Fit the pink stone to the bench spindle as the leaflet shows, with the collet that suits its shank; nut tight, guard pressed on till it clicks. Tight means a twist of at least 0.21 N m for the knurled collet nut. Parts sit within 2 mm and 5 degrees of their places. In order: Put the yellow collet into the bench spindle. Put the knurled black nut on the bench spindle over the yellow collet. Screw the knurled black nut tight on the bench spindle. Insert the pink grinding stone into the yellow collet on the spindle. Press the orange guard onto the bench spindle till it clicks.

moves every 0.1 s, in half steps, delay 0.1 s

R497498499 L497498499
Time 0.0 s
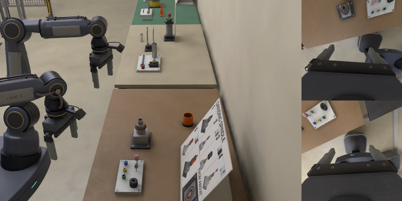C531 R424670469500600500465500406110e357603428 L445659563500600500465500406110e366601561

B501504503
B504513511
B508526522
B511539532
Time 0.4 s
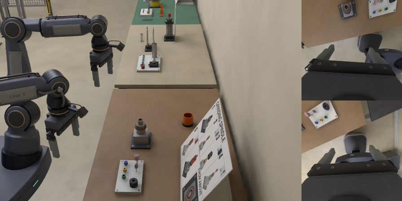C531 R426670473500600500467500406110e360603430 L445658567500600500467500406110e367601563

B514549541
B516556547
B517561551
B516560550
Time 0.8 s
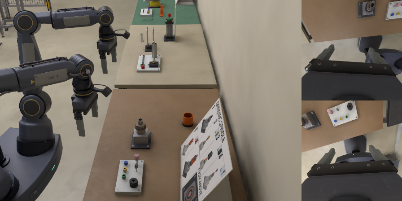C531 R441670504500600500479500402110e378603450 L448659600500600500479500402110e370601583

B515558549
B514552544
B513544537
B510534529
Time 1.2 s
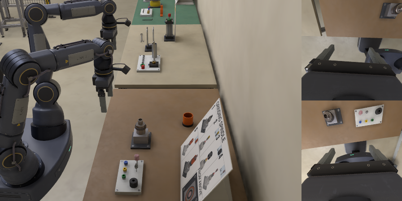C531 R451670540500600500493500400110e398603479 L445659636500600499493499400110e371601609

B506522519
hold
hold
hold
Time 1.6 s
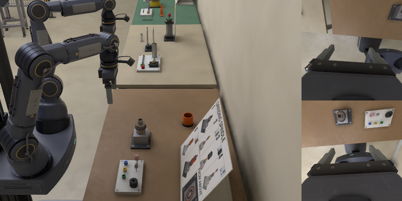C531 R454670552500600500497500400110e404602491 L443659647500600499497499400110e370601619

hold
hold
hold
hold
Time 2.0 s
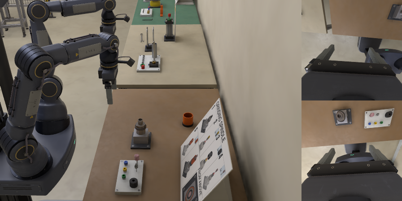C531 R454670551500600500497500400110e405603491 L443659647500600500497500400110e370601619

R498502494500500500460
R503514483500500500460
R508530468500500500460
R512548449
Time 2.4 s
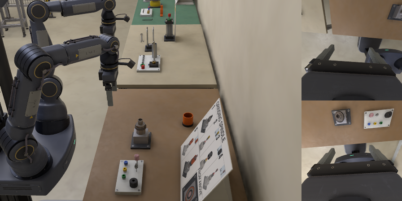C531 R454672549500600500497500400110e405603490 L443659646500600500497500400110e370601619

R516560437502502499460
R517566431502502499460
R517568431500500500460
R517568431500500500467
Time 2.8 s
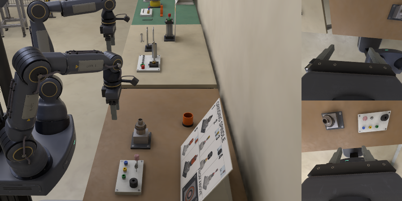C531 R458686536500600500497500400056e405603485 L443659646500600500497500400110e370601619

R517568431
R519568430
R517568431
R517572431
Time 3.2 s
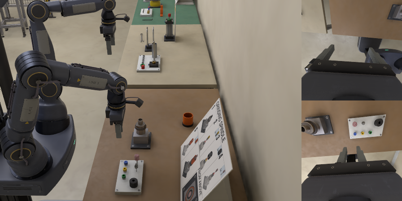C531 R462701522500600500497500400030e407604480 L443659646500600500497500400110e370601619

R516574437
R512574453
R508574466
R502564482
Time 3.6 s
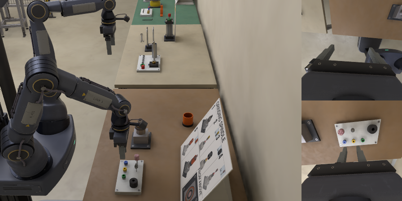C531 R466717510499600500497500400030e413608478 L443659646500600500497500400110e370601619

R500546493
R498524497
R499506498
hold
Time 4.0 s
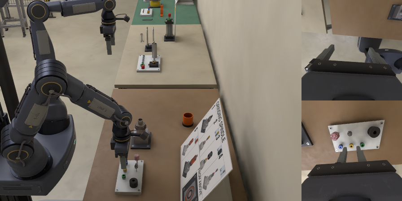C531 R466726508500600500497500400030e419611479 L443659646500600500497500400110e370601619

hold
hold
hold
R497498499
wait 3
R497516499
R498532501
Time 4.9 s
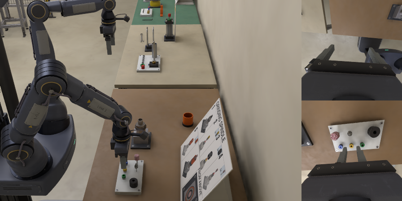C531 R466726509500600500497500400030e419611479 L443659646500600500497500400110e370601619

R498536501
R499526498
R499514498
R499504498
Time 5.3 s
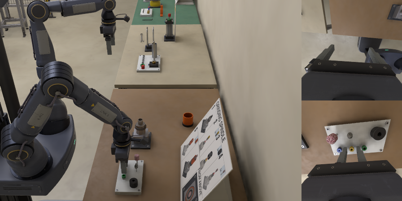C531 R466732509500600500497500400030e423614481 L443659646500600500497500400110e370601619

hold
R499498498500500500470
hold
hold
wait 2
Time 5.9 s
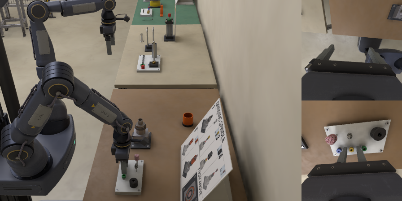C531 R466733509500600500496500400026e424614481 L443659646500600500497500400110e370601619

hold
hold
hold
R497480499
R497458499
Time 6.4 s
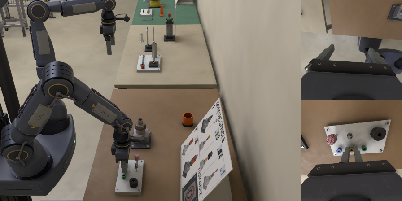C531 R466732509500600500496500400015e424614481 L443659646500600500497500400110e370601619

R499432498
R500416500
R501408509
R503406522
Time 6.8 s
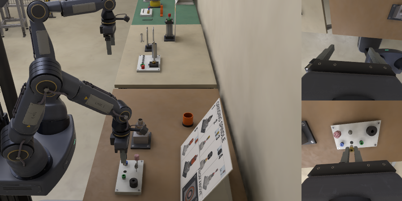C531 R466717509500600500496500400015e416609478 L443659646500600500497500400110e370601619

R509418542
R516430564
R520456581
R523472593
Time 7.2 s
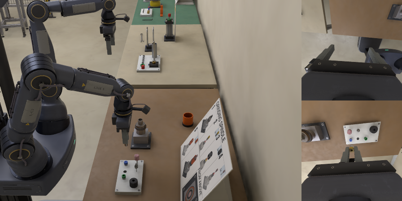C531 R469701519500600500496500400015e411606480 L443659646500600500497500400110e370601619

R522490596
R522500596
R523504597
R523506597
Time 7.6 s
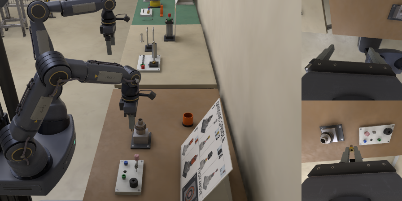C531 R474699540499600500496500400015e418610491 L443659646500600500497500400110e370601619

R522506588
R520504581
R514504565
R510502544
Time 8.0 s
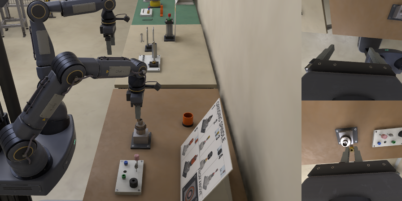C531 R479701559499600500497500400015e426616506 L443659647500600500497500400110e370601619

R505500523
hold
R499498498
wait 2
R499504498
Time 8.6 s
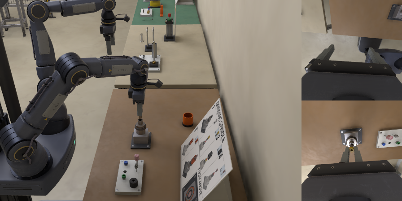C531 R481701563500600500496500400015e428619510 L443659646500600500497500400110e370601619

R499510498
R498514497
R498514497
R498516497
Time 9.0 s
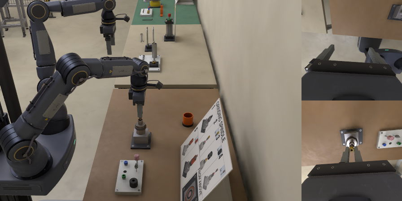C531 R481703563500600500497500400015e428620510 L443659646500600500497500400110e370601619

R497518499
R497516499
R499514498
hold
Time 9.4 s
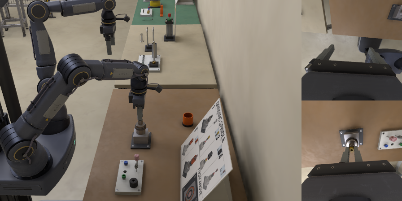C531 R481707564500600500497500400015e429621511 L443659646500600500497500400110e370601619

hold
hold
R499500498499500498535
hold
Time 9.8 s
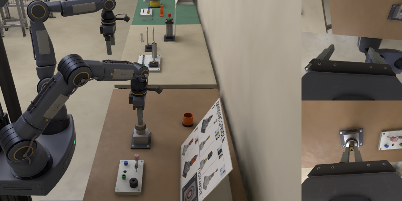C531 R481708563500600500496500400015e429621511 L443659646500600500497500400110e370601619

hold
hold
hold
hold
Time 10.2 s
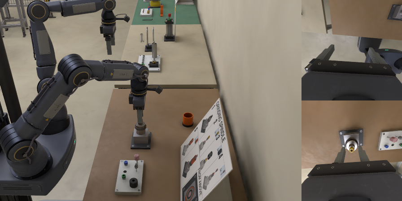C531 R481708563500600499496499400048e429621512 L443659646500600500497500400110e370601619

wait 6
R498498497
hold
hold
hold
R497476495500490500500
R496456486500480500500
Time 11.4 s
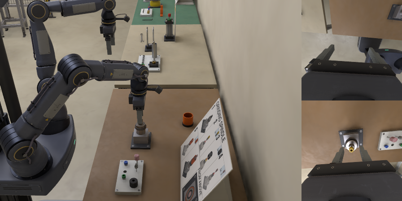C531 R481708563500600500496500400050e429621511 L443659646500600500497500400110e370601619

R495464453502476499500
R494488418501476502500e493478431
R493506399501476502500
R493512395500476500500
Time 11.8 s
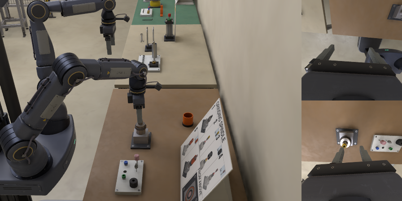C531 R480702554500600500512500401050e427617503 L443659646500600500497500400110e370601619

R492514397500478500500
R491516396500478500500
R491516396500476500500
R493516395500476500500
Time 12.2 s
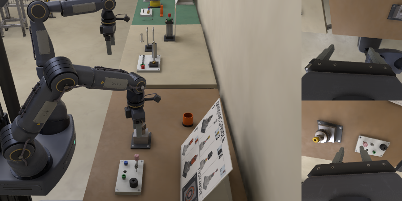C531 R479705532500600501529501404050e423613487 L443659646500600500497500400110e370601619

R494516396500478500500
R492516393498478501500
R493516395497476499500
R493522399499476498500
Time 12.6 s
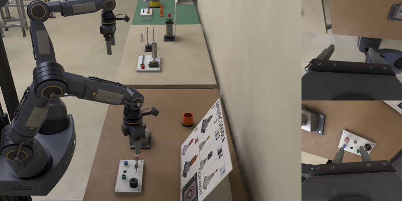C531 R477709510500600500545501411050e419612475 L443659646500600500497500400110e370601619

R493538413500478500500
R494554432500478500500
R496556462500476500500
R496548483500478500500
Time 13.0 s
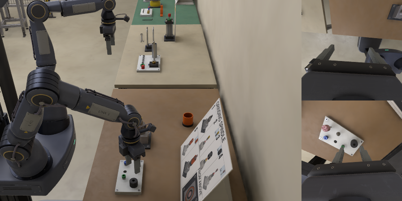C531 R476717491500600500560500420050e417613466 L443659646500600500497500400110e370601619

R498524497500486500500
hold
hold
hold
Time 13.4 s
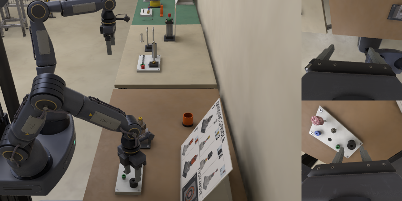C531 R476724489500600500569501427050e420616465 L443659646500600500497500400110e370601619

R500500500
R500512500
R500534500
R498546501
R497546499
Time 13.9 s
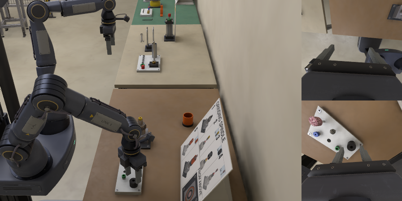C531 R476727490500600500568500427050e422617465 L443659646500600500497500400110e370601619

R499532498499500498500
R499514498
hold
hold
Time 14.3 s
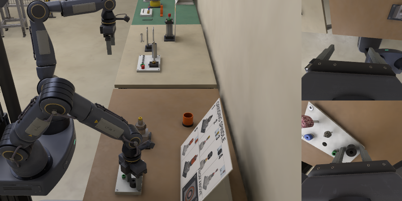C531 R476734490500600500568500427050e426620466 L443659646500600500497500400110e370601619

R497498499500500500460
R497500499500500500460
R499500498500500500460
hold
R500498500500500500460
R498498501500500500467
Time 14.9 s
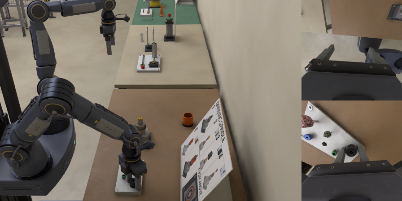C531 R476734489500600500568500427033e426620466 L443659646500600500497500400110e370601619

hold
hold
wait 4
R499476498
R499452498500498500500
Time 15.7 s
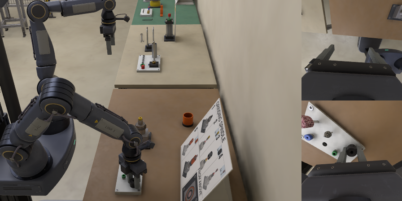C531 R476734490500600500568500427031e426620466 L443659646500600500497500400110e370601619

R498426501500488500500
R498412504500476500500
R500400514500468500500
R499404532500468500500
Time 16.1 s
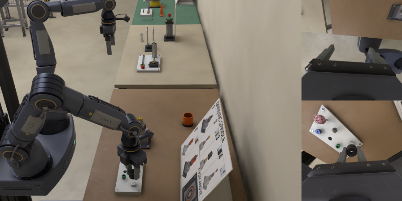C531 R476720490500600500575500434031e418614465 L443659646500600500497500400110e370601619

R501420557500468500500
R502440580500470500500
R503464596500470500500
R503480603500468500500
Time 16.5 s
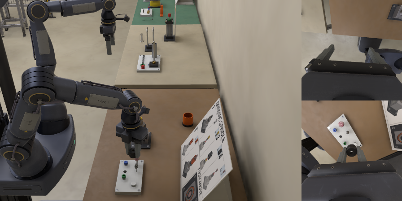C531 R477703501500600500588500453031e414611467 L443659646500600500497500400110e370601619

R503496603500468500500
R506502607502468499500
R506504607500470500500
R505504605500470500500
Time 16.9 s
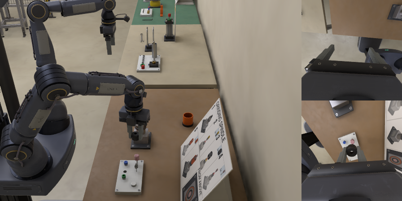C531 R478701523500600500597500475031e422614477 L443659646500600500497500400110e370601619

R505504605502468499500e544530555
R505504605502468499500
R504504600502470499500
R501504593500470500500
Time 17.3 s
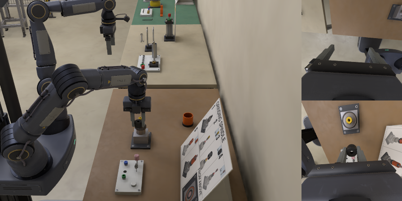C531 R480702546500600500600500498031e432620489 L443659646500600500497500400110e370601619

R500502572500468500500
R501502549502470499500
R501500523502482499500
R498498508
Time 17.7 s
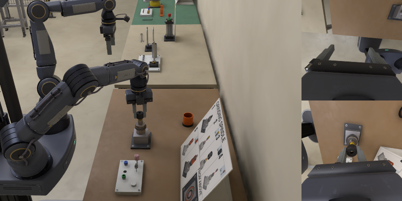C531 R481703562500600499598500520031e436625501 L443659647500600500497500400110e370601619

hold
hold
R499504496
R498512494
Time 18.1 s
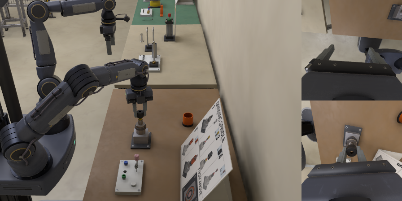C531 R481703564500600500597500523031e437626501 L443659646500600500497500400110e370601619

R498516494
R498514497
R497512499
R497510499
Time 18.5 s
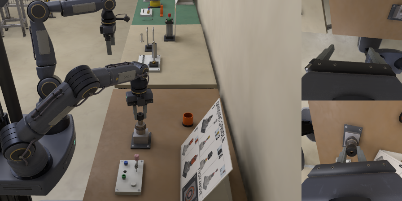C531 R481707563500600500597500523031e437627501 L443659646500600500497500400110e370601619

R498508497
R498508497
hold
hold
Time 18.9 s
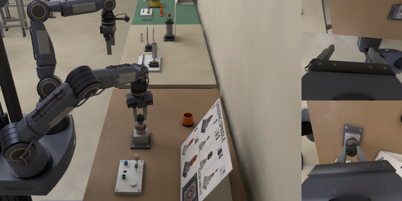C531 R481709563500600500597500523031e438627501 L443659646500600500497500400110e370601619

R498502497500544500500
R498502497500588500500
R498502497500606500500
R498502497500610500500
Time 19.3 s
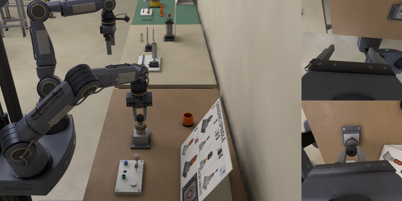C531 R481709563500600500600500493031e436626503 L443659646500600500497500400110e370601619

R498502497500608500500
R499502496500608500500
R499502496500608500500
R499502496500608500500
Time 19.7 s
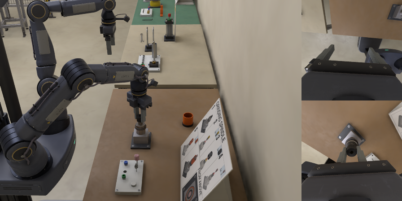C531 R481709563500600500565500424031e433623507 L443659646500600500497500400110e370601619

R499502496500610500500e486494519
R499502496500612500500
R499500496500608500500
R499500496500610500500
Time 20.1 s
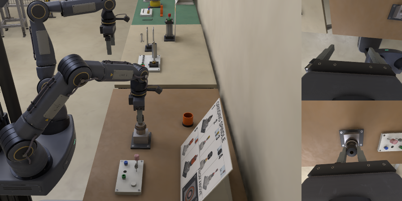C531 R481709563500600500492500400031e429621512 L443659646500600500497500400110e370602619

R499500496500610500500
R499500496500608500500
R499500496500608500500
R499500496500608500500
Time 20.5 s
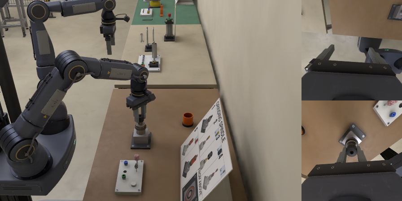C531 R481709564500600500423500437031e425619517 L443659646500600500497500400110e370602619

R499500496500610500500
R499500496500606500500
R498500494500590500500
R498500494500568500515
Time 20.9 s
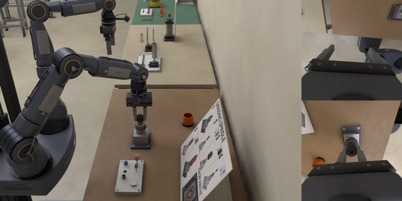C531 R481709564500600500400500509031e421619523 L443659646500600500497500400110e370602619

R498500494500538500510
hold
hold
R497498499500500500500
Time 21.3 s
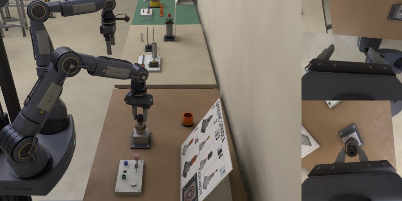C531 R481709563500600500408500540045e419619525 L443659646500600500497500400110e370602619

hold
hold
hold
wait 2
R499500498500454500500
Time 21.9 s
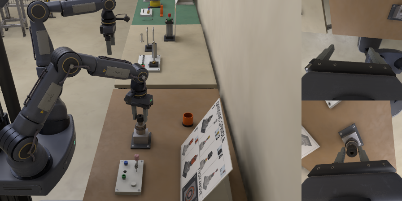C531 R481709563500600500408500540041e419619526 L443659646500600500497500400110e370602619

R499500498500408500500
R499498498500388500500
R498498497500386500500
R498498497500386500500
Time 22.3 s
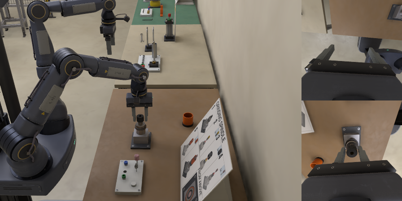C531 R481709563500600500401500488041e422619522 L443659646500600500497500400110e370602619

R499498498500386500500
R499498498500384500500e526508466
R497498499500386500500
R498498497500386500500
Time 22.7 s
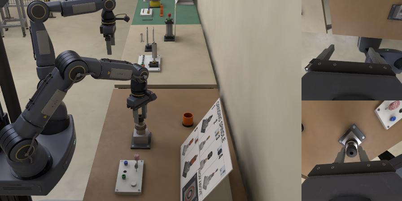C531 R481709563500600500443500418041e426620515 L443659646500600500497500400110e370602619

R497498499501388502500
R499500498500388500500
R499500498500388500500
R496500498500386500500
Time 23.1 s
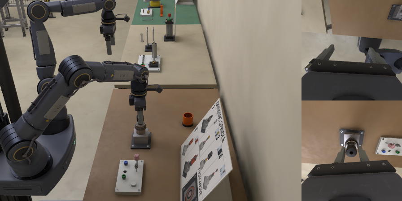C531 R481709563500600500522500403041e431622510 L443659646500600500497500400110e370602619

R499498498500388500500
R499498498500386500500
R499498498500386500500
R496500498500388500500
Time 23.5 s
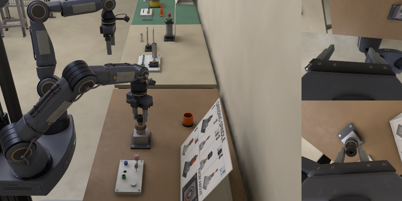C531 R481709563500600500588500452041e435625505 L443659646500600500497500400110e370602619

R496500498500388500500
R499498498500384500500
R499498498500384500500
R499498498500388500500
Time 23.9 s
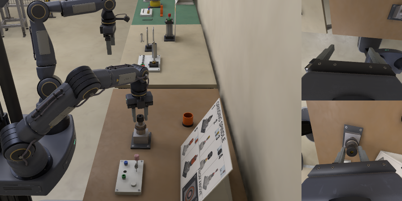C531 R481709563500600500594500533041e438628501 L443659646500600500497500400110e370602619

R498500497500386500500e520522480
R497498499500386500500
R497500499500386500500
R499498498502386499500
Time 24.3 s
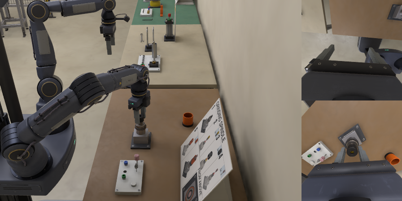C531 R481709563500600500539500592041e442632497 L443659646500600500497500400110e370601619

R498498497500386500500
R498498497500398500500
R497500499500414500500
R499500498500448500500
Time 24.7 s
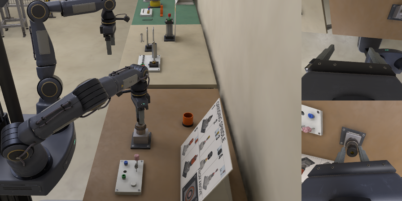C531 R481709563500600500460500592041e445636495 L443659646500600500497500400110e370601619

hold
hold
R497498499500500500460
hold
hold
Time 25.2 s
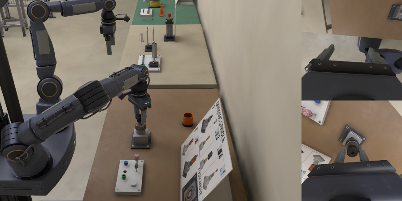C531 R481709563500600500440500580041e445637494 L443659646500600500497500400110e370601619

hold
hold
hold
hold
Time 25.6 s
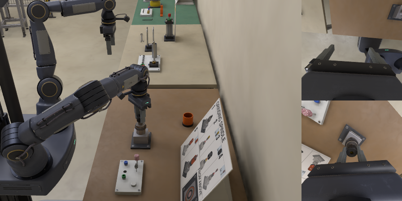C531 R481709563500600500440500580031e445637495 L443659646500600500497500400110e370601619

hold
R498498497502548499500e499498498
R498498497502594499500
R498498497500612500500
R498498497500614500500
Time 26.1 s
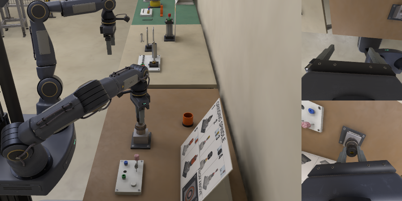C531 R481709563500600500469500595031e445636495 L443659647500600500497500400110e370601619

R499498496500616500500
R499498496500616500500
R499498496500616500500
R499498496500616500500
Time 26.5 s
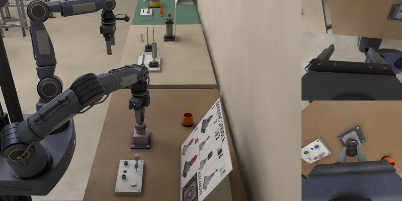C531 R481709563500600500550500587031e442632498 L443659646500600500497500400110e370601619

R499498496500614500500
R499498496499614498500
R499498496499614498500e486486514
R499498496500612500500
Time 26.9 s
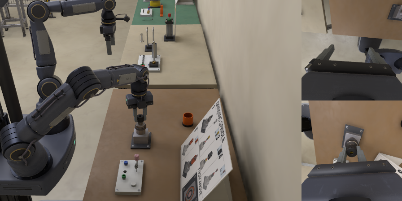C531 R481709563500600500598500520031e438627502 L443659646500600500497500400110e370601619

R499498496500614500500
R499498496500616500500
R499496496500614500500
R499496496500614500500
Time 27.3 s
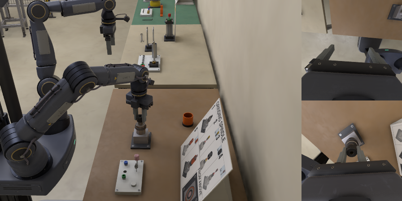C531 R481709563500600501581500441031e434624505 L443659646500600500497500400110e370601619

R499496496500616500500
R499496496500614500500
R499496496500616500500
R499496496500614500500
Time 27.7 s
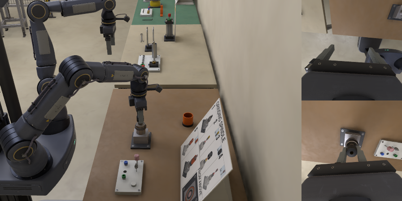C531 R481709563500600500510500401031e430621510 L443659646500600500497500400110e370601619

R499496496500616500500
R499496496500614500500
R499496496500616500500
R499496496500612500500
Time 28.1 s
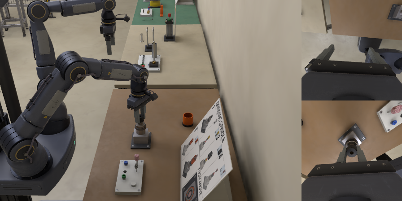C531 R481709563500600500433500426031e426620516 L443659646500600500497500400110e370601619

R499496496500616500500
R499496496500612500500
R499496496500602500500
R499496496500586500515
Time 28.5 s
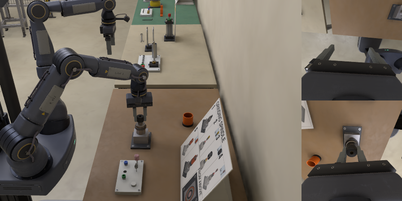C531 R481709563500600500400500500031e421619522 L443659646500600500497500400110e370601619

R499496496500552500510
Re502500499
R498496497500504500500
R497498499
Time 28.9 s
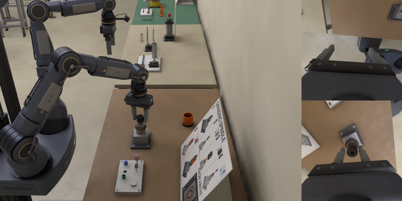C531 R481709563500600500408500540046e420619525 L443659646500600500497500400110e370601619

hold
hold
hold
R499498498500452500500
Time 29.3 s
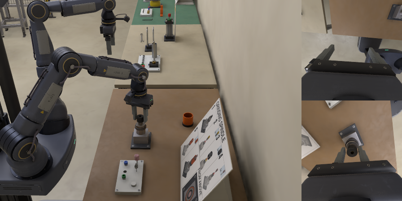C531 R481709563500600500409500540041e420619525 L443659646500600500497500400110e370601619

R499498498500406500500
R498498497500388500500
R496500498500386500500
R499498498500386500500
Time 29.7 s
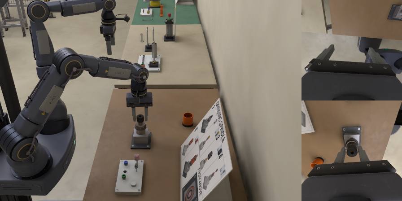C531 R481709563500600500401500487041e422619521 L443659646500600500497500400110e370601619

R499498498501386502500
R499498498501384502500
R498500497500386500500
R497498499500388500500
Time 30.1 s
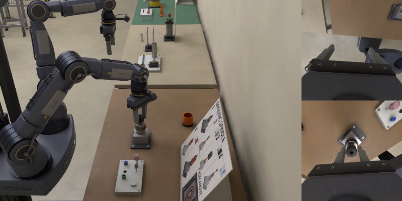C531 R481709563500600500444500417041e427620515 L443659646500600500497500400110e370601619

R497498499500386500500
R499498498500386500500
R498500497500386500500
R498500497500386500500
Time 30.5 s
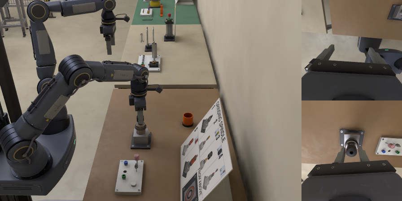C531 R481709563500600500523500403041e431622510 L443659646500600500497500400110e370601619

R497500499500386500500
R497498499500386500500e524518475
R499498498500388500500
R498498497500388500500
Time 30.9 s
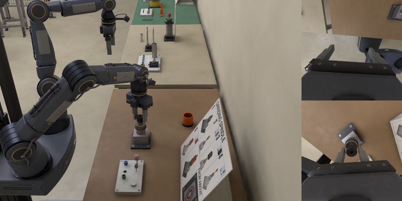C531 R481709563500600500588500452041e435625505 L443659646500600500497500400110e370601619

R498498497500388500500
R497498499500388500500
R499500498500388500500
R499500498500386500500
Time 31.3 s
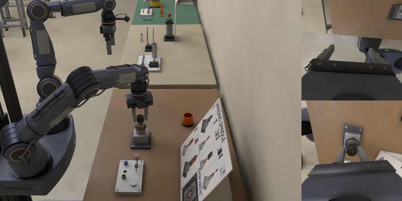C531 R481709563500600500594500533041e439628501 L443659646500600500497500400110e370601619

R499498498500386500500
R497498499500388500500
R497498499500386500500
R498500497500386500500
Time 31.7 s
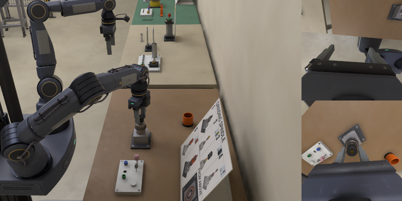C531 R481709563500600500539500592041e442632498 L443659646500600500497500400110e370601619

R498498497500388500500e518526483
R499500498500398500500
R499498498500416500500
R497498499500448500500
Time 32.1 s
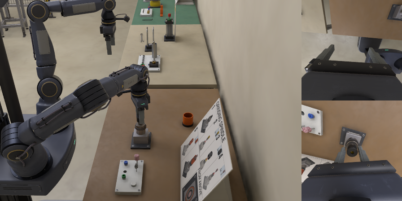C531 R481709563500600500461500592041e445637495 L443659646500600500497500400110e370601619

R496498498500482500500
hold
R499498498502500499460
hold
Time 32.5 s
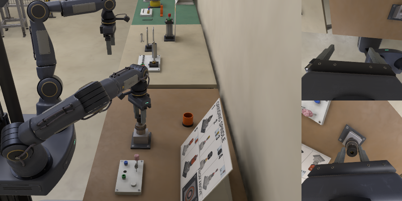C531 R481709563500600499440501580041e446638494 L443659646500600500497500400110e370601619

hold
hold
hold
hold
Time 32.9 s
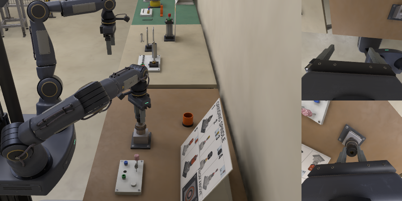C531 R481709563500600500440500580031e446638494 L443659646500600500497500400110e370601619

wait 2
R499498496500548500500
R499498496500594500500
R499498496500612500500
R499498496500616500500
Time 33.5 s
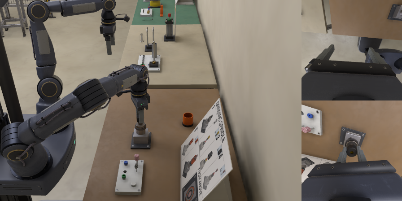C531 R481709563500600500479500598031e445636495 L443659647500600500497500400110e370601619

R499498496500614500500
R499498496500616500500e489486512
R499498496500614500500
R499498496500618500500
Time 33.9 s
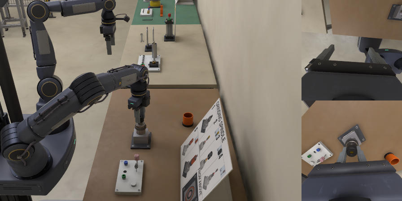C531 R481709563500600500558500582031e442632498 L443659647500600500497500400110e370601619

R499498496500618500500
R499498496500614500500
R499498496500616500500
R499498496500614500500
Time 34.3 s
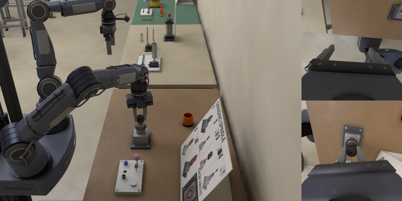C531 R481709564500600500599500511031e438628501 L443659646500600500497500400110e370601619

R498498494500614500500
R498498494500616500500
R498498494500614500500
R498498494500614500500
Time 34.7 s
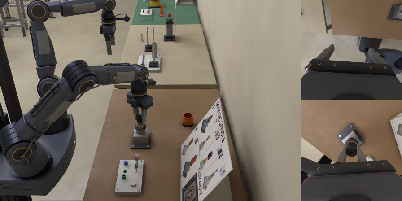C531 R481709564500600500574500433031e434624506 L443659647500600500497500400110e370601619

R497498495500614500500
R497498495500616500500
R498498497500614500500e484492520
R498498497500616500500
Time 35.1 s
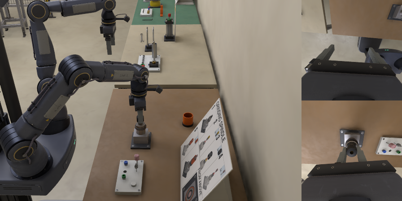C531 R481709563500600500501500400031e430621511 L443659646500600500497500400110e370601619

R498498497500616500500
R498498497500616500500
R498496497500616500500
R498496497500616500500
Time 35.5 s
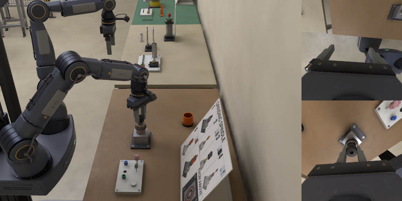C531 R481709563500600500426500433031e426620516 L443659646500600500497500400110e370601619

R498496497500616500500
R498496497500612500500
R498496497500602500500
R498496497500586500514
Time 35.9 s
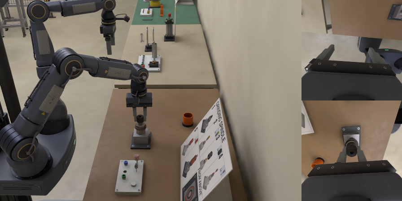C531 R481709563500600500400500509031e422619522 L443659646500600500497500400110e370601619

R498496497500552500510
R498496497500518500500
hold
hold
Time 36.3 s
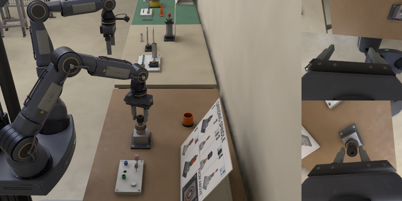C531 R481709563500600500409500540045e419619525 L443659646500600500497500400110e370601619

hold
hold
hold
R499498498
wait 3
R499500498500454500500
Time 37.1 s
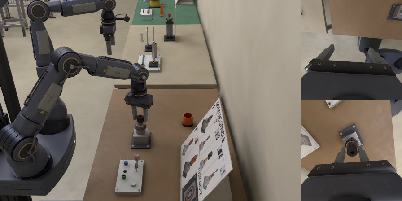C531 R481709563500600500408500540041e420619525 L443659646500600500497500400110e370601619

R499500498500408500500
R498498497500386500500
R496498498500386500500
R499498498500386500500
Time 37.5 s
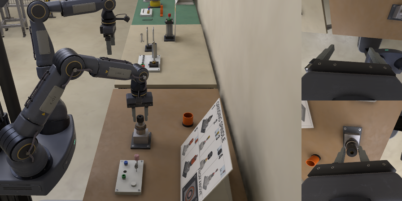C531 R481709563500600500402500478041e422619521 L443659646500600500497500400110e370601619

R499498498500384500500
R499498498500386500500e526508466
R496498498500388500500
R499498498500388500500
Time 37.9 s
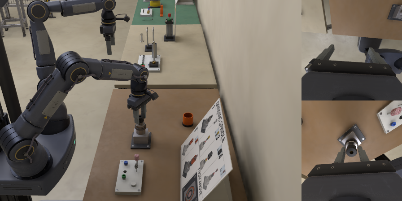C531 R481709563500600500452500412041e427620515 L443659646500600500497500400110e370601619

R499498498500388500500
R497500499501386502500
R496500498501386502500
R499498498500386500500
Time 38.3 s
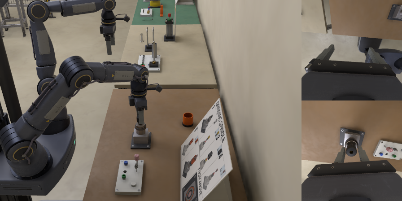C531 R481709563500600500533500406041e431622509 L443659646500600500497500400110e370601619

R499498498500386500500
R499500498500386500500
R498500497500388500500
R496498498500388500500
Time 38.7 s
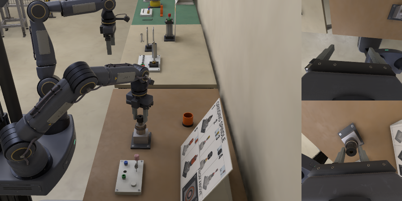C531 R481709563500600500592500461041e435625505 L443659646500600500497500400110e370601619

R497498499500386500500
R499498498502386499500
R499500498502388499500
R498498497500388500500
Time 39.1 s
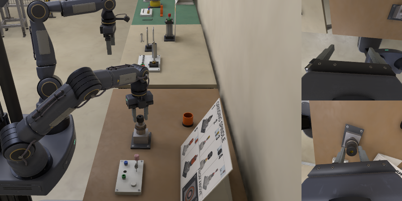C531 R481709563500600500590500543041e439628501 L443659646500600500497500400110e370601619

R499498498500386500500e519524482
R499498498500384500500
R497500499500388500500
R497498499500386500500
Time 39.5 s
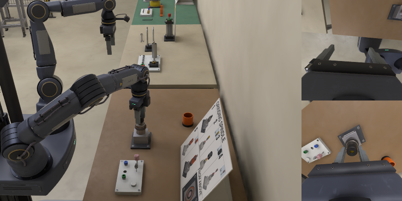C531 R481709563500600500529500596041e442633497 L443659646500600500497500400110e370601619

R498500497502390499500
R498500497502400499500
R499498498500414500500
R499498498500446500500
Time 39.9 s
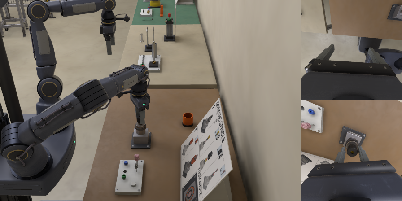C531 R481709563500600500454500589041e445636494 L443659646500600500497500400110e370601619

hold
hold
R497498499500500500460
hold
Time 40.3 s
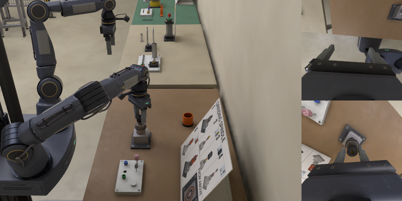C531 R481709563500600500440500580041e446637494 L443659646500600500497500400110e370601619

hold
hold
hold
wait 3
R499498496500548500500e498498501
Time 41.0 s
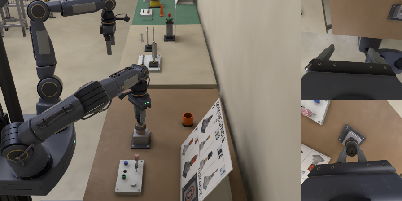C531 R481709563500600500440500580031e446637494 L443659646500600500497500400110e370601619

R499498496500594500500
R499498496500612500500
R499498496500614500500
R499498496500614500500
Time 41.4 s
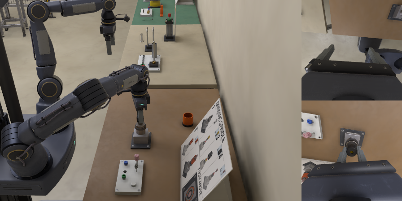C531 R481709563500600500490500599031e444635495 L443659647500600500497500400110e370601619

R499498496500614500500
R499498496500614500500
R499498496499616498500e487484513
R499498496499614498500
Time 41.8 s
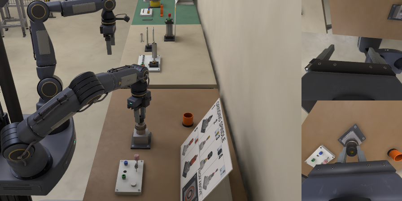C531 R481709563500600501567500574031e441630499 L443659646500600500497500400110e370601619

R499498496500616500500
R499498496500614500500
R499498496498616501500
R499498496498616501500
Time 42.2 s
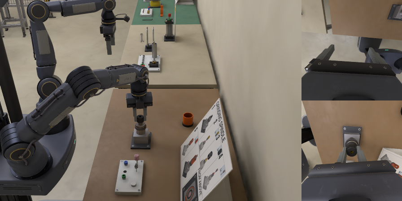C531 R481709564500600501600500500031e438627502 L443659646500600500497500400110e370601619

R499498496500616500500
R499498496500614500500
R499498496500616500500
R499498496500614500500
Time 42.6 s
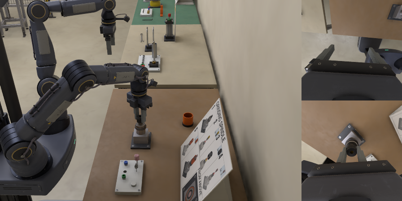C531 R481709563500600500567500426031e433624506 L443659646500600500497500400110e370601619

R498498497500614500500
R498496497500618500500
R498496497500616500500
R498496497500612500500
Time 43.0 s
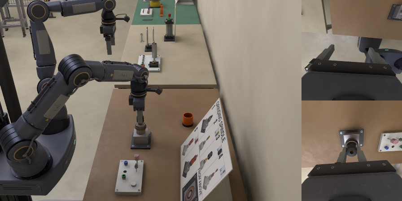C531 R481709563500600500489500401031e429621512 L443659646500600500497500400110e370601619

R498496497500614500500
R498496497500614500500e485496522
R498496497500612500500
R498496497500614500500
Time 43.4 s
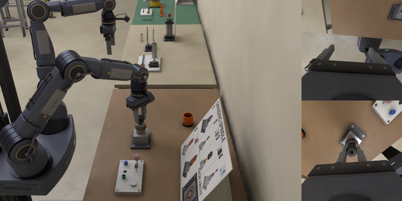C531 R481709563500600500419500441031e425619517 L443659646500600500497500400110e370601619

R498496497500614500500
R498496497500604500500
R498496497500588500515
R499496496500552500510
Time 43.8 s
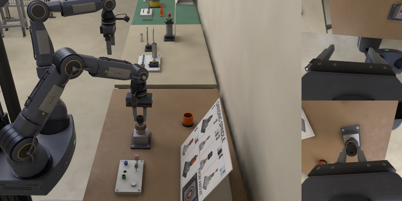C531 R481709563500600500402500518031e421619522 L443659646500600500497500400110e370601619

R499496496500520500500
hold
R497498499
hold
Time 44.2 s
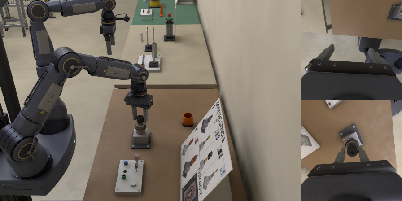C531 R481709563500600500408500540041e420619524 L443659646500600500497500400110e370601619

hold
hold
R499498498500454500500
R499498498500408500500
R498498497500388500500
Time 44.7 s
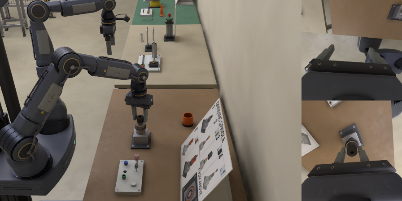C531 R481709563500600500404500529041e421619523 L443659646500600500497500400110e370601619

R496498498500386500500
R497498499500388500500
R499498498500388500500
R499498498500386500500
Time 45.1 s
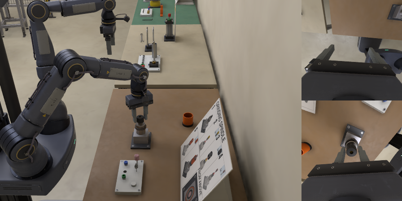C531 R481709563500600500415500448041e425619518 L443659646500600500497500400110e370601619

R499500498500386500500
R499500498500388500500
R497498499500386500500
R496498498500384500500
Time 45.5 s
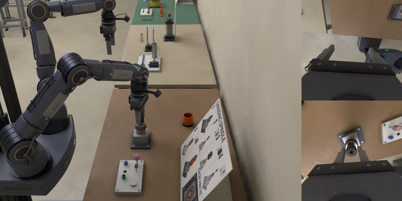C531 R481709563500600500481500402041e429621512 L443659646500600500497500400110e370601619

R498498497500386500500
R499500498500390500500e524516475
R499500498500386500500
R499498498500384500500
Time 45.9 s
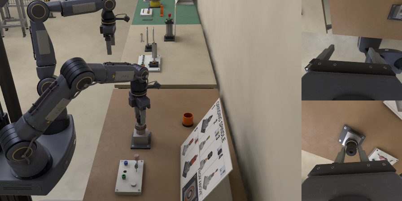C531 R481709563500600500560500420041e433623507 L443659646500600500497500400110e370601619

R497498499500384500500
R497498499500386500500
R498500497500386500500
R498498497500386500500
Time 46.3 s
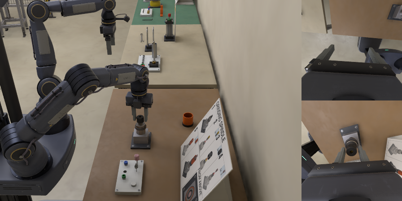C531 R481709563500600500600500491041e437626502 L443659646500600500497500400110e370601619

R496498498500386500500
R497498499500386500500
R499500498500388500500
R499500498500388500500e519526482
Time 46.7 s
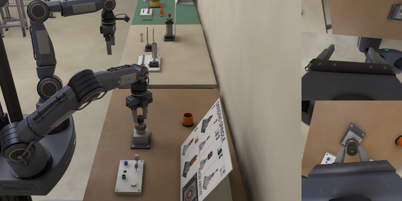C531 R481709563500600500573500569041e440630499 L443659646500600500497500400110e370601619

R497498499500388500500
R499498498500386500500
R499498498500386500500
R496500498500396500500
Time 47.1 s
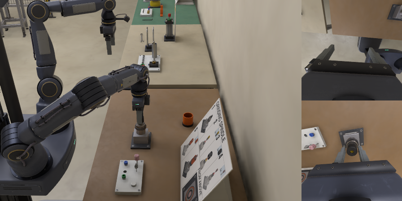C531 R481709563500600500499500600041e444635496 L443659646500600500497500400110e370601619

R498498497500414500500
R499498498500450500500
R499500498501482502500
hold
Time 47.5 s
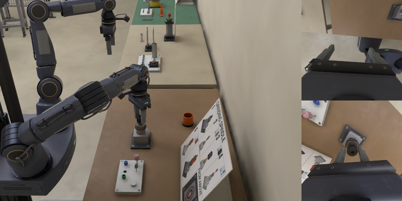C531 R481709563500600499441501581041e446638494 L443659646500600500497500400110e370601619

R499498498502500499460
hold
hold
hold
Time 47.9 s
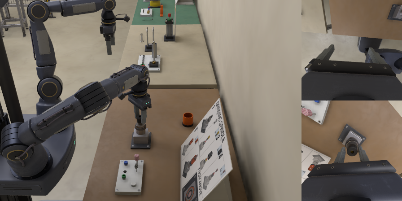C531 R481709563500600500440500580041e446638494 L443659646500600500497500400110e370601619

hold
hold
hold
hold
R498498497500548500500
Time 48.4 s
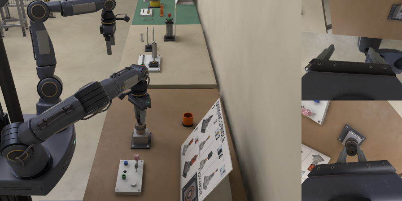C531 R481709563500600500440500580031e446638494 L443659646500600500497500400110e370601619

R498498497500594500500e491486508
R498498497500612500500
R498498497500614500500
R498498497500614500500
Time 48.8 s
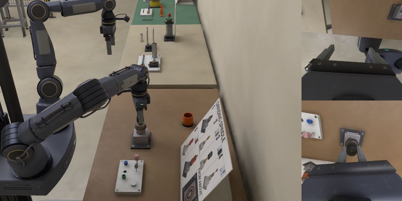C531 R481709563500600500490500599031e444635495 L443659646500600500497500400110e370601619

R498498497500614500500
R499498496500614500500
R499498496500614500500e487486513
R499498496500614500500
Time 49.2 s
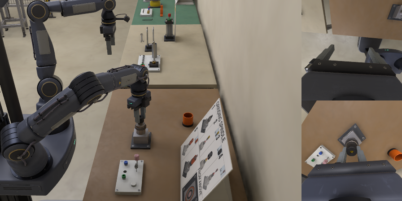C531 R481709563500600500567500574031e441630498 L443659646500600500497500400110e370601619

R499498496500616500500
R498498497500616500500
R498498497500614500500
R498498497500616500500
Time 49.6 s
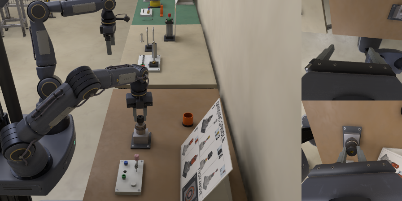C531 R481709563500600500600500500031e437627502 L443659646500600500497500400110e370602619

R499498496500614500500
R499498496500614500500
R499498496500614500500
R499498496500616500500
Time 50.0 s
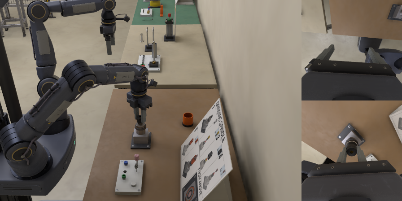C531 R481709563500600500567500426031e433624507 L443659646500600500497500400110e370602619

R499498496500614500500
R499496496500612500500e486492519
R499496496500614500500
R499496496500616500500
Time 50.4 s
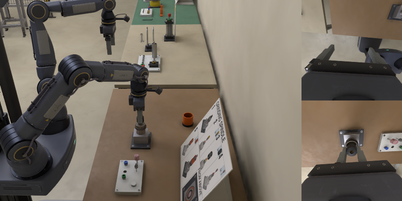C531 R481709563500600500490500400031e430621511 L443659646500600500497500400110e370602619

R499496496500614500500
R499496496500616500500
R499496496500614500500
R498496497500598500500
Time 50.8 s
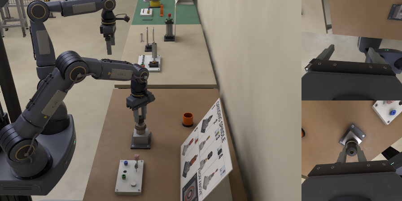C531 R481709563500600500420500440032e426620516 L443659646500600500497500400110e370601619

R497498499500572500500
R497498499499540498500
hold
hold
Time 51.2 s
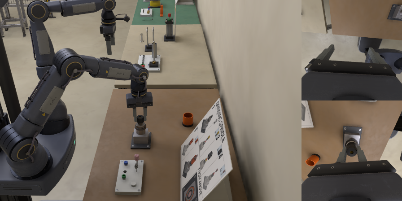C531 R481709563500600500401500488032e423619520 L443659646500600500497500400110e370601619

hold
R499498498500504500515
hold
hold
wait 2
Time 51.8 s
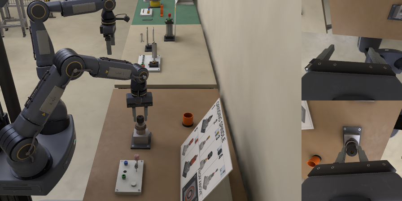C531 R481709563500600500400500490044e423619521 L443659646500600500497500400110e370601619

hold
hold
hold
R497484499500484500500
R498470497500466500500
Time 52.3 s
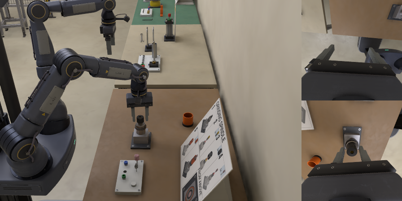C531 R481709563500600499400500490046e423619521 L443659646500600500497500400110e370601619

R498458489502460499500
R497458481500462500500
R496470462500460500500
R495490441500460500492
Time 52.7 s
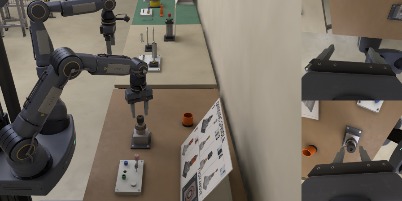C531 R481701561500600500407500462046e422616516 L443659646500600500497500400110e370601619

R495504431501462502500
R496508428500462500500
R496512428500462500500
R494510432500462500500
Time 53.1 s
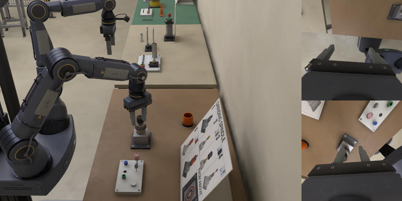C531 R480702546500600500422500437038e421613506 L443659646500600500497500400110e370601619

R494510430500462500500
R495510431500462500500
R494512432500462500500
R495516434500462500500
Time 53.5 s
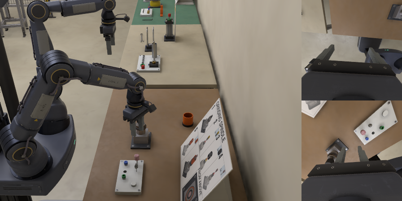C531 R479704532500600500443500418038e420611496 L443659646500600500497500400110e370601619

R494526437498460501500
R495536448500462500500
R496542462500462500500
R497542478500462500500
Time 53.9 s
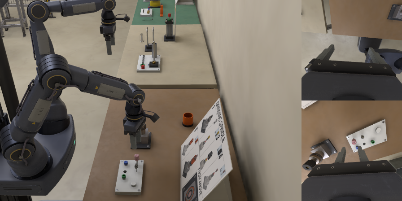C531 R478711520500600500469500405038e420611487 L443659646500600500497500400110e370601619

R499536491499460498500
R498526497500464500500
R497512499500478500500
hold
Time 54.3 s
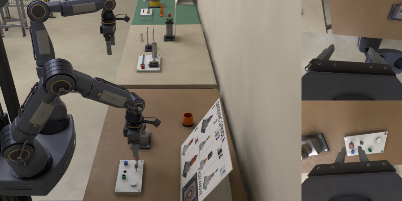C531 R478718518500600500496500400038e423613485 L443659646500600500497500400110e370601619

hold
hold
R499516498
R499534498
R499538498
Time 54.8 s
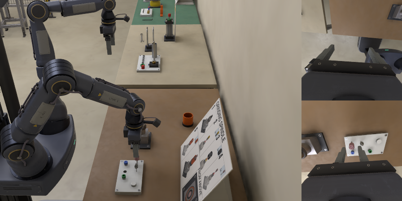C531 R478719518500600500497500400038e424614485 L443659646500600500497500400110e370601619

R499530498
R497516499
hold
hold
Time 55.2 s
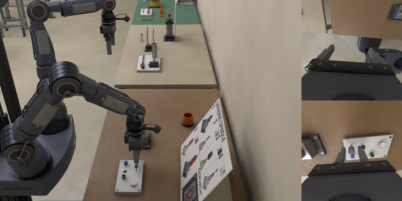C531 R478726518500600500497500400038e428616487 L443659646500600500497500400110e370601619

R499498498500500500462
hold
hold
hold
hold
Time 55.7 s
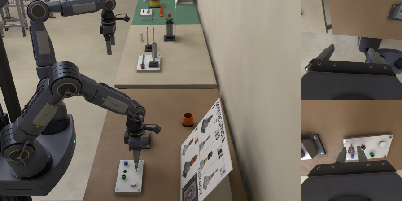C531 R478726518500600500497500400027e428616487 L443659646500600500497500400110e370601619

hold
hold
hold
R497478499
R497456499e483486485
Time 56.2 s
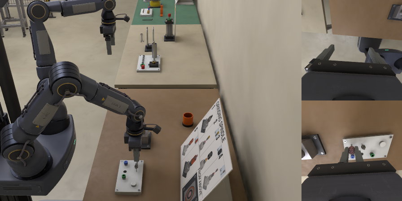C531 R478726518500600500497500400019e428616487 L443659646500600500497500400110e370601619

R497430499
R499416498
R500406507
R499402517
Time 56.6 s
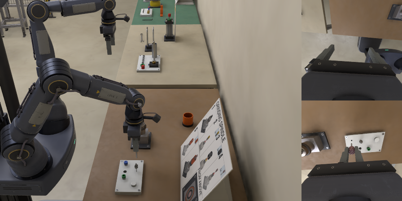C531 R478710519500600500497500400019e422612483 L443659646500600500497500400110e370601619

R499412539
R502426561
R502448580
R503466592
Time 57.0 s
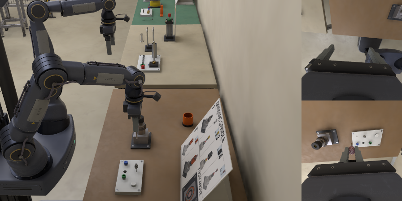C531 R479693529500600500497500400019e417609486 L443659646500600500497500400110e370601619

R502484597
R501494600
R503502596
R504506586
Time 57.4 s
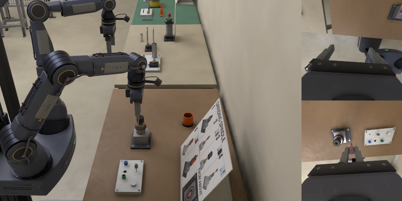C531 R480690550499600500497500400019e422612498 L443659646500600500497500400110e370601619

R501506567
R500504548
R499500524
hold
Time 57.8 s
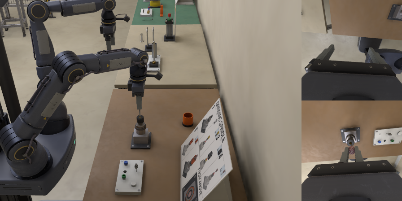C531 R481691563500600500497500400019e426617509 L443659646500600500497500400110e370601619

hold
hold
R499504498
R499508498
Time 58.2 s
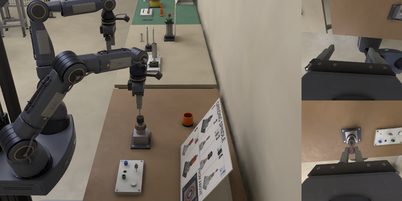C531 R481691563500600500497500400019e426617509 L443659646500600500497500400110e370601619

R499512498
R498510497
R498512497
R499510498
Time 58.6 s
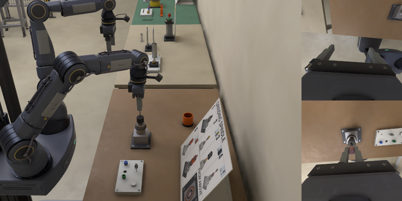C531 R481694563500600500497500400019e426618509 L443659646500600500497500400110e370601619

R499506498
hold
hold
R496508498
R496516498
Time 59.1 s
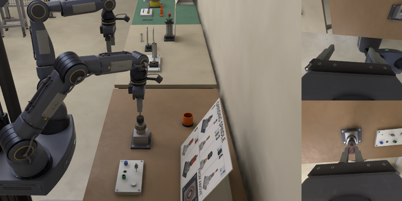C531 R481695563500600500497500400019e427618510 L443659646500600500497500400110e370601619

R499522498
R498520497
R498518497
R498514497
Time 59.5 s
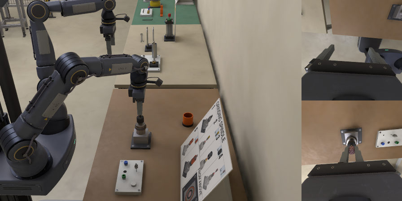C531 R481700563500600500497500400019e428619510 L443659646500600500497500400110e370601619

hold
hold
R498500497500500500526
hold
hold
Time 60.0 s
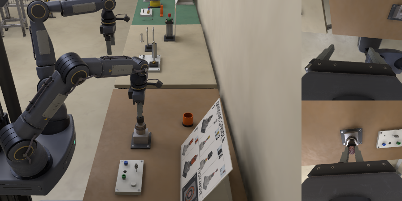C531 R481701563500600500497500400019e428619510 L443659646500600500497500400110e370601619

hold
R497500499
hold
hold
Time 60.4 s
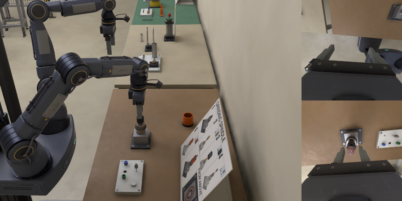C531 R481702563500600500496500400045e428619510 L443659646500600500497500400110e370601619

R499498498
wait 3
R499516498500490500500
R499532498500482500500
R498540497500480500500
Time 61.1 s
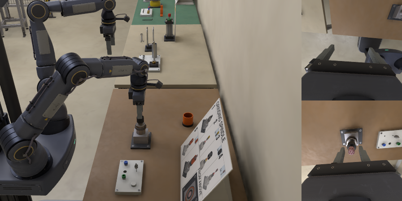C531 R481703563500600500499500400045e428620510 L443659646500600500497500400110e370601619

R497534499502480499500
R497518499
R497506499500496500500
hold
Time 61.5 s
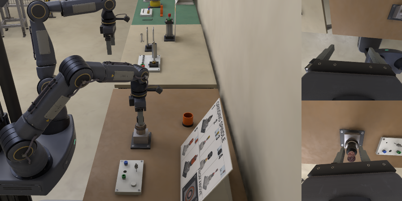C531 R481710563500600500512500401045e431622510 L443659646500600500497500400110e370601619

R498498497500500500460
R498498497500500500460
R499498498500500500460
R499498498500500500460
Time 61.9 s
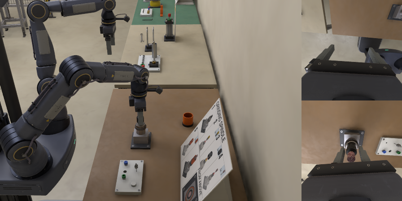C531 R481710563500600500512500401040e431622510 L443659646500600500497500400110e370601619

hold
hold
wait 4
R499498498499536498500
R499498498499570498500
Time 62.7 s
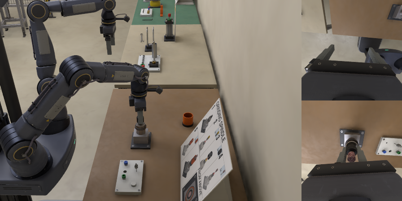C531 R481710563499600500512500401031e431622510 L443659646500600500497500400110e370601619

R498498497500578500500
R498498497500564500500
R496498498500536500500
R496498498500516500500
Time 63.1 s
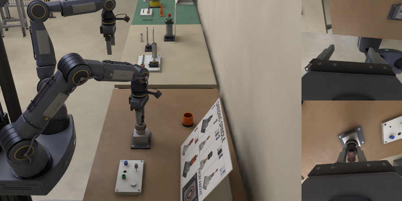C531 R481710563500600500466500406032e428621513 L443659646500600500497500400110e370601619

hold
hold
R499498498500504500519
hold
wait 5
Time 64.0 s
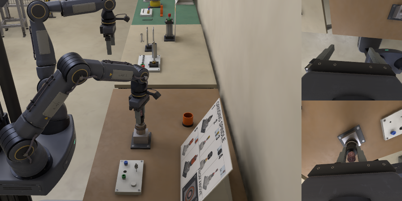C531 R481710563500600500460500408031e428621514 L443659646500600500497500400110e370601619

hold
hold
hold
hold
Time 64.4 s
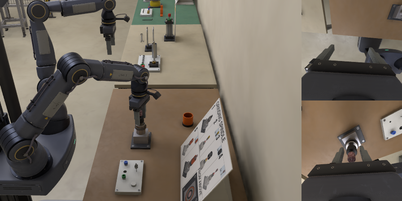C531 R481710563500600500459500409050e428621514 L443659646500600500497500400110e370601619

hold
R496476498 L518510488501500497460
R498450497 L543522474499500496500
R499424498500498500500 L564532463499500496500
R496414493500496500500 L578538458501500494500
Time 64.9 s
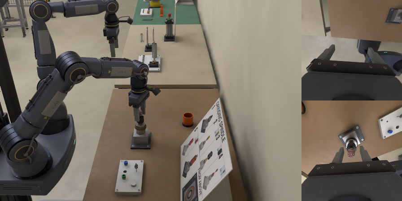C531 R481703563500600500459500409050e427619513 L450662643502600499497499400099e373601620

R487420470500492500500 L583542455501500494500
R480434441500488500500 L586544453501500494500
R474460417500486500500 L588544452500500493500
R472482406500486500500e468468423 L588544452500500493500
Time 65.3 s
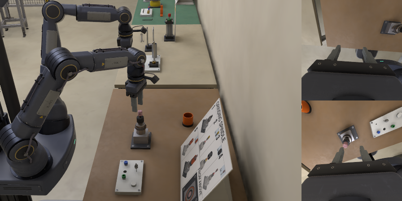C531 R478688555500600500466500406050e421613507 L468672634505600500497500400070e386603622

R468490401500486500500 L588544452500500493500
R469492403500486500500 L586544453
R468492404498486501500 L585544454501500494500
R469494403498486501500 L586544453500500493500
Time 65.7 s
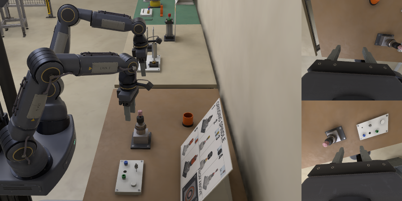C531 R472686535500600501476501403050e413606490 L487682624508600500497500400070e403607622

R468494401500486500500 L587544454500500493500
R468494404500486500500 L586542455500500493500
R470492407498486501500 L587544454500500493500
R473492415498486501500 L586544453500500493500
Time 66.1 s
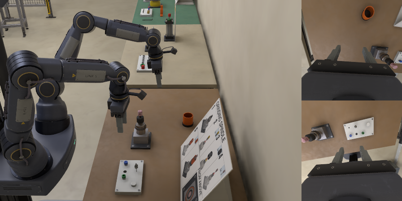C531 R465685514500600501486501401050e402603477 L506691614512599500497500400070e420614618

R478494431500486500500 L589544453
R484496453500486500500 L587544454501500494500
R491498475 L586548455500500493500
R494500492498496501500 L582552458
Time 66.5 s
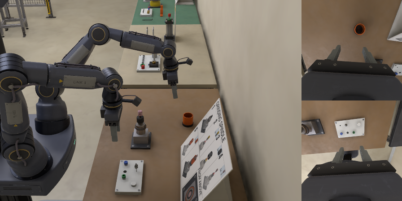C531 R461684502500600501497501400050e393602470 L524701604515599500497500400070e437625612

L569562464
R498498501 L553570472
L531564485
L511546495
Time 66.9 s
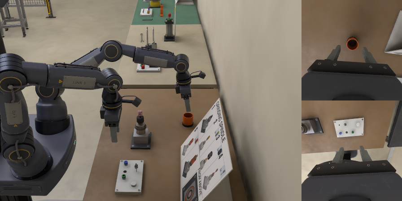C531 R461684501500600500497500400050e393602470 L538715596516599500497500400070e450642604

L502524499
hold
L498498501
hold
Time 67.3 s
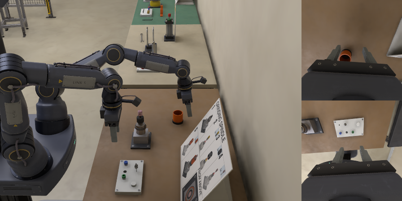C531 R461684501500600500497500400050e393602470 L539720596517599500497500400070e452646603

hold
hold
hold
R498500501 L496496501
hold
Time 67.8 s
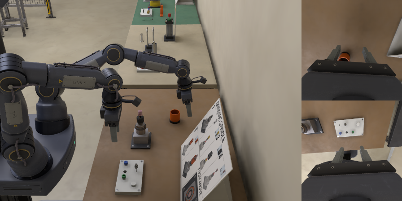C531 R461684501500600500497500400050e393602470 L539720596517599500497500400070e452646603

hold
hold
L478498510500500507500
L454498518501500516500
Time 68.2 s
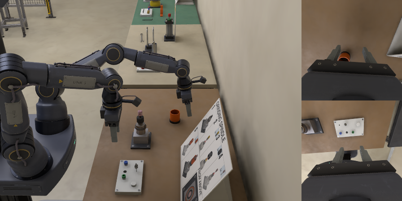C531 R461684501500600500497500400050e393602470 L539720596517599500497500400070e452645604

L438498526500500519500
L432500528500500519500
L438500526500500514500
L453500519499500510500
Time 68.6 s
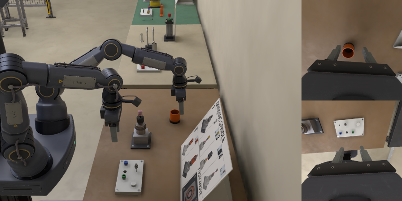C531 R461684501500600500497500400050e393602470 L528720601505600500497500400070e449641607

L475498509
hold
L497498499501500502500
hold
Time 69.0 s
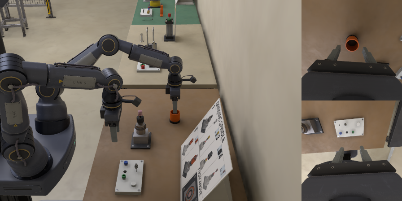C531 R461684501500600500497500400050e393602470 L522720604501600500497500400070e446637610

hold
L500518500
L500538500
L498552501
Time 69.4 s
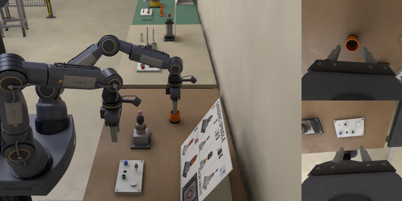C531 R461684501500600500497500400050e393602470 L522721604500600500497500400070e447638609

L500552500
L499544498
L497532499
L497516499
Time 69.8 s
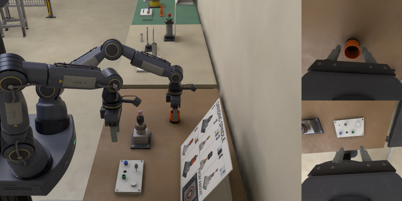C531 R461684501500600500497500400050e393602470 L522732604500600500497500400070e450643609

hold
hold
L498498501500500500460
L498498501500500500460
L497498499500500500460
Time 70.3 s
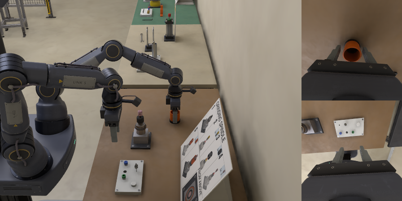C531 R461684501500600500497500400050e393602470 L522735604500600500497500400070e450644609

hold
L499498498500500500460
L500498500500500500460
L498498501500500500490
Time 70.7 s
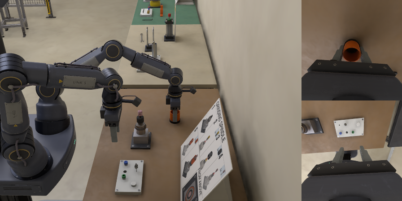C531 R461684501500600500497500400050e393602470 L522735604500600500497500400049e450644609

L497498499500500500490
L497498499500500500490
hold
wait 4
L497476499
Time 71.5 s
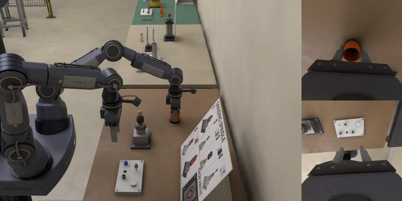C531 R461684501500600500497500400050e393602470 L522735604500600500497500400049e450644609

L497452499
L499424498
L499404498
L494394494
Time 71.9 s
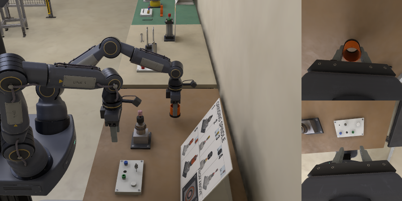C531 R461684501500600500497500400050e393602470 L522723604500600500497500400049e448640609

L484394487
L472396473
L459408463
L444424448
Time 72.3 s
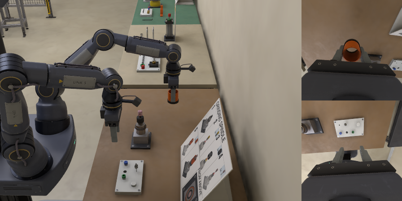C531 R461684501500600500497500400050e393602470 L518701600500600500497500400049e442630608

L435442438e449446495
L428460428
L423474424
L423488424
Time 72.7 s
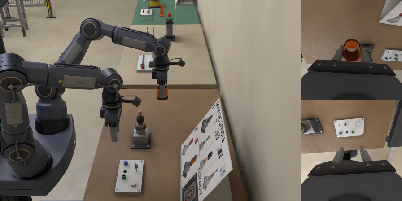C531 R461684501500600500497500400050e393602470 L504690586500600501497501400049e431618606

L422496425
L424502425
L429504432
L443504446
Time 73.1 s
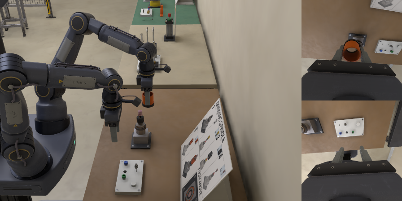C531 R461684501500600500497500400050e393602470 L488690570500600501497501400049e421610604

L460502462
L478500478
hold
hold
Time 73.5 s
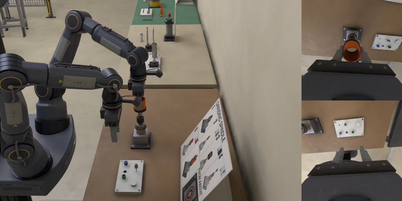C531 R461684501500600500497500400050e393602470 L481691563500600500497500400049e417608602

hold
L497510499
L497522499
L496536501
L498544501
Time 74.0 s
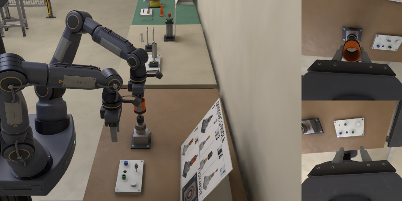C531 R461684501500600500497500400050e393602470 L481693563499600500497500400049e418608602

L498550501499500498500
L498550501
L498542501
L498536501
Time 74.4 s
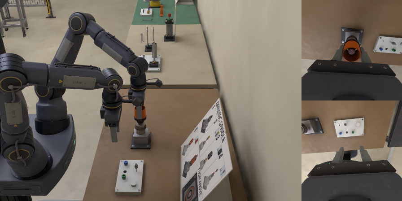C531 R461684501500600500497500400050e393602470 L481703563500600500497500400049e421610601

L498528501
L497522499
L497516499
L498512501
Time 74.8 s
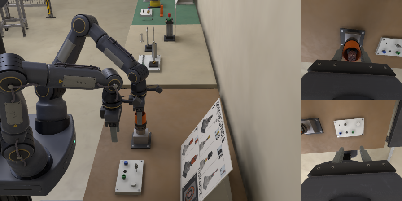C531 R461684501500600500497500400050e393602470 L481710563500600500497500400049e424612600

L498512501
L498512501
hold
L498506501
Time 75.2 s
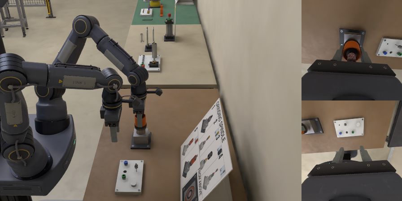C531 R461684501500600500497500400050e393602470 L481713563500600500497500400049e425612600

hold
hold
L498500501
L498494501
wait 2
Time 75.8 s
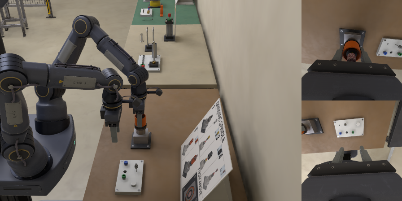C531 R461684501500600500497500400050e393602470 L481713563500600500497500400049e425612600

L498494501500500500526
hold
hold
hold
hold
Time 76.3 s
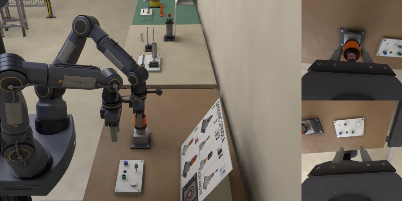C531 R461684501500600500497500400050e393602470 L481712563500600500497500400064e425612600

hold
hold
L498498501
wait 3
L497476499
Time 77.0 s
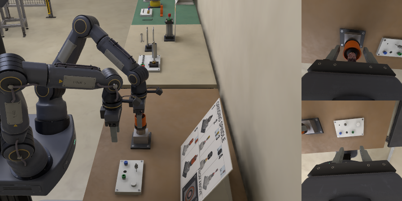C531 R461684501500600500497500400050e393602470 L481712563500600500497500400075e425612600

L497450499
L497426499
L496414505
L490412521
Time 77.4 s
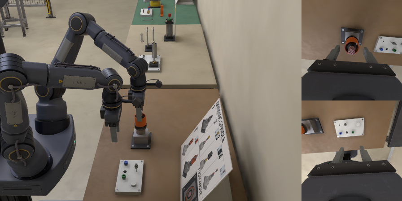C531 R461684501500600500497500400050e393602470 L480701563500600500497500400075e421610601

L480420542
L469446566
L461474583
L459488594
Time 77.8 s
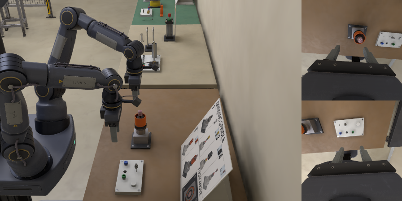C531 R461684501500600500497500400050e393602470 L476687574500600500497500400075e411605607

L458490592
L459490587
L464490579
L469492566
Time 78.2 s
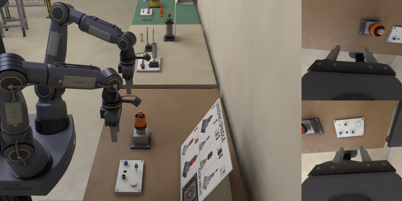C531 R461684501500600500497500400050e393602470 L468685593500600500497500400075e398603615

L478494543
L488498522
hold
hold
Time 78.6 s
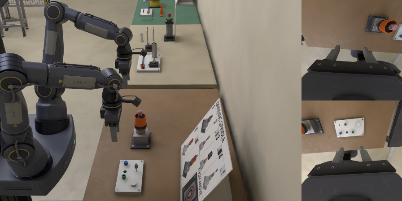C531 R461684501500600500497500400050e393602470 L464684601500600500497500400075e391602618

L497498499
hold
hold
hold
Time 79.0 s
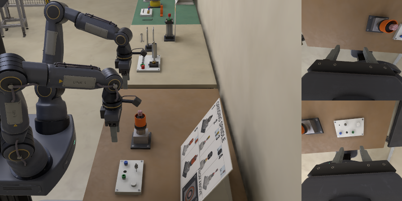C531 R461684501500600500497500400050e393602470 L464684601500600500497500400075e391602618

hold
hold
hold
hold
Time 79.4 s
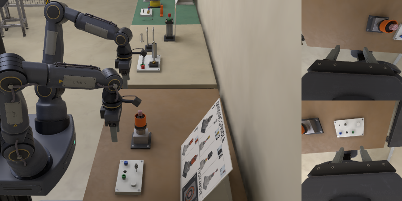C531 R461684501500600500497500400050e393602470 L464684601500600500497500400075e391602618

done
